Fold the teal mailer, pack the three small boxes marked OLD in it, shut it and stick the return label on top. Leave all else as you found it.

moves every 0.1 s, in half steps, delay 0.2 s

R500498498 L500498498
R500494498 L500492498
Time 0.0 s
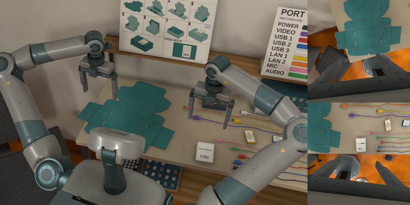C545 R559750476500600500593500464128e616698415 L450757520500600500593500464128e369705497

R500480498e500484502 L500480498e502482502
R500462498e500466502 L500462498e502464502
R499444496e498450502 L499444496e504450501
R499436496e498446502 L499436496e504446501
R500438498e498448502 L502436498e505446503
R502442498e499448504 L502440498e505446503
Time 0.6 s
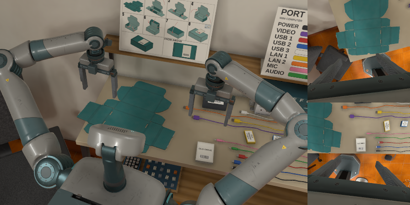C545 R559744476500600500593500464128e616691415 L450751519500600500593500464128e369698497

R502444498e501448504 L502444498e505446503
R502452498e503450504 L500452498e501448504
R500466498e503460504 L500466498e501460504
hold
L500494498
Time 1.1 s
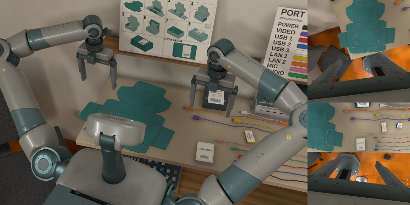C545 R559732476500600500593500464128e616680415 L450739520500600500593500464128e370687497

hold
hold
hold
B499501501
B491506510
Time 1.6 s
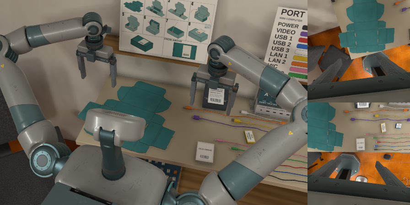C545 R559731476500600500593500464128e616679415 L450738520500600500593500464128e369686497

B479515524
B467523536
R484490491 B459528544
B457529546
B462525541
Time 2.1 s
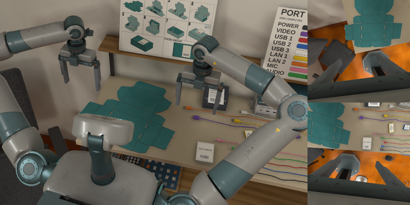C545 R536731475500600500596500473128e599679420 L423738508500600500596500473128e345686477

B473518530
B488508515
hold
hold
hold
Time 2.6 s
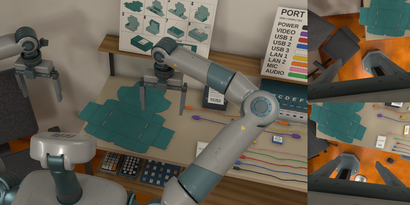C545 R515731472500600500598500482128e583680424 L400738494500600500598500482128e326686457

hold
hold
hold
hold
hold
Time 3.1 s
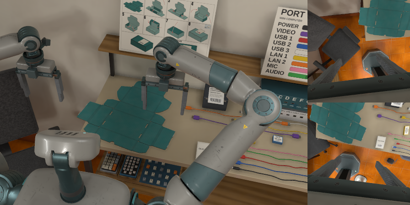C545 R515731472500600500598500482128e583679424 L400738494500600500598500482128e325686457

hold
hold
hold
hold
hold
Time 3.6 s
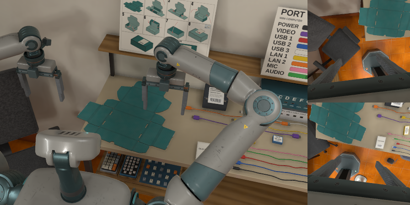C545 R515731473500600500598500482128e583679424 L400738495500600500598500482128e326686457

R500500498
R497500495498502502500
R490502490497502505500
R485506487493504508500
R478508482492506512500e503506504
R471510478489508515500e504508501
R463512471486512519500e506510501
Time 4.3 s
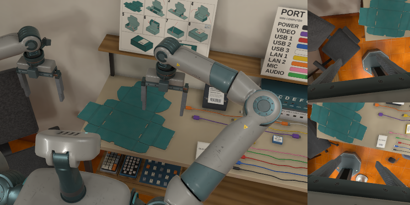C545 R514732472497600498598502480128e584680424 L400738495500600500598500482128e326686457

R456512466482514522500e507514503
R449510464479516525500e509514504
R444508459475518528500e509516504
R438504456472522530500e511518504
R433498453468526533500e513522503
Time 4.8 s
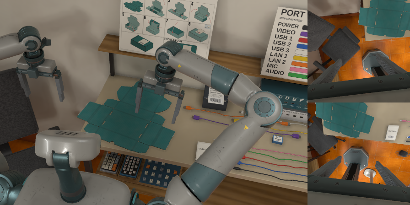C545 R505734466482598487595513471128e585682424 L400738495500600500598500482128e326686457

R427490452465530536500e513524503
R425482453459534537500e513524503
R421474455454536536500e513526503
R420464460449540537500e513528503
R420454468445544538500e515530503
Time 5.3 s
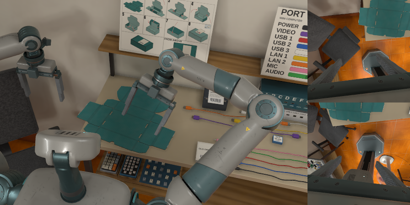C545 R491733456456585471581525447128e588686424 L400738495500600500598500482128e326686457

R424444477438546537500e517532503
R428434489432550537500e518532500
R433428502426552536500e518534500
R439424519420554535500e518534500
R447424538413556535500e518536500
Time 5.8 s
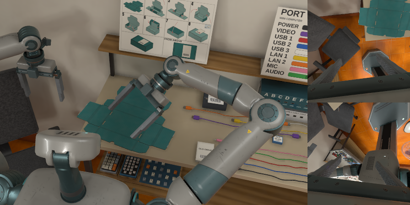C545 R474723451426554461554513417128e591691424 L400738495500600500598500482128e326686457

R457428556407558532500e518538500
R467434576400558529500e520538498
R477446593391558525500e516538501
R486464607378558524500e515536501
R492486616367558520500e513534501
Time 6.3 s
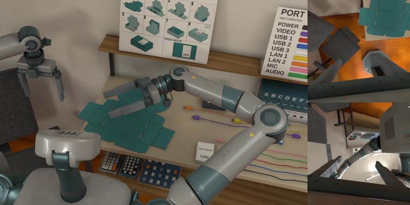C545 R464708462404512475519461410128e594697423 L400738495500600500598500482128e326686457

R495508613361552517500e511532504
R495530603362546515500e504528509
R494546589366540514500e501524512
R493558573372536513500e497520515
R492566561376534512500e495516515
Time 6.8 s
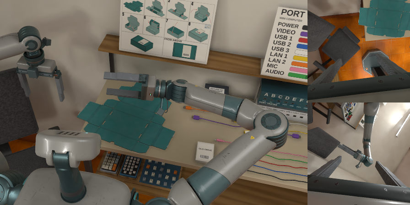C545 R462708485401493512504403477128e596703424 L400738495500600500598500482128e326686457

R495574552380534511500e492514518
R498582547384534510500e488512521
R501590545386538510500
R507596543389542509500
R515604544391548507500e483508526
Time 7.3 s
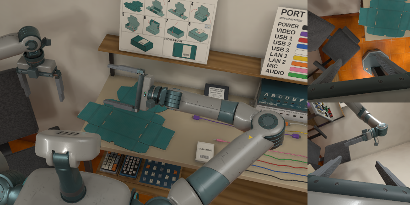C545 R461723498407508537516421559128e594706428 L400738495500600500598500482128e326686457

R527614541393552506500e479504527
R537618539396558503500e479502527
R546620535402562500500e480508529
R555616527409562497500e480512529
R561610516417562493500e478512529
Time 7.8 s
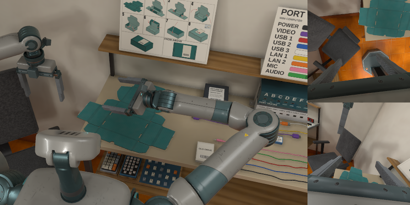C545 R466746507423539550548484586128e591709433 L400738495500600500598500482128e326686457

R564602505423562492500e481512526
R564596495428562489500e480514529
R564588484434560487500e478514529
R564580474440558486500e479514527
R563570468444556485500e481514525
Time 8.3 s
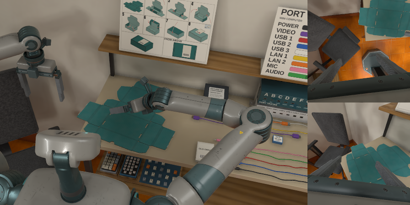C545 R478768510448571547581524554128e588712438 L400738495500600500598500482128e326686457

R559560461448552484500e482512522
R556552457452550484500e482514522
R554544454456546483500e484512520
R549536453459544482500e484514520
R545528454464540483500e485512517
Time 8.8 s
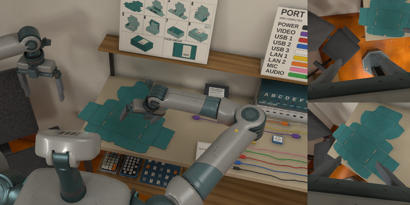C545 R491782503472591531596528507128e584714442 L400738495500600500598500482128e326686457

R544522456468536484500e483516518
R540518457472532483500e487512515
R535514460474528485500e487514515
R529508463479526486500e488508513
R526506468483522487500e486510513
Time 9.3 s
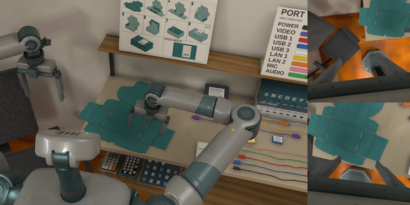C545 R500788494489598513596514476128e582717445 L400738495500600500598500482128e326686457

R523504473485518489500e488506511
R518502478488514490500e493506508
R515500483490510492500e493506508
R509500486493508495500
hold
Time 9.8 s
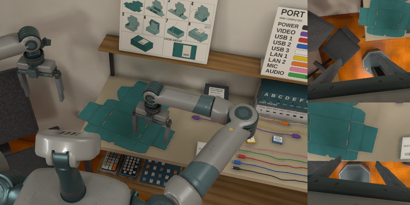C545 R505789489498600502592503461128e581718447 L400738495500600500598500482128e326686457

hold
R502498498
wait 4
R501496496
hold
hold
hold
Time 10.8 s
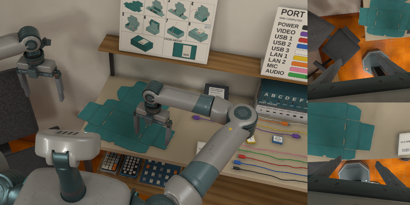C545 R506789487500600500591500458128e581718447 L400738495500600500598500482128e326686457

hold
L525518511503520495494
L550538526506540491487
L571556536507554486500
L578560541507560484494
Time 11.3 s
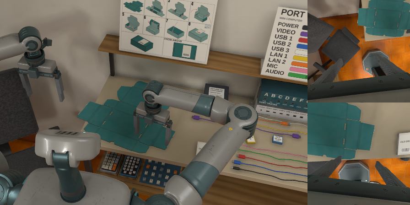C545 R506789487500600500591500459128e581718447 L403740496502600501596498473115e327688459

L580560540509560484500
L578560541509562484493e532540546
L578560541511562483500
L578560541509562484494
L580560542509560484500
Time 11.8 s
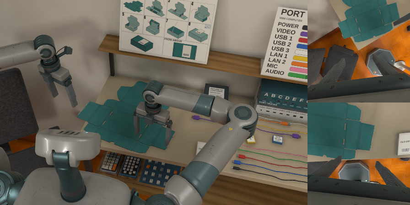C545 R506789487500600500591500459128e581718447 L419753505514599502575491434102e333696469

L580560542509560484494
L578562543511560483500
L578562541511560483493e548552545
L578560541510560481500
L578560541508562482494
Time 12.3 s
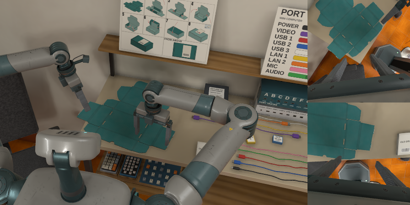C545 R506789487500600500591500459128e581718447 L436766515525597499539489408083e342706479

L578560541509562484500
L578562543509560484493
L578562543511560483500
L578560541511560483494e577564537
L578560541511560483500e589562536
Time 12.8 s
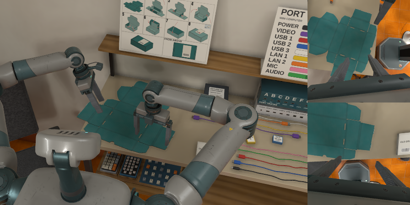C545 R506789487500600500591500459128e581718447 L452779524534593491494492400070e355719488

L573556538509558484500e592556532
L554540525506542489500e568544522
L530522514505522493500
hold
L500500498
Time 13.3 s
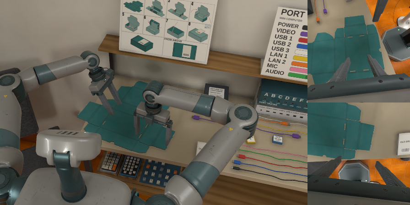C545 R506789488499600500591500459128e581717447 L465790531538591482459499409064e370729493

hold
hold
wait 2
L499496496
L499494496
hold
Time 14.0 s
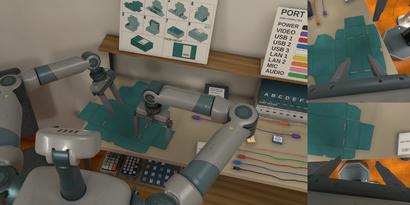C545 R506789487500600500591500459128e581717447 L465790531539591482459500409064e369729493

L500496498
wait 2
R500510498500500498468 L500516498
R500522498500500498460 L500532498
R500532498500500500460 L500546498
R500536498500500500460 L498550500
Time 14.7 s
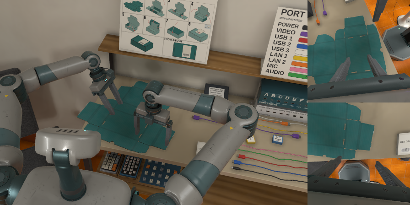C545 R506790487500600500591500459113e580718447 L465791531539591482459500409064e369730493

R500536498500500500460 L498550498
R500536498500500500460 L498550498
R500534498502500500460 L500550498
R500534498502500500481 L500550498e511524502
R500532498 L500544498
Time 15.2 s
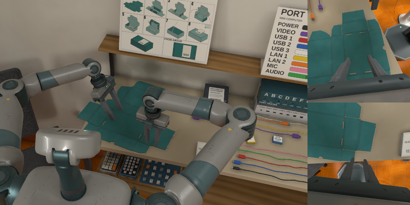C545 R506798487500600499591500459007e581723448 L465801531539591482459500409064e369737493

R500528498 L500536498
R500526498 L498532498
R500526498500498500500 L498530498
R500524498 L500528498
R500524498 L500530498
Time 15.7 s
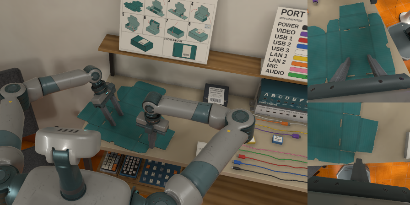C545 R506804487500600500591500459000e581726448 L465810531539591482459500409064e370740493

R500518498 L500532498
hold
hold
hold
hold
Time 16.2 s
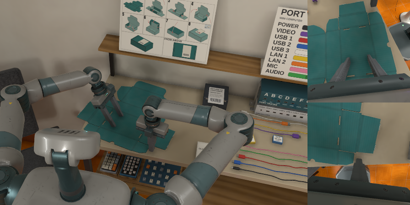C545 R506808487500600500591500459000e580729449 L465810531539590482459500409064e370741493

hold
hold
R501500504
hold
R501500504
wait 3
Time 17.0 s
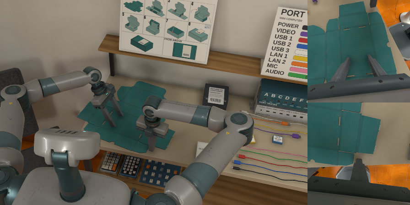C545 R506808487500600500591500459000e580729449 L465810531539590482459500409064e370741493

R500506502 L500530498
R500514502 L500526500
R498522500
R496524501
R493518504
R487510507
R484502510
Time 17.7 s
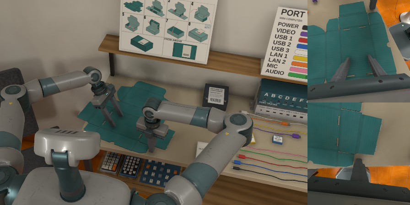C545 R506812487500600500591500459000e580731449 L465810531539590482459500409064e370741493

R483502508
R487502507
hold
L502526500
hold
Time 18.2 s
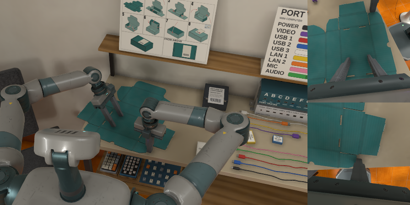C545 R504812488501600500591499459000e577731451 L465810531539590482459500409064e370741493

hold
R489480506e495482503
R479458508
R464434516
R448426525
R429438533504500507500
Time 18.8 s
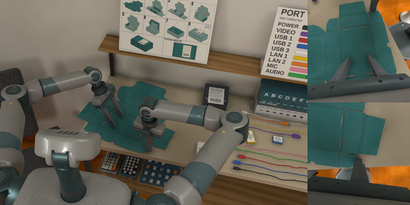C545 R503809489502600499591498459000e576727452 L465810531539591482458500409064e371742493

R415460540506500511500
R407492544507500515500
R411514541509500514500
R420536535510500516500
R432552529508500517500e468546521
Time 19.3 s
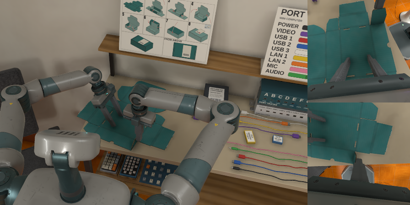C545 R488799496497600502591504459000e566725459 L465810531539590482458500409064e371742493

R453550520e482538512
R474538512504500507500 L501526496
R487528507
R495520503
hold
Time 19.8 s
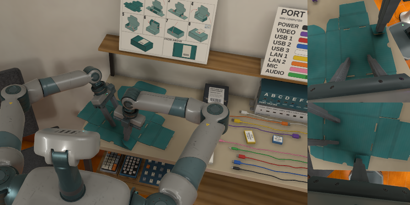C545 R477808501488599506590513459000e561732462 L465810531539590482458500409064e371741493

R498508500
hold
R500502500
hold
hold
R519460494
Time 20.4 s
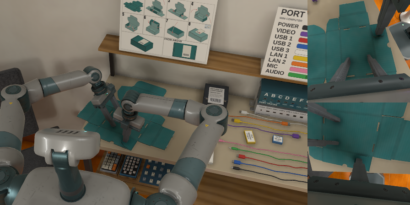C545 R476810501488599506590513459000e561733462 L465810531539590482458500409064e371741493

R540420487
R568398494500500498500
R589410506497500495500e552444465
R604446535494500489500e535460474
R613480560490500484500
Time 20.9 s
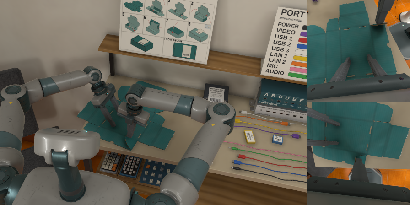C545 R485797500489599506591513459000e568725457 L465810531539590482458500409064e371741493

R616508578490500482500
R616522586492500483500
R613534589496500489500
R609546590
R599566583e495538505
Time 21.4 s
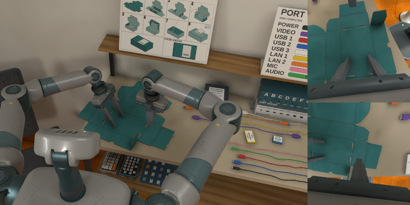C545 R508796515499600500591501459000e570724456 L465810531539590482458500409064e371741493

R585580572
R555570548
R528550525
R508532511
R499524504
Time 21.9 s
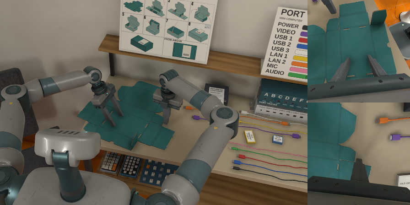C545 R524809528500600499591500459000e569731457 L465810531539590482458500409064e370741493

R493516504
R487508505
R485502507
R483502508
hold
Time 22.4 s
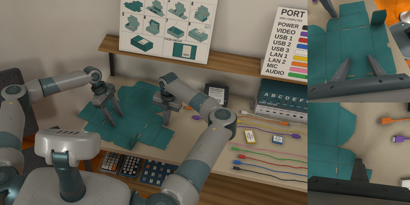C545 R522812529500600500591500459000e568733458 L465810531539590482458500409064e371741493

R491502504
hold
hold
R487480505
R481456508
R464434516
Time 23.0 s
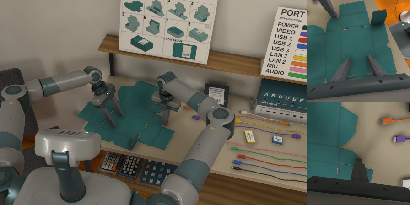C545 R522812529501600500591499459000e566733459 L465810531539591482458500409064e371741493

R445428522e458462523
R425440530503500505500e447468528
R410462537504498511500
R404494541507498515500
R412514539508500517500
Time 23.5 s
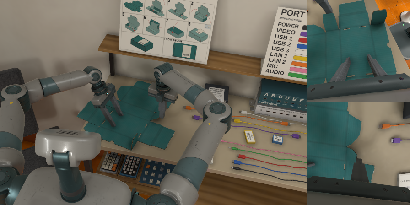C545 R514799533500600500591500459000e559726463 L465810532539591483459500409064e371741493

R420536535508500517500
R433552530507500515500
R451550520506500511500
R474538512
R489528504
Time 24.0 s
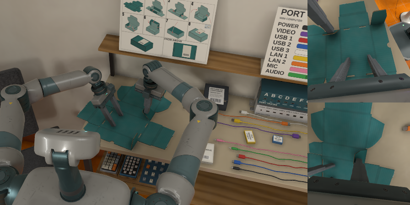C545 R497805541490599504591511459000e550733467 L465810532539590483459500409064e370741493

R495522503
hold
hold
hold
R504470489500498500500e510478498 L499506496
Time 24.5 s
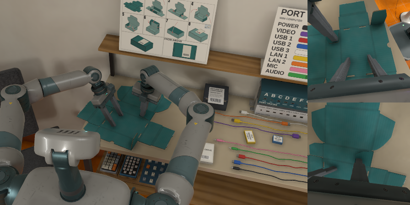C545 R495810542488599506590513459000e550736467 L465810532539590483459500409064e370741493

R508438480502494500510e527460490 L494486501500498502489e500486502
R504426469510478498509e539456484 L486474511498482509500
R494436460520462496510e548462478 L476464523495464517486
R485450456525448495500 L470460533491446524500
R482460455527442494507 L464468540490436529486
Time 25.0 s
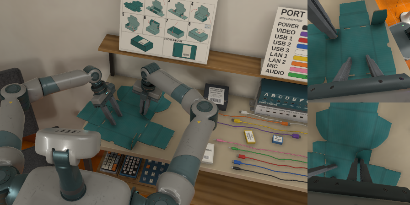C545 R495802539488599508593514466009e556729464 L464809533537591484464498407040e370737493

R478470462526440497500 L462472543488430531500
R475486467524440497508 L462476545488430531491e540454506
R468498474522440499500 L465480546490428529500
R464508477520438500508 L465486548493426526496
R463514479521438502500 L466494550497424523500
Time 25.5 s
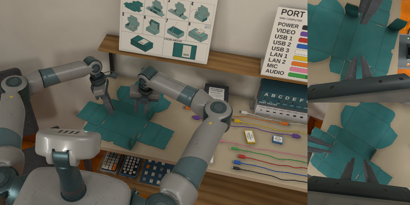C545 R491795531486596522599513509032e565727459 L456803542524597490511487401016e375728494

R461516482521438502508 L468498552499424523496
R461514482521438502500e511524494 L470500553500424520500
R461514482520438500508 L470500553500424520494
R463514481520438500500 L470502553500424520500
R463520481521440502500 L468508554500426518500e568504504
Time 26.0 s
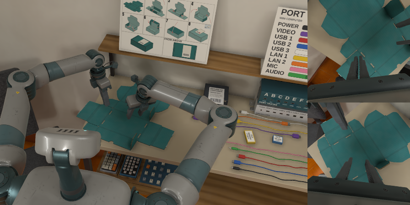C545 R483798528474593527585508553056e569731457 L450802553511599497562491422000e382724495

R472538483516452501500 L466528552501440516500
R479558488511466502500 L464548551502458512500
R488558492506482501500 L471544535
R493548497502492500503
R497534496
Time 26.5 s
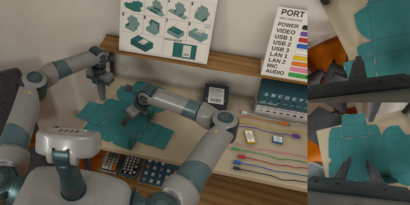C545 R477806525464590527561501579056e570739456 L443807564500600499590499456000e393728496

R499530496
R502530498 L499498496500498500500
R502538498
R502540498
R502540498498500498500 L500502502500500500500
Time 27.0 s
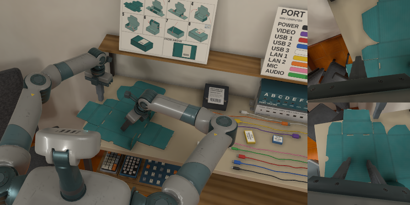C545 R477810525463589527559500581059e570742456 L442809565500600500591500459000e394729496

hold
hold
hold
L498500500
hold
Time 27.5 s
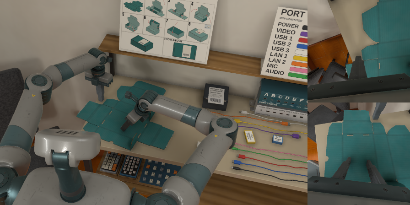C545 R477810525462588528559500581059e570743456 L442809565500600500591500459000e395729496

L496504503
L496508509500502500500
L496516511
L498522509
L503522504
L510514498
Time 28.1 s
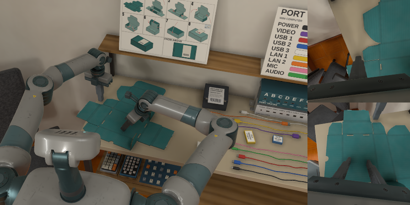C545 R477810525462588528559500581059e570743456 L441811567500600500591500458000e396731496

L515506495
L519502492
L515502493
hold
hold
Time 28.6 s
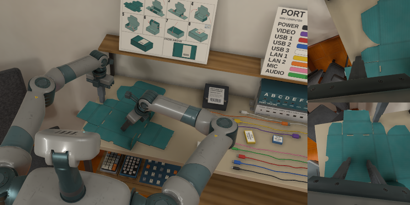C545 R477810525462588528559500581059e570743456 L443812566500600500591500458000e397732496

hold
L509480496
L517458492
L532436485e512458498
Re493510504 L550430477
L573442466497500495500
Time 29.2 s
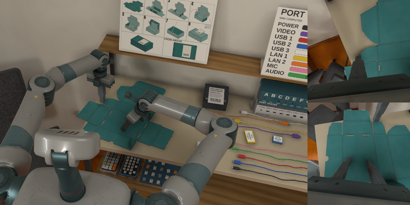C545 R477810525463589528559500581059e570743456 L444808566499600501591501458000e397728496

L587462459496502489500
L593496458493502485500
L588514461492500483500
L578536465492500483500
L567554470492500483500
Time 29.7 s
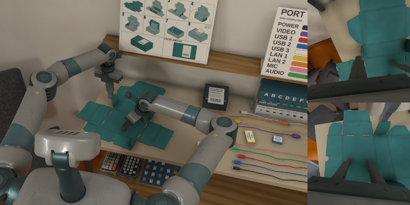C545 R477810525462588528559500581059e570741456 L459799559504600498591496458000e402724495

L546550478
L526540486
L513526495
L505522497
L502516500
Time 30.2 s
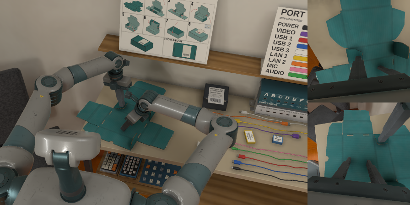C545 R477810525462588528559500581059e570741456 L470808554512599495590487458000e405731495

hold
hold
L479460508e490474500
L458422513e472452502
L428400509500500502500e439436501
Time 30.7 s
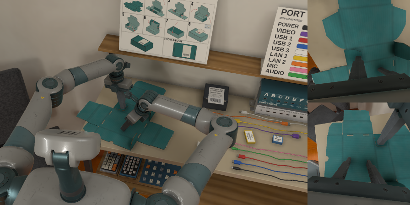C545 R477810525462588528559500581059e570741456 L470810553512599495590487458000e405731495

L410414492501500504500e414440500
L395450465504500509500e385446496
L387484440505498515500e373452488
L385510420506498517500e372460482
L384524414505500515500
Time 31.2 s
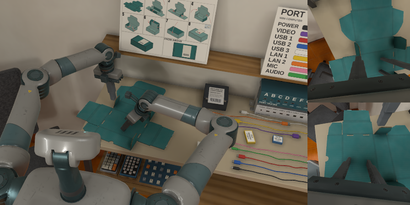C545 R477810525462588528559500581059e570741456 L454794552509600497590490458000e385718495

L387536409502500510500
L391548410499500506500
L403566416
L420578429
L447570452e445528483
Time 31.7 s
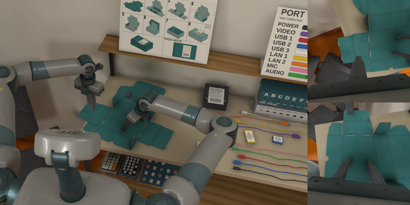C545 R477810525462588528559500581059e570741456 L431800534501600501591500458000e358716489

L474550475
L492532491
L499522496
L505514497
L513508495
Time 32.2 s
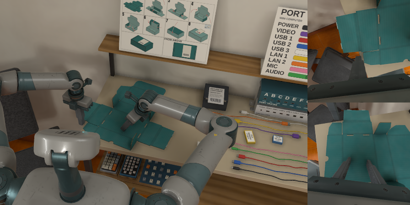C545 R477810525462588528559500581059e570741456 L423812526500600500591500459000e351720487

L517504492
L521504492
hold
L510504498
hold
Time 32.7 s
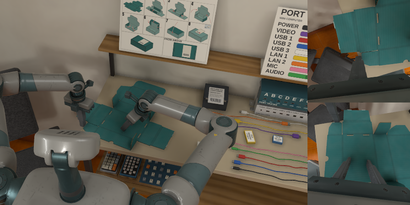C545 R477810525462588528559500581059e570741456 L424812525500600500591500459000e353720488

hold
L511482496
L519460492
L534438485
L552430477e525458503
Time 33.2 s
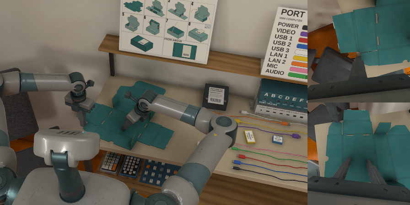C545 R477810525463589527559500581059e570741456 L425810525499600500591501459000e353719487

L575440468496502493500
L590462461494502489500
L597494457493500485500
L590514461492500483500
L580536465492500481500e530530514
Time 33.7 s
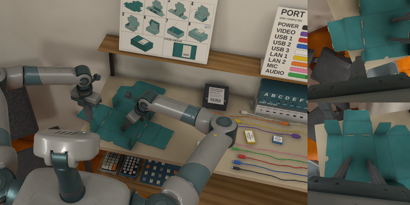C545 R477810525462588528559500581059e570741456 L438800519503600498591497458000e360714489

L569552469492500483500
L547550480
L528540488496500493500
L513528495
L505522497
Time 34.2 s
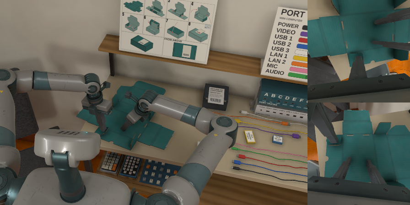C545 R477810525462588528559500581059e570741456 L451808513512599494590487459000e365720491

L502514500
hold
L500506500
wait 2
L490468500500506502500
L481432498503514504511
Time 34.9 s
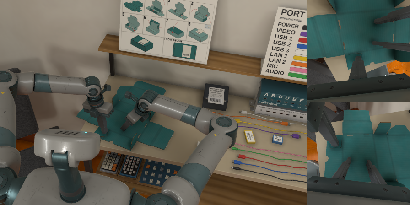C545 R477810525462588528559500581059e570741456 L452810513513599494590485459000e365722492

L476416501506536509500
L478426501509558512508e507450494
L482442502512574516500e520456498
L485452505513580516524e520460498
L484466510515580513500
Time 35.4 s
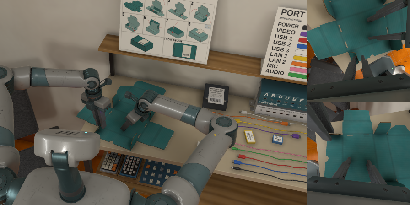C545 R477810525462588528559500581059e570741456 L448797513506600496575493435019e364713490

L485480517516580507524
L486490521515582505500
L487496523515582503524
L487496523516582501500e476502493
L488496523516582501524e472502492
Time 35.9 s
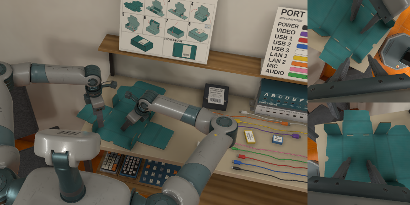C545 R477810525462588528559500581059e570741456 L445792516501600506527506404091e364710490

L488496523516582501500e469500490
R502538498 L490498522515580501506
R500524498 L492504518513562501500
R500510498 L495512515510542500504
R500494498 L497520513508524500500
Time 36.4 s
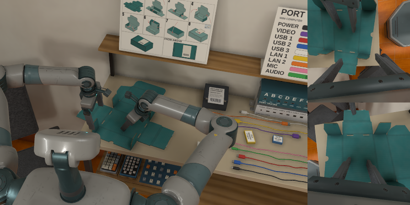C545 R477810525462589528559500581059e570741456 L443791520506599515471516406121e358711488

R494480501498500498503 L498526511506516501500
R467478519 L501532504
R438482536500502500505 L502536502504504499500
R423498543 L500542500
R429512540 L500544502
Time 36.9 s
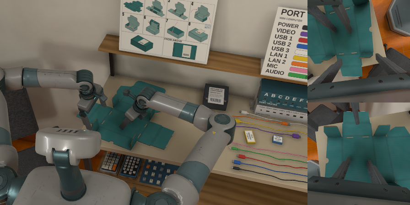C545 R472808528463589526559501581064e565740459 L442797523508598518459520411125e356715488

R452524526 L500532500
R476530513
R494534501e485520505
R500542498e490524502
R500544498
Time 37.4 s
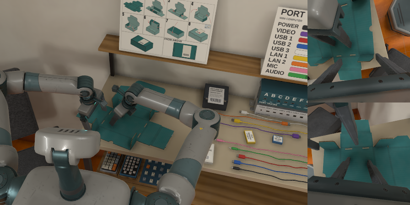C545 R463810533464589527560500580064e555742464 L442803523508598519459521411125e357718489

hold
hold
hold
hold
hold
hold
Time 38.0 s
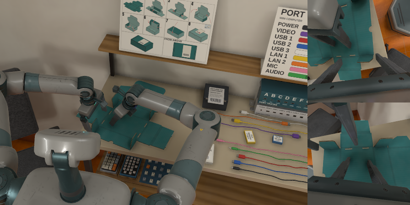C545 R463810533463589528560500580064e555742464 L442803522508598519459521411125e357719489

L501502504
L499504506
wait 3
L501500506
L504498509
L507498513
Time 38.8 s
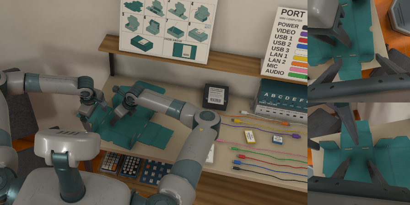C545 R463810533463589528560500580064e555742464 L442803523508598519459521411125e357719489

L507496515
L507490515
L508484517
L508478521
L512476526
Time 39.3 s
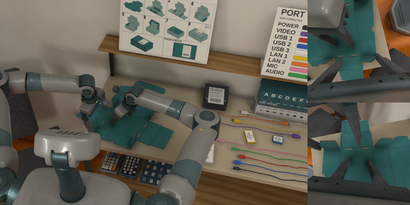C545 R463810533463589528560500580064e555742464 L444802525508598518459520411126e359718489

L515474532e517484503
L519472541e521484504
L523474552504500497500e528488506
L528480564e535494509
L531490569
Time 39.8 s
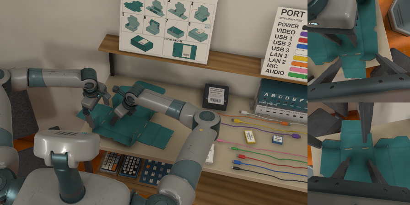C545 R463810533463589528560500580064e555742464 L446796529507598517459518411126e363715490

L531504571
L528516564
L522524555
L514524536
hold
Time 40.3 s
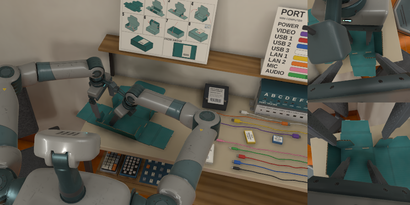C545 R463810533463589528560500580064e555742464 L452793541507598516459517411125e372716493

L502518512
hold
hold
hold
hold
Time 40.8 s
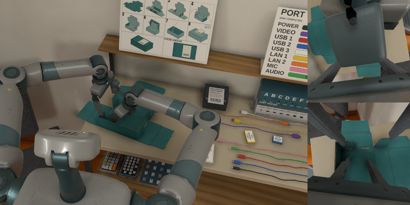C545 R463810533463589528560500580064e555742464 L453794544508598516459518411125e374717493

L506500519500500500500
L514488536495500503500
L519488553485500507500
L522498555478500511500
L518516547474500512500
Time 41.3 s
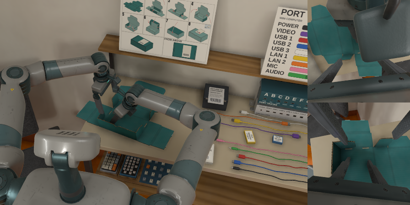C545 R463810533463589528560500580064e555742464 L455793549505599512459513410125e381718494

L516532536476500511500
L508558521483500508500
L503574505e545544501
L496564501
hold
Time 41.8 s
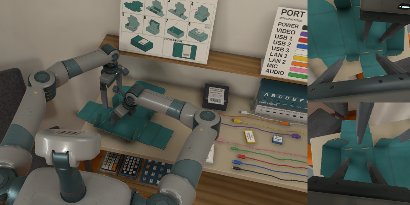C545 R463810533463589528560500580064e555742464 L458801555499600496458496409125e401726495

L498514500
hold
hold
hold
hold
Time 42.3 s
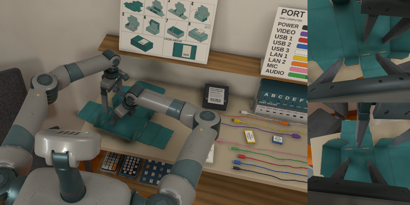C545 R463810533463589528560500580064e555742464 L458805555498600497458496409125e401728496

hold
L496504501
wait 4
L497502496
L494502491
L493502487
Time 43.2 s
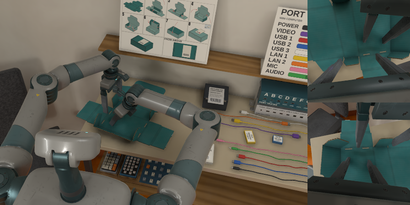C545 R463810533463589528560500580064e555742464 L457805555498600497458496409125e400728496

L491500486498500500500
L491494488494500501500
L491486488489500504500
L493480487485500507500
L493476485483500508500
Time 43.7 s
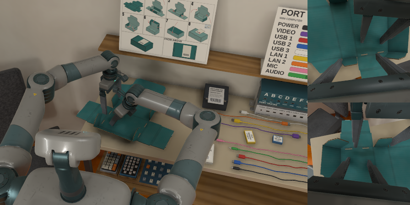C545 R463810533463589528560500580064e556742464 L456804553498600495458495409126e398727496

L492476483481500508500
L490476480481500508500
L486478472481500508500
L484478464485500507500
L478480452
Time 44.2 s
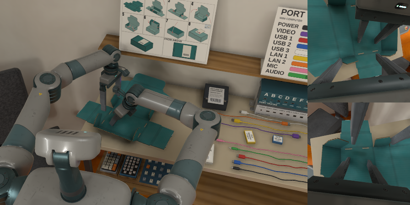C545 R463810533463589528560500580064e556742464 L455798550494599486459484410127e405725495

L472484443491500504500e449478502
L468494435
L468506433
L468518437
L472524447
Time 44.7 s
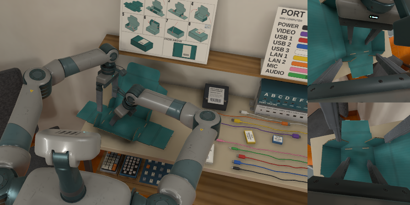C545 R463810533463589528560500580064e555742464 L451793540493598484459483410126e393720495

L480522463
L487520478
hold
hold
hold
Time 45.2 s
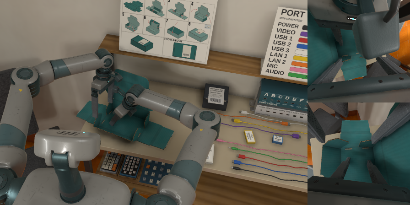C545 R463810533463589528560500580064e555742464 L448794534493598484459483410125e385719495

L495522497502500500500
L495528497513500493496
L496532499517500492500
L498530502517500492496
L502522512511500494500
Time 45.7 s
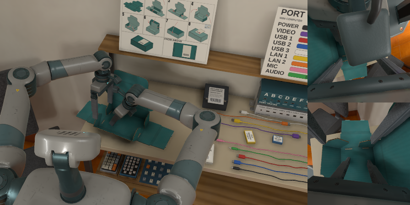C545 R463810533463589528560500580064e555742464 L448796533496600492459491409121e379719494

L509518523505500497497e506504501
L512518530505500497500
L513522534507500496500
hold
L503526516504500497488
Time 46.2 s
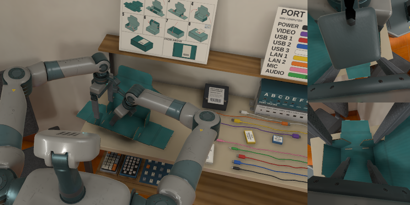C545 R463810533463589528560500580064e555742464 L450795537499600498459498409117e379718494

L499530506
L498532502500500498488
L498534500
L498534500500500500484
L498538500
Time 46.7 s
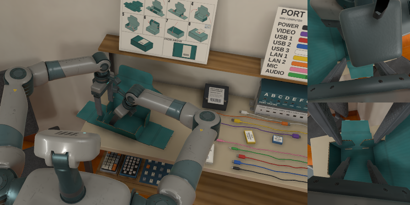C545 R463810533463589528560500580064e555742464 L451796539500600500459500409092e379719494

L498536500500500500484
L498538498
L498534500
L498534498
hold
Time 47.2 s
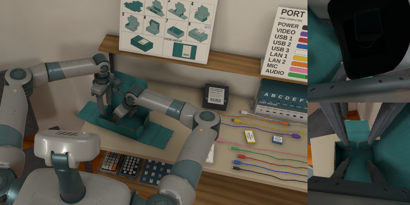C545 R463810533463589528560500580064e555742464 L451797539500600501459501409059e379720494

hold
R502522498
R507500494
R524472487495500495500
R544446474492502491500
R566418464491506488500e541430483
R582410454488508484493e544420478 Le505520503
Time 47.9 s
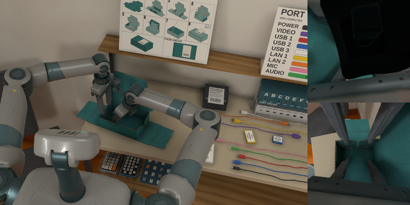C545 R466807532465590526560500580064e557740463 L451797539501600501459501409058e378720494

R594422450482518483500e548426474
R598440449478532484480e543434473
R602464452477550487500
R603484454475564487486
R605496453473574489500
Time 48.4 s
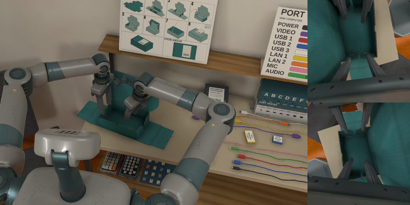C545 R485792522478595520573502569042e567725458 L451797539500600501459501409058e378720494

R605502453471578490488
R603510456474578491500
R599518457476578493494e535488472
R596530459480580494500
R590542461483582495491
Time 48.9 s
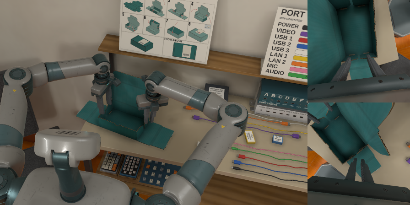C545 R506793512493599510598505520009e576721451 L451797539500600501459501409058e378720494

R588550461485582495500
R586554461485578495500
R578564465489558496500
R569572469493536497500
R546562478
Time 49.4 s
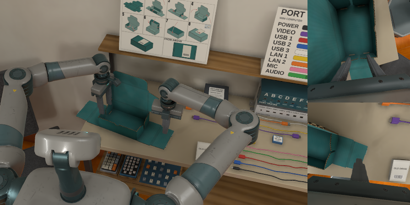C545 R524802504499600501594501465000e585725444 L451797539500600501459501409058e378720494

R522546489
R505530497e498510502
R498522500
R493514506
R487508507
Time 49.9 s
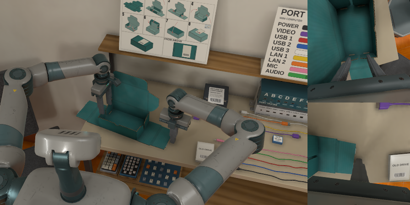C545 R530812501500600500591500458000e588729441 L451797539500600501459501409058e378719494

R482506510
R480504510
hold
hold
hold
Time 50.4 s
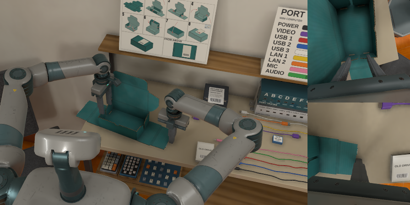C545 R529812502500600500591500458000e587729443 L451797539500600501459501409058e379720494

R493504504
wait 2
R491490504
R487474507
R479454508
R470442514
R459442519
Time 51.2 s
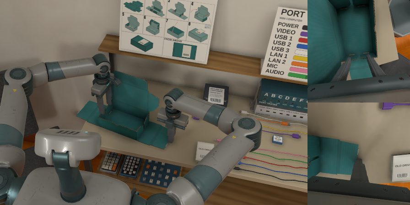C545 R528810502501600500591499458000e586728444 L451797539500600501459501409058e379719494

R454450522
R459466519
hold
hold
hold
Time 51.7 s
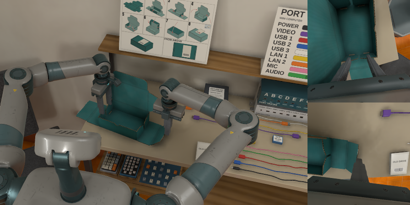C545 R522799505501600499591499458000e581723447 L451797539500600501459501409058e379720494

hold
hold
hold
R489514504511498514500
R483520506520498526500e545526460
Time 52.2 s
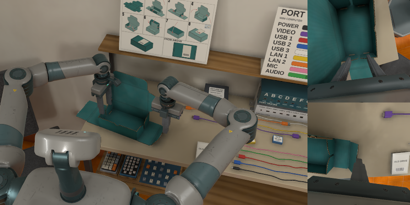C545 R521799506500600500591500458000e581723447 L451797539500600501459501409058e379720494

R481528506528500535500
R481526506529500539500
R483524506527500541500
R483524506526498544510
R481516506521498543508
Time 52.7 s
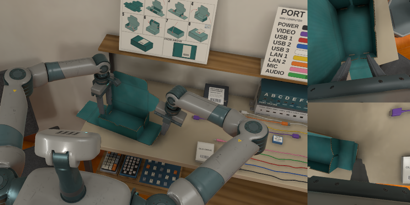C545 R518803507478596516588526460000e593730436 L451797539500600501459501409058e378720494

R479500508519498541515
R472476512516498536500
R466462515512498528529
R457456519508500519500
R448460523e483490526
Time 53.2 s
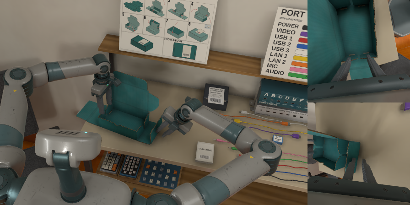C545 R514802508454584528578554467035e600739425 L451797539500600501459501409058e378720494

R442470526e470486543
R438480527e464486551
R437490530
R437498530
R438508527
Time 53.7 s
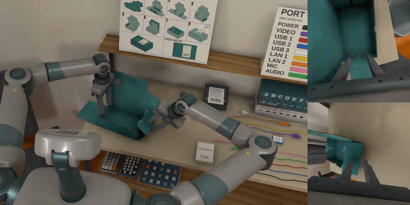C545 R503796513450581530575558468035e596737433 L451797539500600501459501409058e379720494

R446520524499500496500
R463526516493500485500
R477528509486500470500
R489528504482500461500
R495526503480500455500e417448573
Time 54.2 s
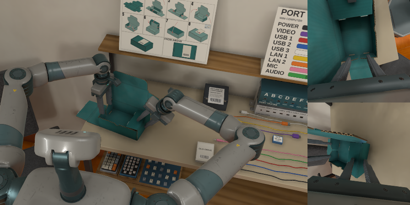C545 R494798518455585528578552466035e587736443 L451797539500600501459501409058e379720494

R499520504478502454500
R503512504478502452500
R503508504480502453500
R503506505480502453497
R505508505480502453509
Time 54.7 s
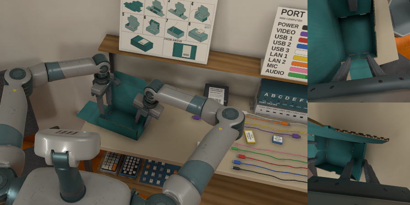C545 R493802518485598514590520460035e569726457 L451797539500600501459501409058e379720494

R505508503480502453510
R506510501480502453500
R508510498483502457493
R508508498487502468500
R507508496492500483490
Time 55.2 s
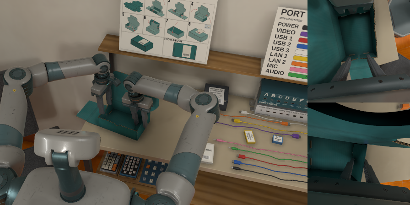C545 R494803518517598499589484458030e548721467 L451797539501600501459501409058e379720494

R507508496
R505510497500500498490
R509510496500500498490
R507514496500500498490
R507514496
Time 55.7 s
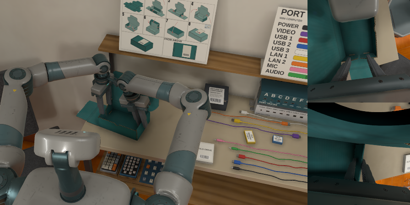C545 R496803518524597497588477458020e544721468 L451797539500600501459501409058e379720494

hold
hold
hold
hold
hold
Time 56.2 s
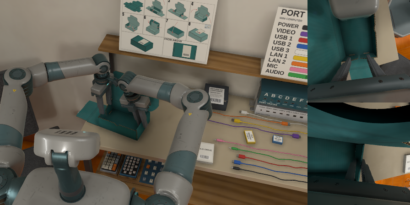C545 R496803518523597497588478458018e545721468 L451797539501600501459501409058e379720494

hold
hold
hold
hold
hold
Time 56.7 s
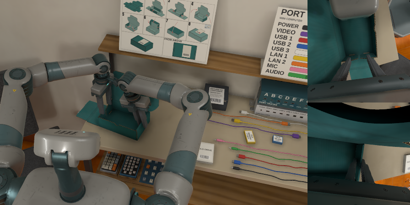C545 R496804518524597497588477458017e545721468 L451797539501600501459501409058e379720494

hold
hold
hold
hold
hold
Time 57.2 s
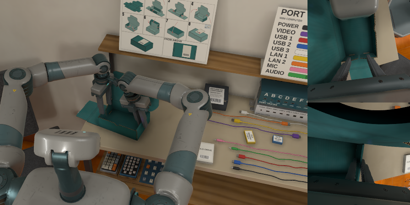C545 R496804518524597497588477458016e545721468 L451797539501600501459501409058e379720494

R504508501502476498510e505494497
R507504503505454497520e517488492
R507502505509436496500
R506494507513432493508
R506490507516432488500
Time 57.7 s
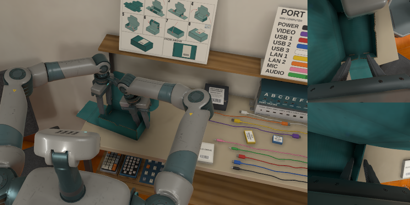C545 R497804518525597505594477476036e547719467 L451797539501600501459501409058e379720494

R504490507519436482508e514476491
R504490507522438477500e509472492
R502488508523438475511e505470493
R504486507522440471500e497468495
R500484508521444465506e487470499
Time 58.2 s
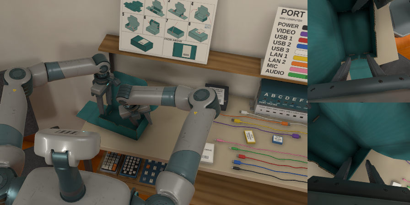C545 R498802520529591531592465517064e551714465 L451797539501600501459501409058e379720494

R500484508518446459500
R496486509509448457500
R492490510497448456500
R492496510485454456500
R497504507479470468500
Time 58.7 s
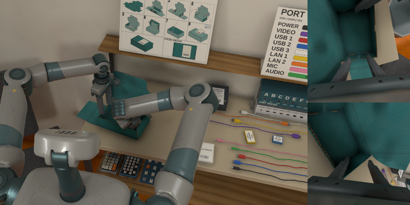C545 R496799522534578553567441544070e546708465 L451797539501600501459501409058e379720494

R505510503478486482500
R510516500478498494500
R512518499478504501500e500506502
R512518498484498501503e508502498
R511520496490492500500
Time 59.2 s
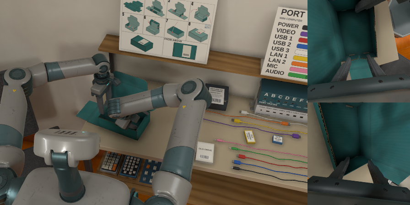C545 R495800523537580547553440560070e541707467 L451797539501600501459501409058e379720494

R511522494494486501500
R511524494494484501500
R511528494494484501500
R511530492494486499500
R510536490
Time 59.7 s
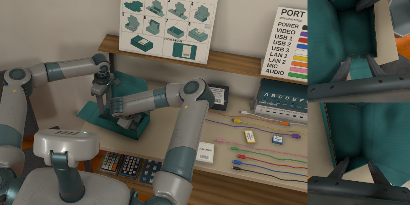C545 R495801523532581549548442565073e544706465 L451797539501600501459501409058e379720494

R510542490491494498497
R510544488491502498497
R510546488491508498500
R510546488491508498500
hold
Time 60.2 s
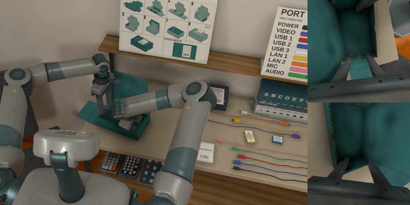C545 R495801523531581550547441566073e545707465 L451797539501600501459501409059e379720494

hold
hold
hold
hold
L498520500
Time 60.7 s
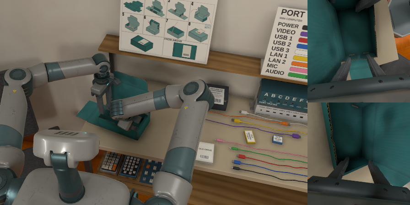C545 R495801523533580550546439565072e543707466 L451797539501600501459501409059e379720494

L496504501
L492486500
L486470501498498500492e489480496
L482464504500478498500e485474495
L479470506499456496490
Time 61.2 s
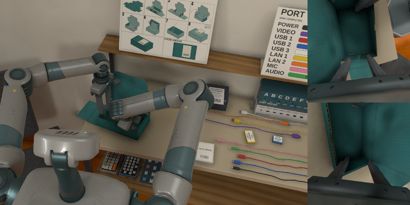C545 R495801523534579551546439564072e543707466 L449796539500600499459500409051e378719494

L475484509497438495500
R507542486 L474494512496428493491
L472496514496424493500
L472498512496422493490e466498493
L474498512496422493500e468496492
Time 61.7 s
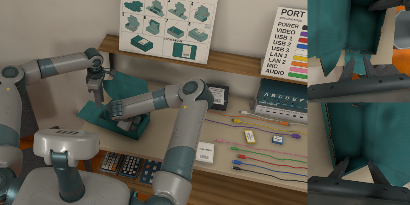C545 R495801523534579551546439564073e543707466 L444792541505600499499499400032e372717493

L472500514496422493492e468498492
L463510518497422496500e470502492
L450520525496422501494e474506493
L437534530495422505500e481508496
L428542536496422509493
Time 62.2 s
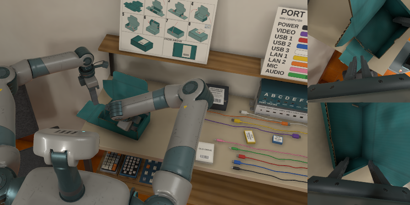C545 R495801523535579551546438564073e543707466 L436793544509600501553496415006e365716491

L422548537494422511500
L422552537495428513500
L427562534496446509500
L439570529499470506500
L459560519
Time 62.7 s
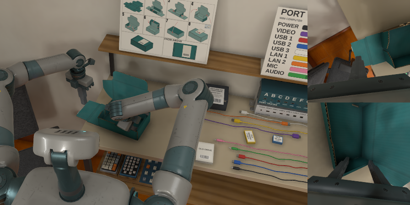C545 R495801523535579551546438564073e543707466 L420803552502600500588498453000e363720491

L482542510500496502500
L496528503
L504522499
L507516496e509502502
L513508495e508496500
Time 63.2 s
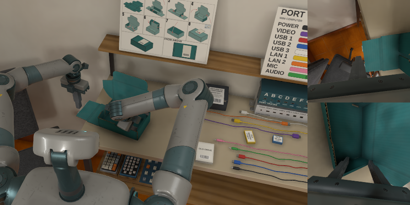C545 R495801523535579551546438564073e543707466 L415812554501600500591499459000e362726491

L517500494e508496500
L519498492
hold
L510498498
L508500498
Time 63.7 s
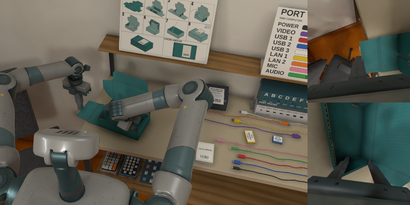C545 R495801523535579551546438564073e543707466 L417813553500600500591500459000e363725491

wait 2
L508484498
L511468496
L519450492
L528442488
L539442484
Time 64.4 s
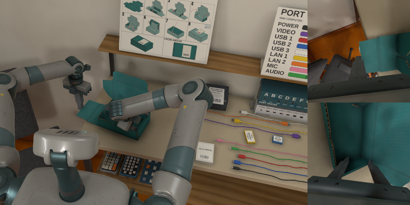C545 R495801523535579551546438564073e543707466 L418810553500600500591500459000e363723491

L545450482
L540466485
hold
hold
hold
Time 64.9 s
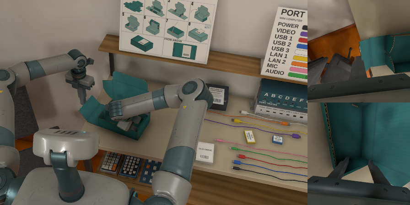C545 R495801523535579551546438564073e543707466 L423800550500600500591500459000e365718491

L508500498
hold
L510504498500500490500
L513510495497500476500e466520493
L517516492494500462500e444534485
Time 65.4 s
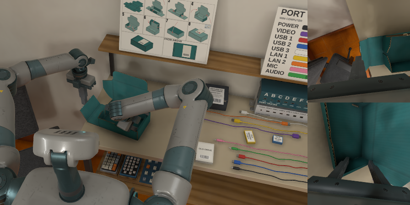C545 R495802523535579551546438564073e543707466 L424800550500600500591500459000e365718491

L518522490491500455500e439548484
L518526488488500451500
L518528490484502452500
L519522492482502455510
L521510492483502457508
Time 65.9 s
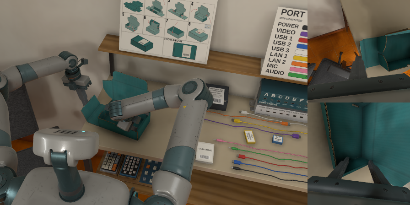C545 R495802523535579551546438564073e543707466 L427803549527596495587474459000e353727488

L523488491484500463525
L528468488487500468500
L541456483489502476512
L550458477e507494503
L558464474
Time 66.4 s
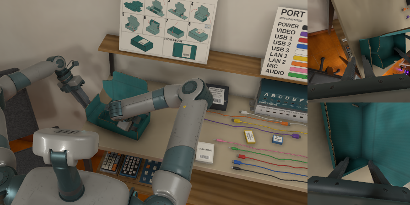C545 R495802523535579551546438564073e543707466 L430802547552584484576446463035e350736487

L562474473500500498500
L563484470
L565492470
L564502472
L560514473
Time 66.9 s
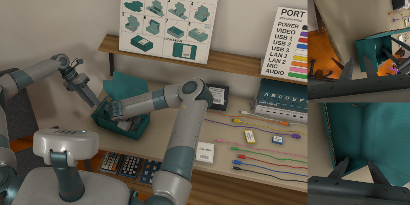C545 R495802523535578551545438564073e543707466 L442796542555581482573442464035e352734488

L547524480504500509500e527494511
L530528488509500523500e533476511
L515528493516500536500e542452514
L509526496519498543500
L506522499520498547500
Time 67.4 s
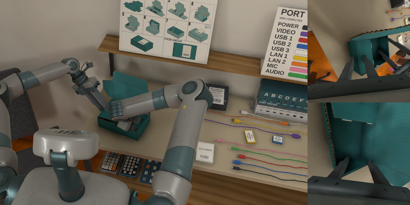C545 R495802523535578551545438564073e543707466 L451798537550585485577448463035e357730490

L503516504520498547500
L501512506520498547500
L501510506522498546500
L501510506522498546500
L501508506522498546500
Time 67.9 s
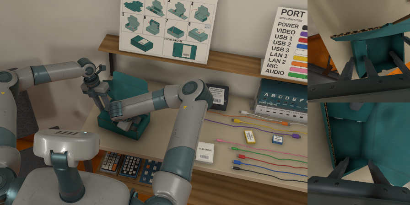C545 R495802523535578551545438564073e543707466 L452802537521598498589480459035e370719493

L497510507522498546500e597458506
L495510507522498546500
L493510506518498539492
L493508506512500526500
L491506506505500513489
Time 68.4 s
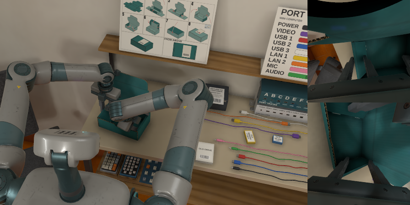C545 R495802523535578551545438564073e542707466 L452803538489599513590515460035e388711494

L491506506
L489508506501500504490
L487510507501500506490
L487512507503500505490
hold
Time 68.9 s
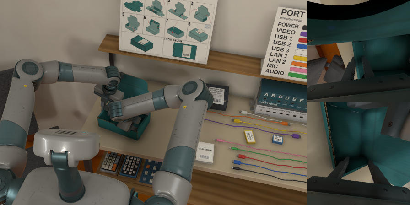C545 R495802523535578551545438564073e542707466 L451803538484598515589521460021e389710494

L491514506
L493514506501500506493
hold
hold
hold
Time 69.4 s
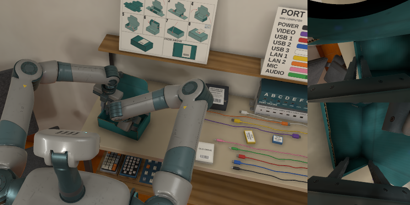C545 R495802523535578551545438564073e542707466 L450803539483597515589522461014e389710494

hold
L495512507504524501510
L496510509508546498521
L496506511511564496500
L504494507513568495508e445490493
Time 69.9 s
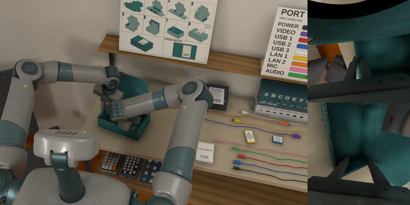C545 R495802523535578551546438564073e542707466 L449804539484597518587523456029e387710494

L506486507520568496500e443484490
L508488507526566497508e445486489
L508488509532564497500
L508488507534562497512
L508488507539558500500
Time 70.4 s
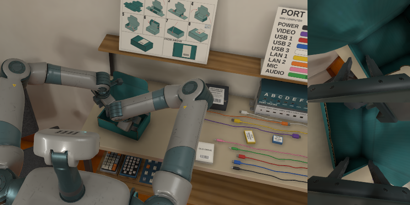C545 R495802523535578551546438564073e543707466 L450803541499594535558529424051e375708492

L511484504542556505506
L515484501541554512500
L518486498539554518500e491492496
L520490498530552528500
L518496498522546538500e531484504
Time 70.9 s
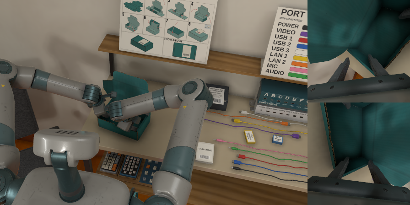C545 R495802523535578551546438564073e543707466 L451800542515581557522553418069e367707490

L512504499509530535500e536494507
L505512503497514525500e532504508
L499516504487500517500e528502506
L495518505484496513500
L493518504488502511503
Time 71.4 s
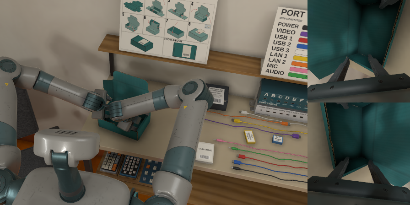C545 R495802523535578551546438564073e542707466 L454800542514578561490562422069e372705490

L490518502493510508503
L488520501497516505500
L488524501498518502500
L485532499
L484540499
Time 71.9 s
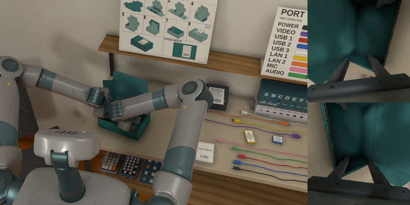C545 R495802523535578551546438564073e542707466 L454801542514582556483557420072e372705490

L484544499497496507500
L483544497495490507497
hold
L483542497
hold
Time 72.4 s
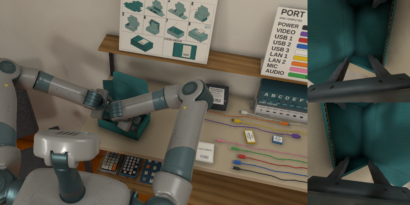C545 R495802523535578551546438564073e542707466 L455801542516579559482561423073e371707491

hold
hold
hold
R505516493485512507504 L487524497487490505503
R502488498486520509506 L491506498487484505505
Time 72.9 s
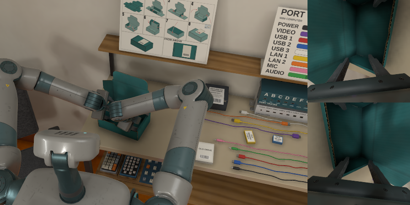C545 R495802523535578552545438564073e542707466 L455802542516579560482562423073e371707491

R498452502485522515500e510474490 L496486501487482505500
R500420502490520522500e532456477 L500466500486484503500
R525416484492522528500e564456464 L505442497485488497500e508456490
R559438461492530528504e591472456 L507424492482494492495e490454484
R592470444490538529500e608494449 L500430498477502488500
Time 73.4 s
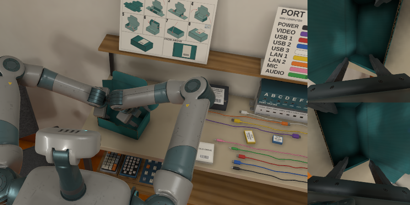C545 R496792523532585541559448561079e546701463 L454798542510583555488556418078e374703490

R613494435487544527503e617508443 L487446505472508485492
R630506430485548524500e623514433 L463464518468516484500
R626508429485550524503e618518428 L463474516465524481492
R626508427487550523500e614522421 L459478517463526479500
R626506427487550523500e611524413 L457480517463528479492
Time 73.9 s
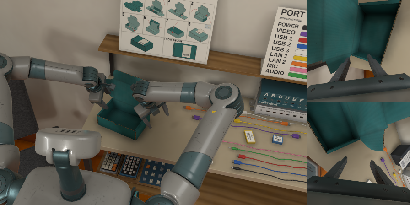C545 R518789511524594526584467542089e571701450 L451787543521591536487539409057e362699486

R626506427487550523500e609528406 L457482517463528477500
R626506427485550524505e602530401 L459482517463530477491
R626506427485550526500e595532396 L459484517463530477500
R626506427487550525503e588534392 L456484515463530477492
R626506427487550525500e581538389 L456482515463528477500
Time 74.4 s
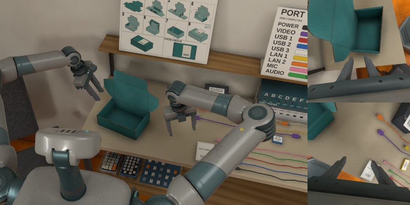C545 R545790496513599509598486511094e594706429 L442783548539592504473516405040e354712486

R618506430487546523500e566536398 L460482515465526479500
R583504450491532516500 L471486510474520485500
R545502472 L486494503
R514500489
R501498496498502498500
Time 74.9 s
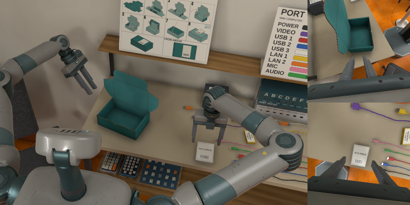C545 R566792484499600501599501484097e607712410 L435780551549584477458500409032e361721491

hold
hold
R500500498500500500500
hold
hold
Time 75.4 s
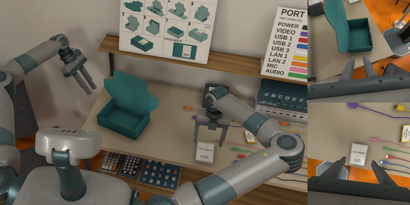C545 R566792484500600499599500483097e607712410 L435781551549584477458499409032e362721491

R498498498 L499496494
hold
L499496494
hold
hold
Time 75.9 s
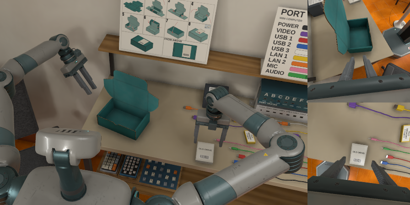C545 R566792484500600500599500483097e607712410 L435780550549584477458500409032e361721491

hold
R498532502
R497566505
R497586505
R499582504502500500500
R498570500e495526517
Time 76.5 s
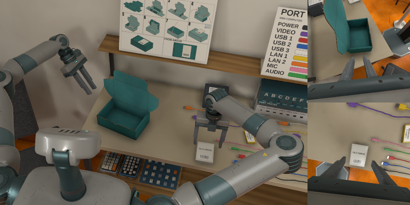C545 R566798484500600499599500483097e607716412 L435780550549584477458500409032e361721490

R500560498
R499540496
hold
hold
R498500498500502500471
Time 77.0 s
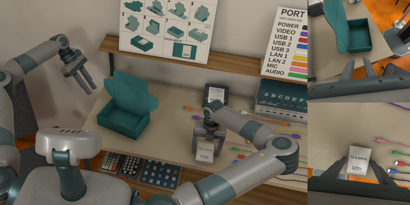C545 R566811485500600500599500483097e607720413 L435780550549584477458500409032e361721490

R498498498
hold
hold
hold
hold
R500498498500500500490
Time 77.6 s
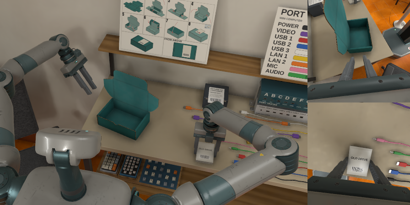C545 R566812485500600500598500482076e607720413 L435780550549584477458500409032e361721490

R500492498
R500464498
R492434502
R461428516500506498500
R423440535500510498500e460464564
R392458551500516498500e442464592
R378464560500518500500e431468600
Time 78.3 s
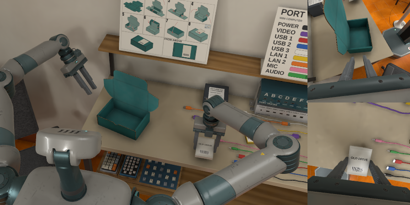C545 R561802487500600500598500480075e605716416 L435780550549584477458500409032e361721490

R372468562500520500500e423474602
R372468560502520502500e417474599
R371470558502520502500
R371470558502520502500
R371470558500520500500
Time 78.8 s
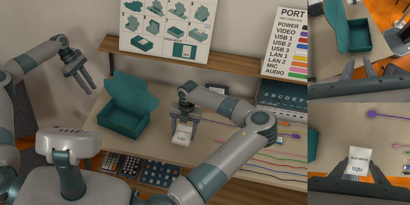C545 R535796500500600500594500466075e589709436 L435780550549584477458499409032e361721490

R372472560500518500500e394486588
R372476560500514500500e389488583
R370482560502510502500e385494577
R370488560502506502500e381504574
R370494562e378512569
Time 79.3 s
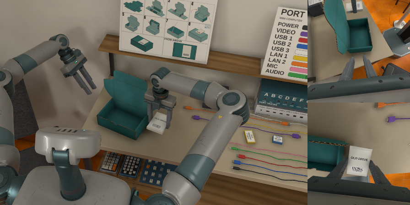C545 R508791513500600499589499455075e568706454 L435780550549584477458500409032e361721490

R372498560e371518566
R375506557e373524557
R400528548
R427556534
R461582518
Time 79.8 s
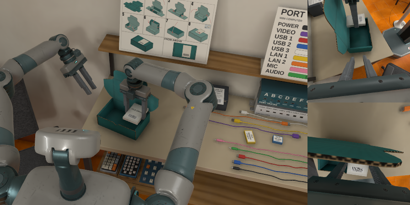C545 R482792526500600499589499454075e542709467 L435780550549584477458500409032e361721490

R485592507
R498582500e484552513
R502562498
R502536498
hold
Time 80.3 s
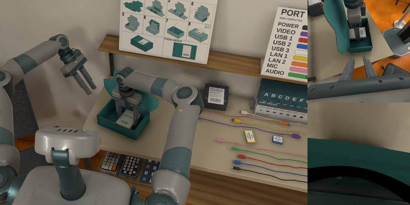C545 R477809528500600500589500454075e537719470 L435780550549584477458500409032e361721490

hold
hold
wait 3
R503496493
hold
hold
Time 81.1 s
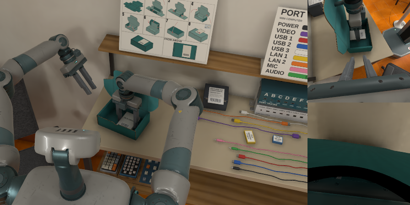C545 R477811528500600500589500454075e537720470 L435780550549584477458500409032e361721490

hold
hold
R502498498500500500510
R502498498500500500509
hold
hold
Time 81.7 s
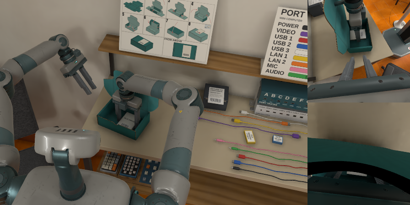C545 R477811528500600500589500454084e537720470 L435780550549584477458500409032e361721490

R502476498
R502436498
R507400494
R518386488e517438484
R546400474e540440477
R579428459
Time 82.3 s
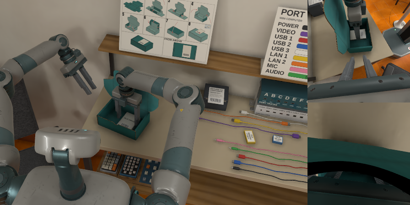C545 R478801527500600500589500454084e539713469 L435780550549584477458500409032e361721490

R609458444
R626480437
R633492433e620490438
R633496433e615492433
R633496435e609496428
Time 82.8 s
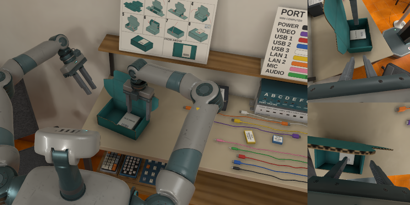C545 R496789519500600501589500454084e560706458 L435780550549584477458500409032e361721490

R632496439e605502425
R637498451498496498496e595510427
R639500471498490498500e582518434
R642502486500484500497e571524440
R644502496500480500500e562522444
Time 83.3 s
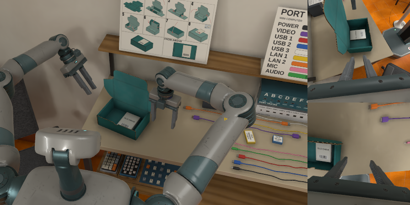C545 R524789507500600501589500455080e582706442 L435780550549584477458500409032e361721490

R645504500500480498496e552520448
R645502500500480498500
R645502500500480498497
R645502500500480498500
R645502500500480498497e531522463
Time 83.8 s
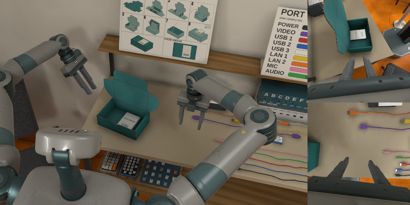C545 R554789506500600500595500468071e595710430 L435780550549584477458500409032e361721490

R645502500500480500500e524518470
R645502500502480500497e520516477
R643502501502480498500
R643502501502480498496
R644500502502480498500
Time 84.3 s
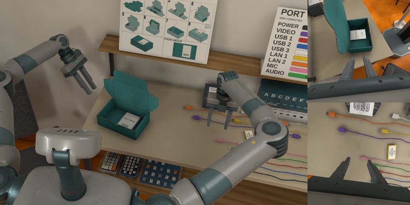C545 R585790507499600500598501482065e601714422 L435780550549584477458500409032e361721490

R643502501500480498497
R643502501500480498500e487520525
R617500502502484498500e484512530
R573498499502490498500e487508525
hold
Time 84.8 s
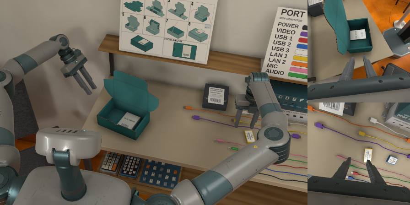C545 R615791507499600500600501497058e601718424 L435780550549584477458500409032e361721490

hold
hold
hold
hold
hold
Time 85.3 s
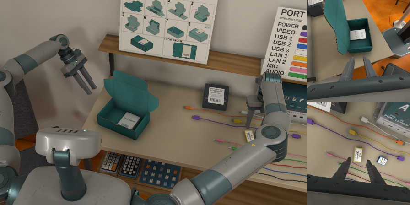C545 R621791508499600500600501500058e600718424 L435780550549584477458500409032e361721490

R496496499
R494496501
hold
hold
hold
R495532497
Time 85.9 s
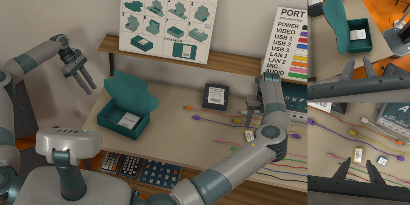C545 R621791508500600500600500500058e600718425 L435780550549584477458500409032e361721490

R493566497
R493588497
R494584499
R496572499
R496560499
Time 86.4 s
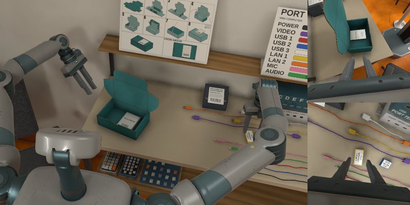C545 R620803508500600500600500500058e601724425 L435780550549584477458499409032e361721490

R498540498
hold
hold
R497498496500500500471
hold
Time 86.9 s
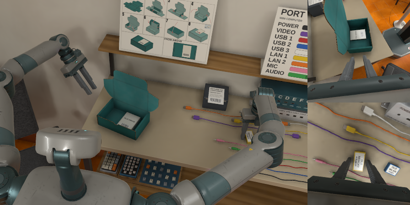C545 R620812508500600500600500500058e600729426 L435780550549584477458500409032e361721490

hold
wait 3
R500464500e491480508
R494434501500500498500
R459428500502504498500
R418444499500510498500
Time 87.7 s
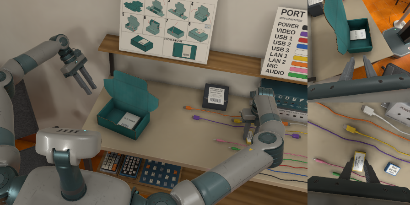C545 R620810508500600500600500500037e600726426 L435780550549584477458499409032e361721490

R383464496500516500500
R367474497498518500500e493474506
R360480497498518502500e489474508
R358480497500518502500
R356482496500520502500
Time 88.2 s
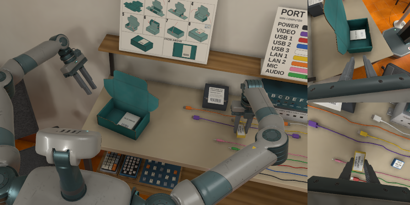C545 R602800509501600500600499491037e601719423 L435780550549584477458499409032e361721490

R356480496500520502500
R356482498498520502500e469480539
R356480498498518502500e464478544
R356480498498518502500e459474547
R358480497500518500500
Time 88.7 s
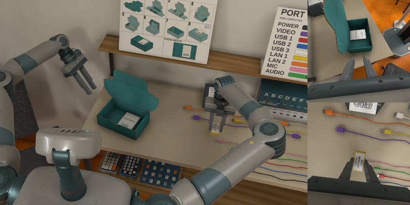C545 R572797508501600500597499477037e597714428 L435780550549584477458499409032e361721490

R358482497500518500500
R358482497500518500500
R358482497500520502500e439480560
R358482497500520502500e433478561
R361482501500518502500e427480562
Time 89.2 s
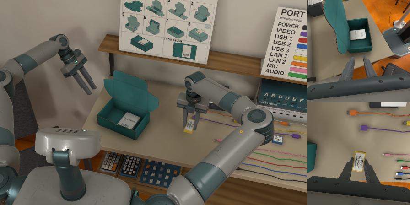C545 R543793508501600500594499465037e587710439 L435780550549584477458499409032e361721490

R360484507500514502500e418484566
R364488523500510502500e405492573
R367492540e395498575
R370496552e387506575
R371498558e380512572
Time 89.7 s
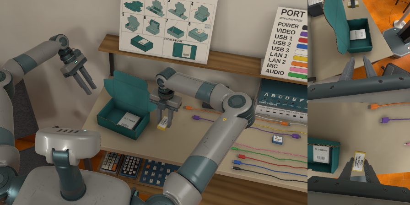C545 R514790511501600500589499454037e570705452 L435780550549584477458500409032e361721490

R372498560e375514567
R373502557
R386516553
R405536544
R441562529
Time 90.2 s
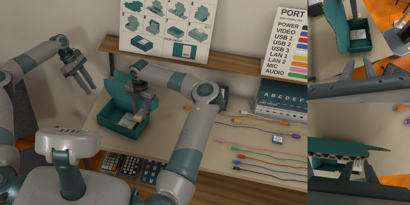C545 R487790523500600499589499454037e545708466 L435780550549584477458500409032e361721490

R472580514
R495578503e482548514
R502560498
R502534498
hold
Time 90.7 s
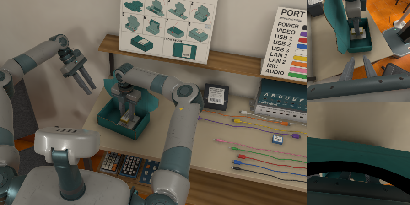C545 R477804528500600500589499454037e537717470 L435780550549584477458500409032e361721490

hold
R502500498
hold
hold
hold
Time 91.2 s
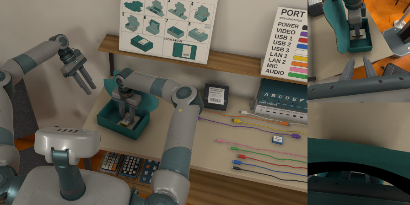C545 R477807528500600500589500454037e536718470 L435780550549584477458500409032e361721490

hold
R505498497
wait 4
R502498498500500500510
R502498498500500500509
hold
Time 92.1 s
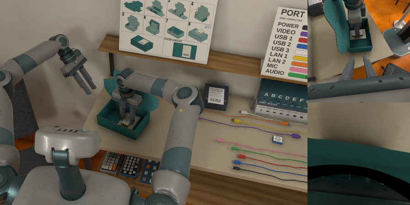C545 R478807528500600500589500454037e537718470 L435780550549584477458500409032e361721490

hold
R502482498
R502444498
R511408492
R534396478
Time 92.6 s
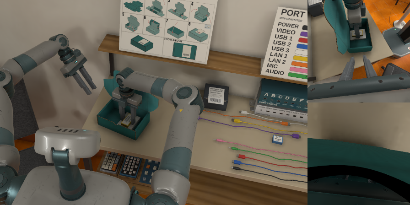C545 R478805528500600500589500454046e537717470 L435780550549584477458500409032e361721490

R566410464502500498500e563444468
R598442451507500496500e591448456
R620472440511500494500e613458444
R631490434515500493500e623468433
R633494433516500490500
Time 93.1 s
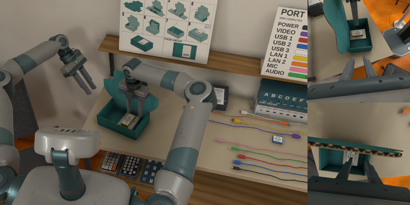C545 R491789521502600504589500454046e552705462 L435780550549584477458500409032e361721490

R633496433516500490500
R634496437514500491500
R638498446511498494500e607498414
R641498460509498494503e600506413
R644500476505496497500e589514418
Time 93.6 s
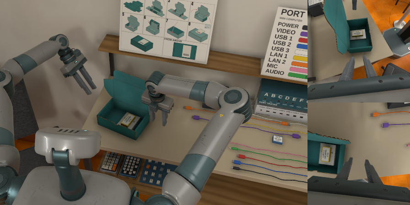C545 R519789509508598516589500454046e577701445 L435780550549584477458500409032e361721490

R647502488504496497500e582524422
R648502493502494498500e572524424
R648502495502494498503e566526425
R648500495504494497500e559528428
R648500495e553526430
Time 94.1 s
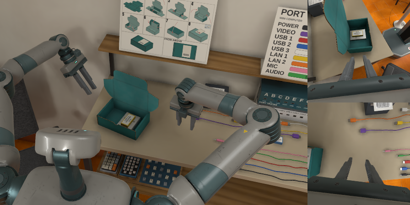C545 R550789506509598519591500458052e595705427 L435780550549584477458500409032e361721490

R650502495504496497500e546526435
R649502497502494498504e539526441
R649500497504494497500e534526446
R649500497504494497500e529526451
R648500495504494497500e524524458
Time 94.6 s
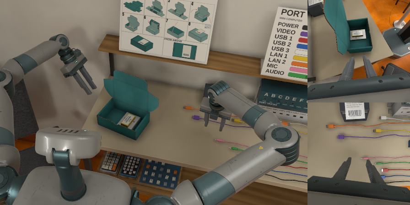C545 R581790505509597521592500461056e605710412 L435780550549584477458500409032e361721490

R648500495504494497503e518522470
R646500496
R647500498504496497500
R647500498504494497500
R646500496504494497503
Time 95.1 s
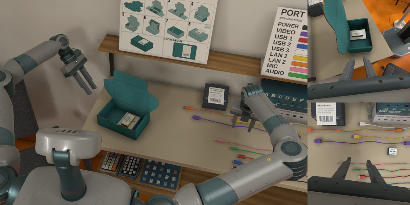C545 R612790505508597523594500465059e610715404 L435780550549584477458500409032e361721490

R648500495504494497500e496516519
R648500495504496497500
R649500497504494497500
R628498498
R583498497
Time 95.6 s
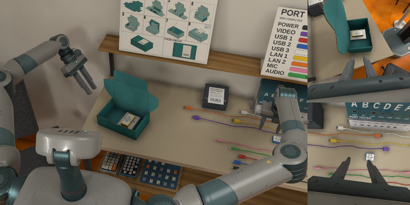C545 R643791505507596525595501469062e609719407 L435780550549584477458500409032e361721490

R538496498501500496503
hold
hold
hold
hold
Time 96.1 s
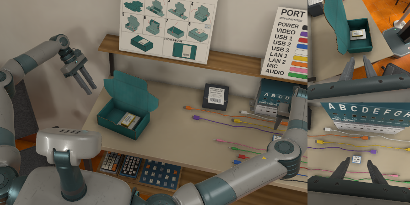C545 R654791504508596526596500471065e608721411 L435780550549584477458500409032e361721490

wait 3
R493496497
hold
R494496499
hold
hold
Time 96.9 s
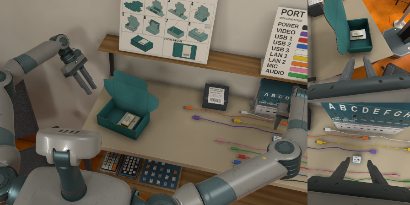C545 R654791505509596526595499470065e608721411 L435780550549584477458500409032e361721490

hold
R497502496
R495528495
R492560493
R491578494e500530508
R493580495
R495570497
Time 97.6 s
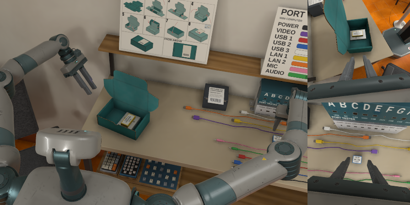C545 R653797504509596526596499470065e608725411 L435780550549584477458500409032e361721490

R496558499
R495538497
hold
hold
R498496498502500500470
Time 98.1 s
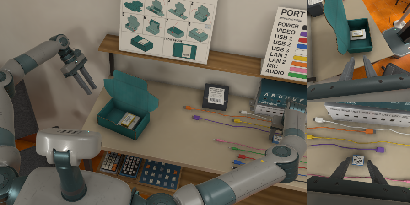C545 R652810504509596526596499470065e608729411 L435780550549584477458500409032e361721490

hold
hold
hold
hold
hold
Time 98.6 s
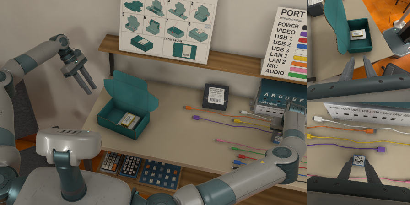C545 R653811504509596527596500470042e609729411 L435780550549584477458500409032e361721490

R498464498500500500490
R489436498
R451432500
R406452499498502500500e508464472
R373472500498504500500e508466472
R359480499500506500500e506466480
R355484500500506502500
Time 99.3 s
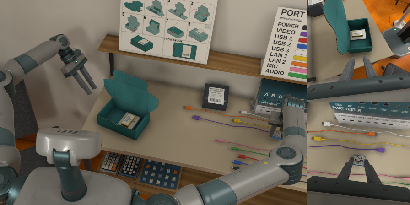C545 R644802505509596526595499470042e610723405 L435780550549584477458499409032e361721490

R353484500500506502500
R353484500498506502500
R353484500
R353484500498504502500e484476532
R353484502500504502500
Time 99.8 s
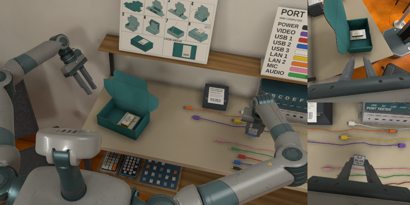C545 R614798505511596526594499465042e611718403 L435780550549584477458499409032e361721491

R355482502500506502500
R355484500500506500500
R355484502500506500500e466470560
R355484502
R355484502498504502500
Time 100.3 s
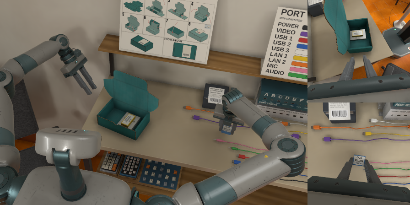C545 R584796506511596526592499462042e606713411 L435780550549584477458499409032e361721490

R355484500498506502500
R355484500e443472579
R355484502500506500500e436470583
R355484502e430472584
R355484502500506500500e424476585
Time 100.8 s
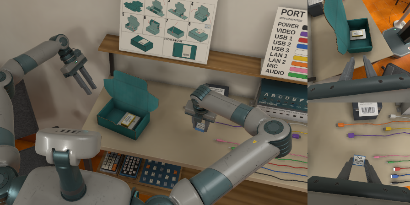C545 R555793507512596525591499458042e596706426 L435780550549584477458499409032e361721490

R357484499e417474583
R358486503500506502500e411478582
R361488517e401484584
R364492533e393492586
R367496546e387500585
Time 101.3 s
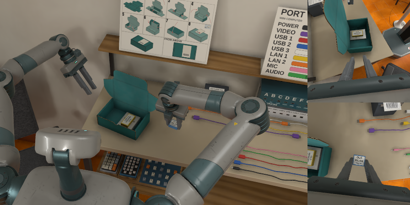C545 R525790508513596525589499454042e579701443 L435780550549584477458499409032e361721490

R368498554e382506580
R369498558e379512575
R372498560e377514567
R375504557
R386518553
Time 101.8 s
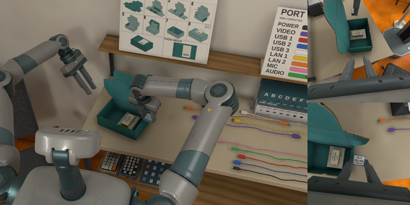C545 R497789518514596524589499454042e555701460 L435780550549584477458500409032e361721490

R415540540
R446562526
R476566511
R493556504e482536514
R498534498
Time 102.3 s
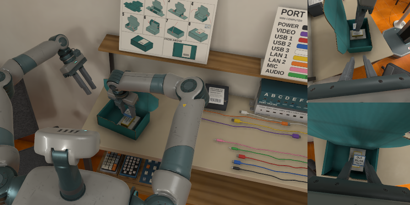C545 R478797528513596524589499454042e538709468 L435780550549584477458500409032e361721490

R502516498500500500500
hold
hold
hold
hold
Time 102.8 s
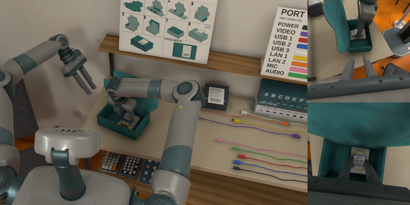C545 R477803528513596524589499454042e537711469 L435780550549584477458500409032e361721490

hold
R504498497
R505498497
hold
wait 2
R502498498500500500510
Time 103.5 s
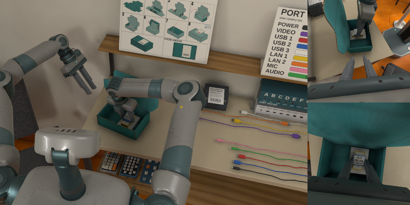C545 R478803528513596524589499454042e538711469 L435780550549584477458500409032e361721490

hold
hold
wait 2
R504470497 L504498501502500500500
R505430495 L506498507
R526410486500494500500 L508498511504502497500
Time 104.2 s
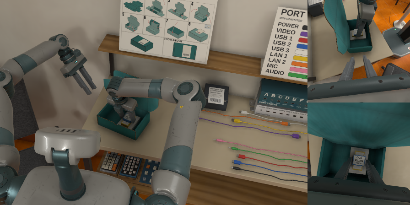C545 R478803528513596524589499454052e538710468 L435780550549584477458500409032e361721490

R553418470498484498496 L509496512505502497500
R569442467493466497500e576466464 L511498512505502497500
R567460470489448498497 L511498514506500499500
R556470476487434497500 L511498514506502499500
R550474477485428495497 L509498514507502496500
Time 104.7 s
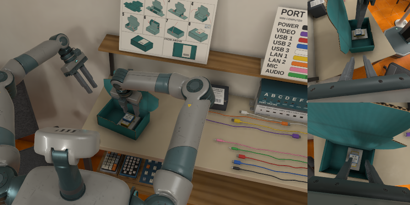C545 R486788524511596524594498465045e549702462 L436780553551584479457503410032e363722491

R549474480485424495500 L509498514
R549474480485424495500 L509496514505500497500
R549474480485424495500e544508478 L509496514505502497500
R548474478485424495495e539506480 L509496514508502498500
R549474480487424495500e535506480 L509498514506502499500
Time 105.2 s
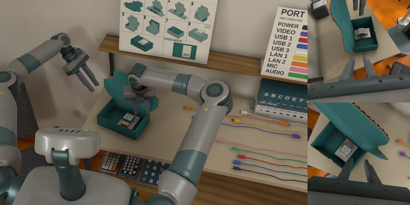C545 R496783520503598517598494517042e562703456 L438780557552583481456507410032e366723492

R549476480487424497497e531508483 L509498514506502499500
R549474480485424497500 L509498514505500497500
R549476480485424495500 L509498512505500497500
R549476488487428495500 L509498512507502496500
R547478498489436496500 L509498512
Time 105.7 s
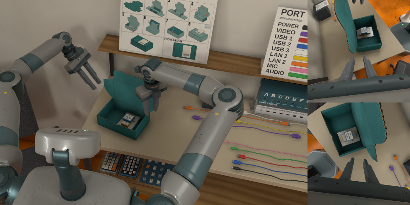C545 R506778516499600508575496566034e569704452 L440780560553583484455511411032e369723493

R549484529491454498500 L509498514505502497500
R547490560496474499497 L509498514505500497500
R536496564498490498497e467510525 L506500511
R521498543 L501500506504500499500
L500498500
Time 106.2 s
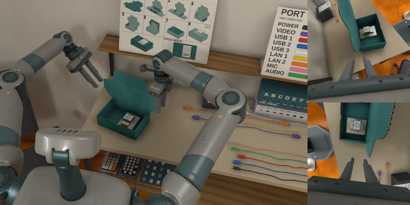C545 R516775521499600500546500589031e568706454 L442780564555583487455516412032e372724494

hold
hold
hold
hold
hold
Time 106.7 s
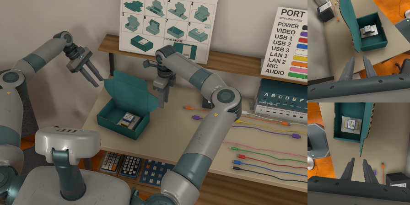C545 R518775525500600500546500589031e567706454 L442780565555583488455517413032e372724494

hold
hold
hold
L501496496
R500500498
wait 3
R483498506 L516498488
R466498513 L530498479
R453498518 L544498474
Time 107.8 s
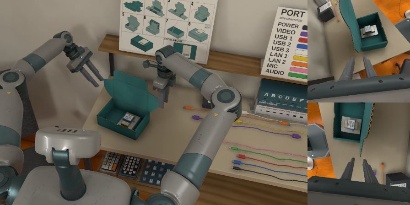C545 R518775525500600500546500589031e567706455 L443780564555583488455517413032e372724494

R453498520 L544496474e513494501
R466498513 L533496481
hold
L507498492
hold
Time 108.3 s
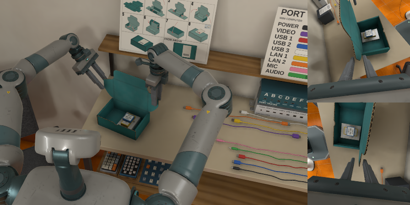C545 R510775529500600500546500589031e559706459 L450780561555583488455517413032e372723493

hold
R500498498500500500469 L499498496500500500476
hold
hold
L502498498500500500497
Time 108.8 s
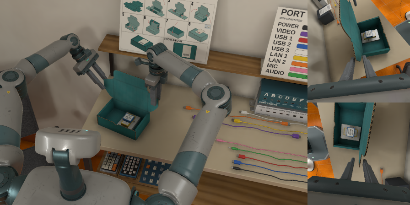C545 R509775529500600500546500589004e559706459 L450780560555583488455517413007e372723493

hold
hold
R499496494498500500500 L502498498
R496498489505500497500 L498498492
R492498481515500493500 L495498487507500496490
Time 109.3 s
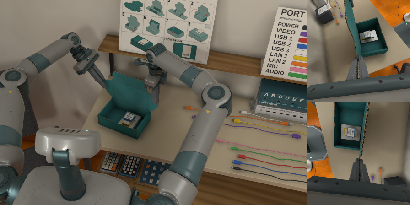C545 R510775529501600503546497589002e560706459 L450780560554583485454514412005e374723494

R491500477518500490500 L494498483
R489500478517500492500 L494498483
R493498485e503490495
R496498491505498497500
hold
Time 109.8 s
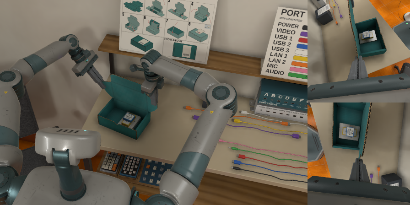C545 R508775526508599515546484587002e563703456 L449780557555583487455516412002e368723493

R499498496 L500498498500500500500
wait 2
R500498498
R497498495502508502500 L499498494500492498500
R494500491503524504500 L498500488499476496500
R491500486505538505500 L494500483499464494500
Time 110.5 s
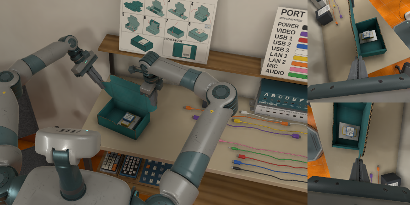C545 R508775526508598515545483588002e563702455 L449780557555583487455517413002e367723492

R488502484508546507500 L493502477498456492500e420490472
R486502482508552509500 L495502475498448490500
R484502483508560509500e494494501 L496502472496440489500
R482502481508566511500e490492502 L498504470496434489500
R480502484509570512500e489492504 L502504469495432487500
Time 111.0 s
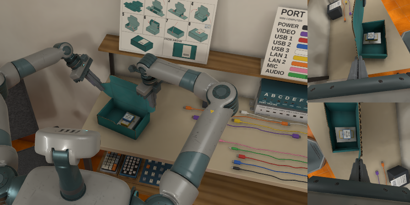C545 R506776523509598517569482570002e563701455 L448781554561579504483518403002e349720486

R479502486508566511500e487494505 L504504469495436487500
R481502488508558511500e487496507 L506502472496444489500
R484502491506550509500 L507502476496452491500e516418487
R486502493506546509500 L508502478496456493500e529418492
R487500495506542507500 L508502478494460493500e525440495
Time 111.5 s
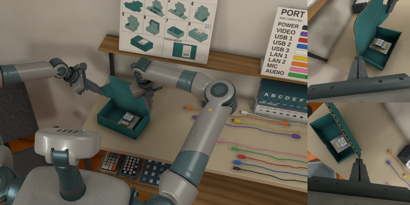C545 R502777520510598518594485531002e561699455 L448782549560574531530515406002e341707479

R487500495506540507500 L510502478494462493500e513484501
R487500495506540507500 L510502480494462493500e495528507
R483500497508546509500 L512504481496456491500e489566515
R479500498508554511500 L514504481496446489500
R476500501510562510500 L518504480495438485500
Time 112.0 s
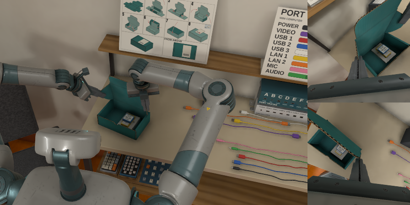C545 R499777520510598519599490501002e559698456 L449782546553571546557510418002e342704479

R476500503511568512500 L523502481492432483500
R478504501515562511500 L521506481498440482500
R481508496522548506500e479488506 L517510482506452480500
R483514487530530496500 L508518482518470480500
R484520481536516488500 L498522482528484478500
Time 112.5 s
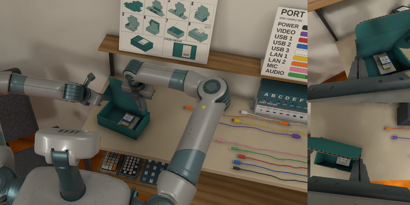C545 R494778520512597522590499457002e555697458 L453783542536567565587501451002e348716485

R485526477541506481500e483490506 L494528483536494478500e479602498
R485528477543502479500e456492515 L492530483538498478500e476608493
R489532478543500479500e445498522 L493532485540500477500e479612488
R490532482542500477500 L493532487541500479500
R493526485533500483500 L496526489533500483500
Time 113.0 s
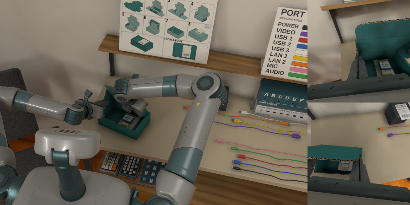C545 R491783517524586546586503449002e548693460 L453788539539543582591496459002e345736485

R496516491520500490500
hold
R502500498
hold
L500502498
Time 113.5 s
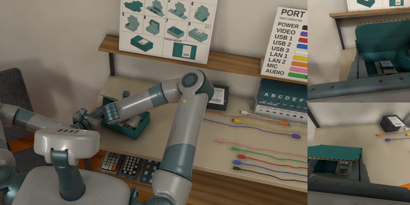C545 R490787515532573560586504449002e541695463 L452791538542524588591495458002e344748483

L500502498
R500498500500500500510
hold
hold
hold
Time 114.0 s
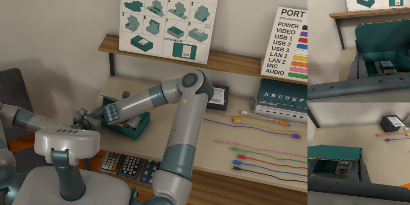C545 R490788514532573560586504449012e541695463 L452791537542524588591495458002e344748483

R499492494496498503500
R488472474488498509500
R486452452474496514500
R516446441461484508500
R550450447453470502505
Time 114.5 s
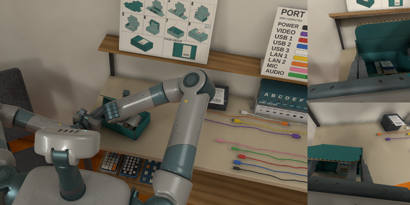C545 R489784512529578556586504450012e543692461 L452791537543524587590495457002e343748482

R559452467457454491500e588468443
R545450489464442485505e561470452
R523446503471436480500
R514442509475434479505
R513442512475432479500
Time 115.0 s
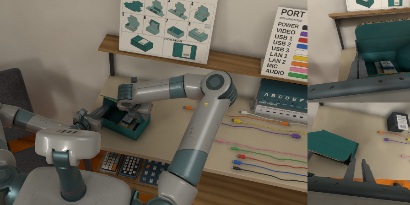C545 R497774506519590540597488480022e558685450 L452791537542524587590495458002e343748483

R515440511477432478505
R515442511477432478500
R511446512477432478506
R496458519481430475500e485492505
R483472526486430474506e470496514
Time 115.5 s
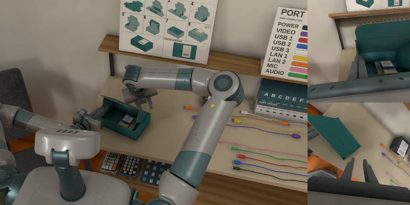C545 R499762508516593532591474531038e562682447 L452791537542524587590495457002e343748483

R472484530490430473500e462500522
R466490534492432473506e459506527
R463492536493432475500e457508527
R453494539494440479500e449510531
R430502545495458485500e425514542
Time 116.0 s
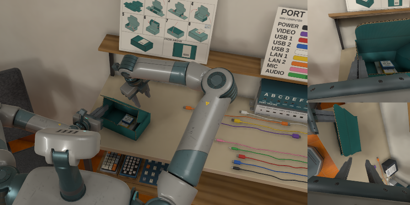C545 R494758515517593532559464572050e555681450 L452791537542524587590495457002e343748483

R416508546e412516547
R432508535
R461502518
hold
hold
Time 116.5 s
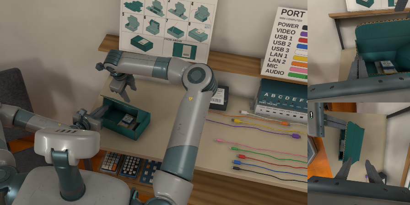C545 R481759523518593533542463583050e541683457 L452791537543524587590495457002e343748483

hold
R499500496
R498508490
R495516485500500502500
R493520477
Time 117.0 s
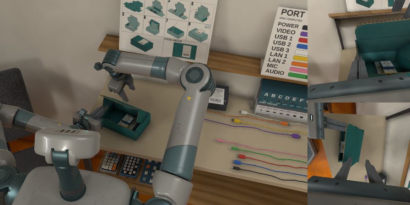C545 R480759523518593533542462582050e541683458 L452791537543524587590495457002e343748483

R491522475
R491522475
R491528477
R492540479
R494554483
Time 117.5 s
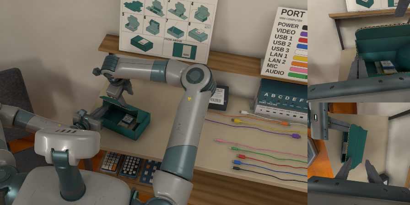C545 R478764519517593534543462582050e541685458 L452792537543522588590495457002e343749482

R498562492e493530516
R505566503498500500489
R511560514496500501500
R518552525496500501492
R518540527505500497500
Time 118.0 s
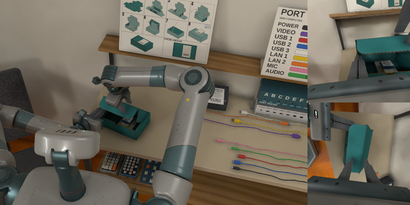C545 R478775518516593533543463582038e541690460 L452792537542523588591496458002e344749483

R518528525517500492500
R512518518517500492500
R508510509511500494497
hold
hold
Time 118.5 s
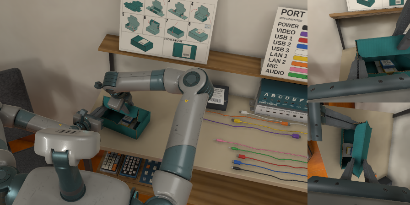C545 R480779522520590540541456580029e540692462 L452792538541523588591496459002e344749483

hold
L501500496498502498510
hold
hold
hold
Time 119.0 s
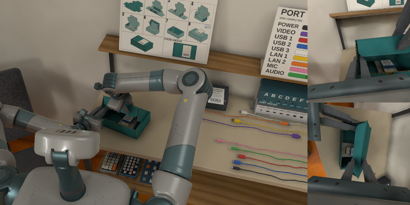C545 R480780523520589540541455580029e540692462 L452792537541524588591496459012e344749483

L501496494
L491490475
L480484455e480492490
R502500500 L472482445496500503500
R502500500 L467482450495502507500
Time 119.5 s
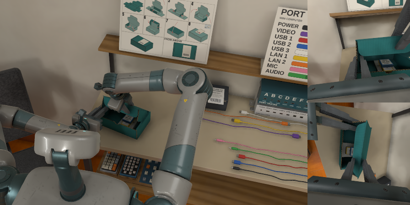C545 R480780523520589540541455580029e540692462 L450791534542524588591495458012e342749482

L464484473489506517500
L460486496483510524500
L460486513478512531500
R502502500502502500500e496504503 L459490519476514534500e465394481
R501510494511502494500e484498503 L467490519476518540500
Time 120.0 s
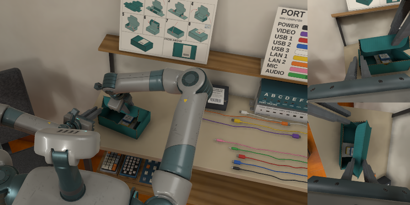C545 R480780523520589540541455580029e540692462 L442788530542536583589502454012e334738478

R497520486524502489500e469496507 L475488518477524544500
R496528482533500483500e453498512 L481484514479528547500
R494532481537500480500e442504516 L482484514479530547500
R494534483537500480500e435512520 L484484513479530547500e530396496
R494534483537500480500 L485484515480528549500e533422501
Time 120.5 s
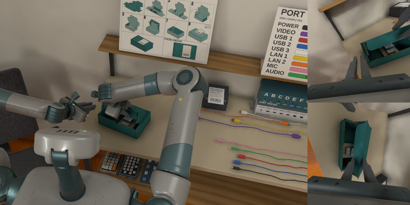C545 R479784521528580553537440571029e533691463 L436786534539561569576520438012e332714475

R497534484537500482500 L485484515480528549500e540434506
R497532486533500483503 L488486513479528547500e545446511
R498522488513500493500 L493490508485522534500
R498512490487500507497 L498494500
R498502492471500516500 L500496498
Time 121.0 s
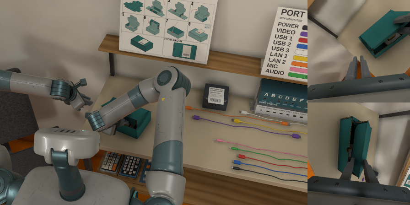C545 R478791518536561570528421554034e520696467 L433784537528581552553532422012e339700476

R498498492461500520500
R498498492459500521503
R496496493460500523509
R496498491460500523500
R496498489460500523512e548514494
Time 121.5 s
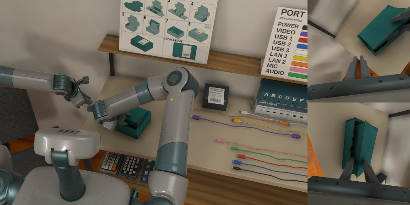C545 R477791517528581552537441572041e531695465 L433784537527582550551532420012e340699476

R492504483460500523500e540520498
R490508480462500522511e533528501
R489516476465500520500e529536504
R489522478469500517505e524538505
R492528479476500513500
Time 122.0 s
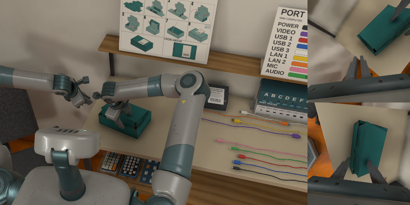C545 R476792514514595527544469584064e540698464 L433784537527582550551532420012e340699476

R494530483484500510503
R495530487
R498526488
R498518492
R501510494498500500500
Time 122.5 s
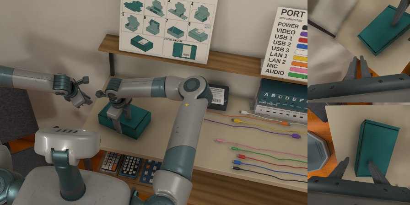C545 R474798511508598516546482587073e542704466 L433784537527582550551532420012e340699476

hold
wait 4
L504498499
hold
hold
hold
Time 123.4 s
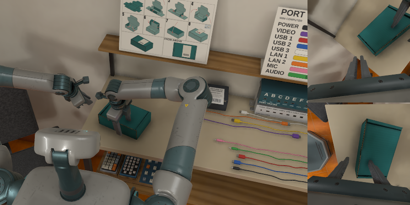C545 R474798511508598516546482587073e542704466 L433784537527582550551532420012e340699476

R501478496 L509498502497508505500
R505454495 L516498507494518509503
R530430489 L522498510491526514500
R559422479e558458465 L524498509489528517495
R589426475502500500500e580456453 L526498507489530517500
R604436480506498499494e588458445 L526498509489530517494
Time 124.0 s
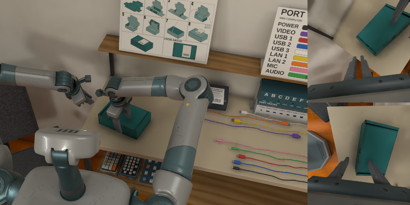C545 R476791510508598516546482587072e546700463 L435784539527585545541532414015e345697478

R616456498513494495500 L524498509489530517500
R623476519519492492495 L525498511489528517500
R628492534525490491500 L525498511489528517500
R629498540529488490494 L525500511489528517500
R631498542529488490500e586514443 L524500509489530517500
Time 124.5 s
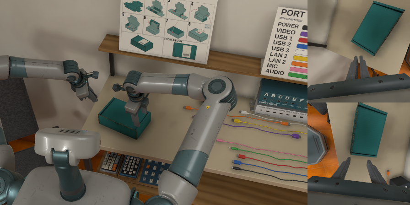C545 R499781510510597524542474587061e565694451 L440784541524592532518528406007e354696482

R629496542530488489495 L524498509489530517503
R629496542530490489500 L524498509489530517503
R629498542530490489495 L522498510489528515491
R629498542530490489500e573534438 L524500509489528515500
R630498544530488488495 L522498510489528515500
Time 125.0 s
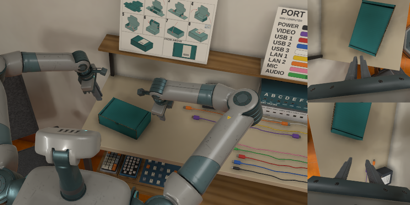C545 R526781519513589544533454582045e584698438 L446784544518596519494521402009e365698486

R629498542530488488500 L524498509489530517500e576514521
R629498542530488489495 L522500510489530517500
R629498542530488489500 L523498512489528517500
R629498542530488489495 L523500512489528517500
R628496543530488489500e545546441 L522500510489528517500
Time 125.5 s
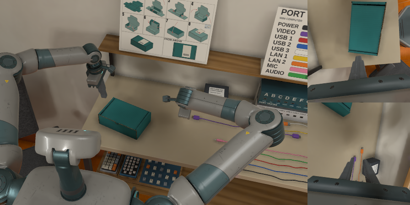C545 R553781529515576563522435573035e598707423 L450784546510599508472510405000e378701490

R623496540529490490500 L520500510491528516500
R587496527521494492500 L513500505494520511500
R546496513511496496500
hold
L496498499500500500500
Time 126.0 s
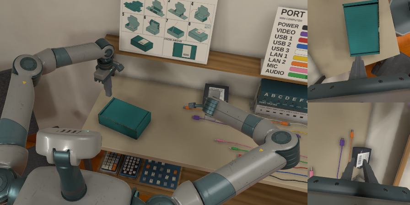C545 R577781537514562577513422561030e606714413 L455785549500600500455500411000e392705492

hold
hold
hold
hold
hold
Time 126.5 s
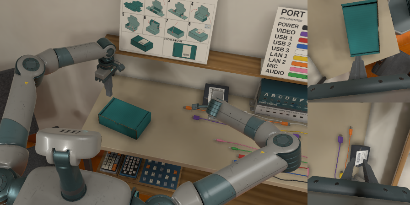C545 R578781537514562578512421560030e606715412 L455785549500600500454499411000e392705492

R494496499 L493498497
L493498497
hold
L496498499
hold
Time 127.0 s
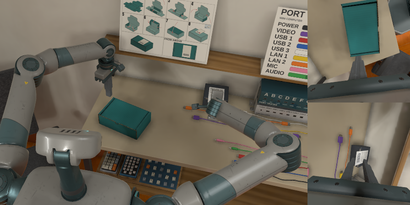C545 R577781537514562578512421560030e606715412 L455785549500600500454500411000e391705492

hold
R506514507518502496500e508546498
R514530518535502493500e516588490
R523544522547502490500
R523544524553500489500
R518538529549500490500
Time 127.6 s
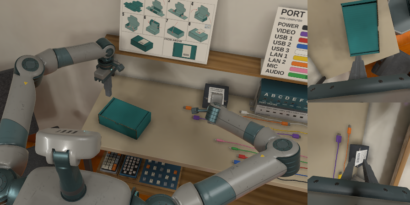C545 R579785540517550585510413549030e608725411 L454785549500600500454500411000e391705492

R513530540540500494500
R510520549526500497500
R507514552
R506508540
R503504524502500498470
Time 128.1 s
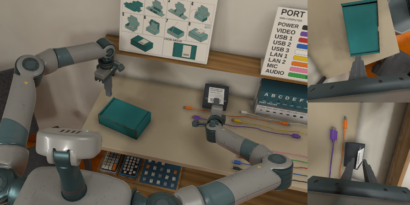C545 R583792548519527595506404526030e607742414 L455785549500600500454500411000e391705492

R502500508
hold
hold
hold
hold
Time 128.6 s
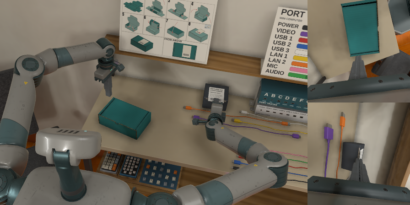C545 R584792551519525595505403524000e606743416 L455784549500600500454500411000e391705492

R497500496
R496482489
R493458477
R488424453
R480404433
R453416430500502500500
R421442437498504500500
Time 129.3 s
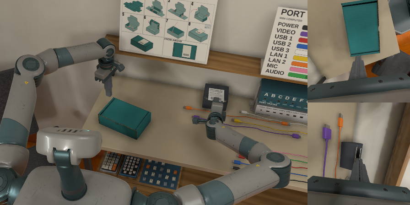C545 R583785547519526595505403525000e609738411 L455785549500600500454499411000e391705492

R391470449498508500500e485486536
R371486458498510500500
R361494462498512500500
R359498462498512500500
R357498463498512500500e428514613
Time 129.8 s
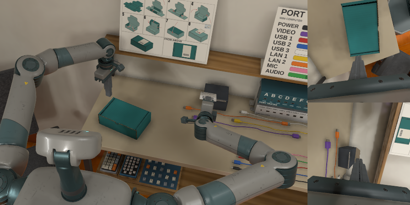C545 R565776536523527594507404526000e606735416 L454785549500600500454499411000e391705492

R357498463498514500500e419514619
R357498463498514500500e404514625
R357500463498514500500e393522623
R357498463498512500500e380522619
R359498462498512500500e371526613
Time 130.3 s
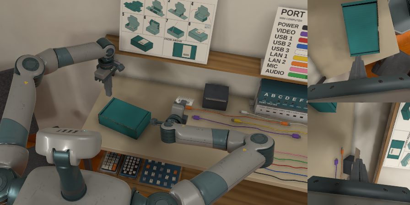C545 R536775528531528591510404526000e590738439 L455785549500600500454499411000e392705492

R374498465498512500500e377524597
R393498469498510500500e387524577
R405498475498508500500e388476571
R405498475498508500500e369396575 Le506502501
R404498473500508500500e338346573
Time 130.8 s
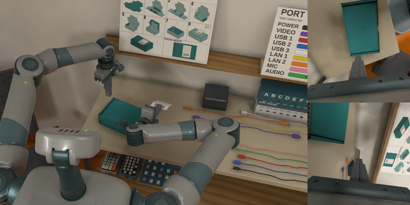C545 R510775522538530588512405527000e566741459 L454785549500600500454499411000e391704492

R402496474500510500500e323346560
R397498479498512500500e325388543
R391502488494510501500e341430529
R392512510493508504500e352446517
R402518531493504504500e368446505
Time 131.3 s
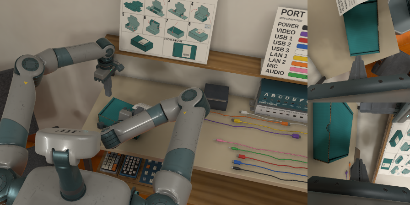C545 R489776517543530585514405526000e531716471 L454785549500600500454500411000e392704492

R433514530e408456499
R465508518
hold
R500500500498498502500
hold
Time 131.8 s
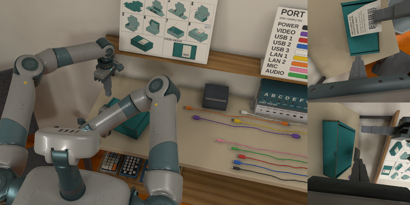C545 R474779522545533583516406529000e513708471 L454785549500600500454500411000e392704492

hold
hold
hold
hold
R505498497
hold
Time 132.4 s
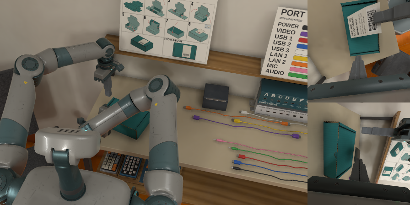C545 R474779522544534583516406530000e514708471 L454785549500600500454500411000e392704492

hold
hold
hold
R502520498 L526500486
R504540497 L554504476500502500500
R503554493 L577508467
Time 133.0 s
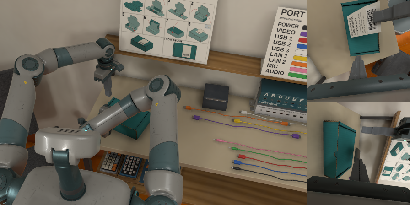C545 R474779522544534583516406530000e514708471 L455785549500600500454500411000e392704492

R502554491 L583510468e565510499
R498550488 L583510466500502500500e569510498
R496546489 L580512465e569508496
R496532491 L578520463
L572530462
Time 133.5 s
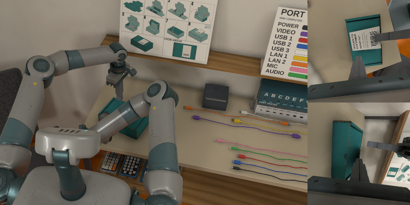C545 R474790521544534583516406530000e512717473 L471787542500600499453499412000e404705492

L557538470
L540542477
L522540487
L509536492
L503524495
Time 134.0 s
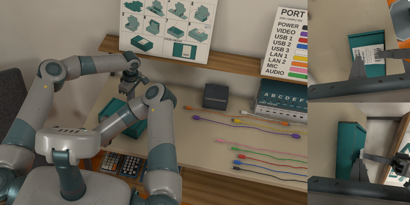C545 R474793520544534583516406530000e511719473 L482795537500600499453499412000e412710492

hold
hold
hold
R500498498500500500510
R499496494500500502509
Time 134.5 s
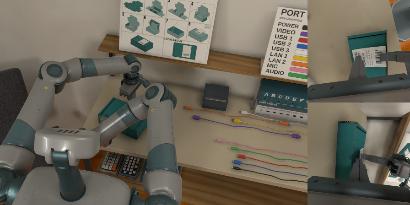C545 R474793520544534583516406530000e511719473 L482796537500600500453500412000e412711492

R492492483495500503500
R490488471491500506500e504482497
R502484459486500509500e511464494
R522482450482500510500e530442489
R554480444476502513500e566434484
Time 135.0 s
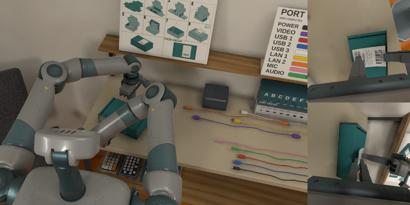C545 R473791516543538582518408534009e512716473 L482796537500600500453500412000e412711492

R577476441472502514507 L501512496
R590472452469502517500 L501498494
R593470468465500518515 L498484490
R592468481461500520500 L488482470e479476498
R588466483459500521523 L476484452
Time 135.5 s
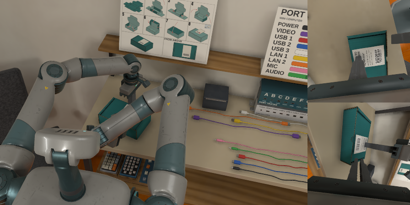C545 R487787506538558572527418551009e533703468 L482796537500600500453500412000e412710492

R586466482460500523500 L473496448
R585466484460500523507e642470417 L477510458
R585468486462500522500 L487520476
R579470487464500522500 L493524487
R555478490475500516500 L497518495
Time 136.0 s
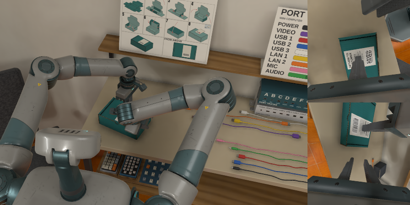C545 R506780504528581552538441572039e564695452 L478796529500600500453500412000e405706492

R529486494486500509500 L497512496
L497498496
R500498500 L494482491
L484480471e481480496
L473482450e466472495
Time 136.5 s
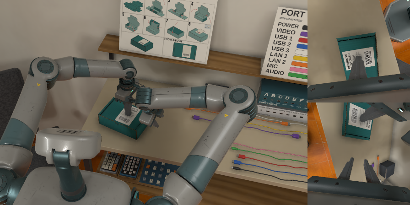C545 R513778503521588542542453578039e574695445 L478796528500600500453500412000e404706492

L470498447e467480497
L477510458
L485522477
L494526489
L497522495
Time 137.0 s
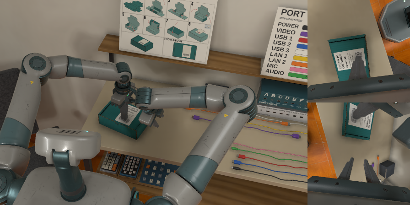C545 R513777502521588542542453578039e574695444 L474796520500600500453500412000e398702491

hold
hold
hold
hold
hold
R498500500
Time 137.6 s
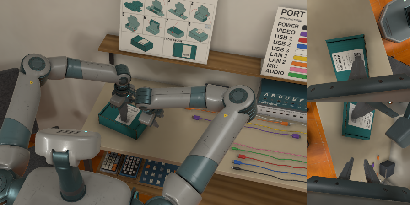C545 R513778502521588542542453578039e574695445 L474797520500600500453500412000e398702492

hold
R498500502
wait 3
L497496496
L494474499
L471454510e478478494
L448436523
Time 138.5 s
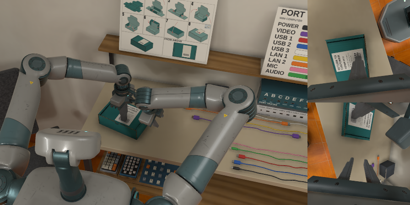C545 R513778503521588542542453578039e574695445 L473796520500600500453500412000e398702491

L421432533
R497498496 L404434541500500500510
L395440547e422482488
L391446547500500500521e424484487
L389452546e425488485
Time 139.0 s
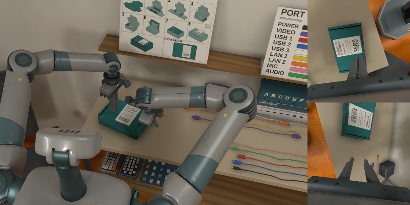C545 R513778503521588542542453578039e574695445 L458783527500600500453500412010e384696489

L387454546500500500514e428494487
L385458547e432498486
L391462543e440500486
L421472531
hold
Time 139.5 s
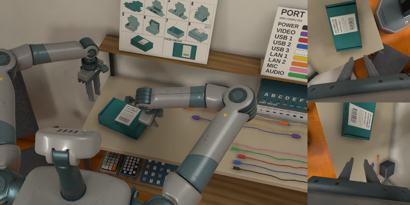C545 R513778503521588542542453578039e574695445 L435774537501600499453500412038e368694486

hold
L498498498
hold
hold
hold
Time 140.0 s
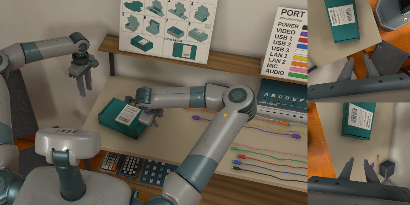C545 R513778503522588542542453578039e574695445 L430772540500600499453500412038e365694485

hold
L502498498
hold
L502498498
hold
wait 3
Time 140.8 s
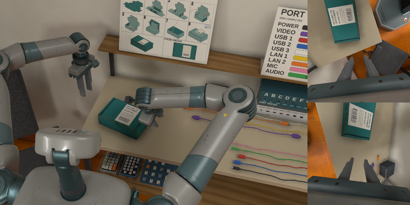C545 R513778503522588542542453578039e574695445 L430772540500600499453500412038e365694485

hold
hold
hold
hold
hold
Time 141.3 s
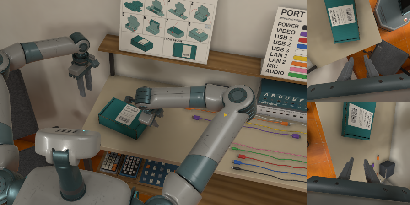C545 R513778503522588542542453578039e574695445 L430772540500600499453500412038e365694485

done
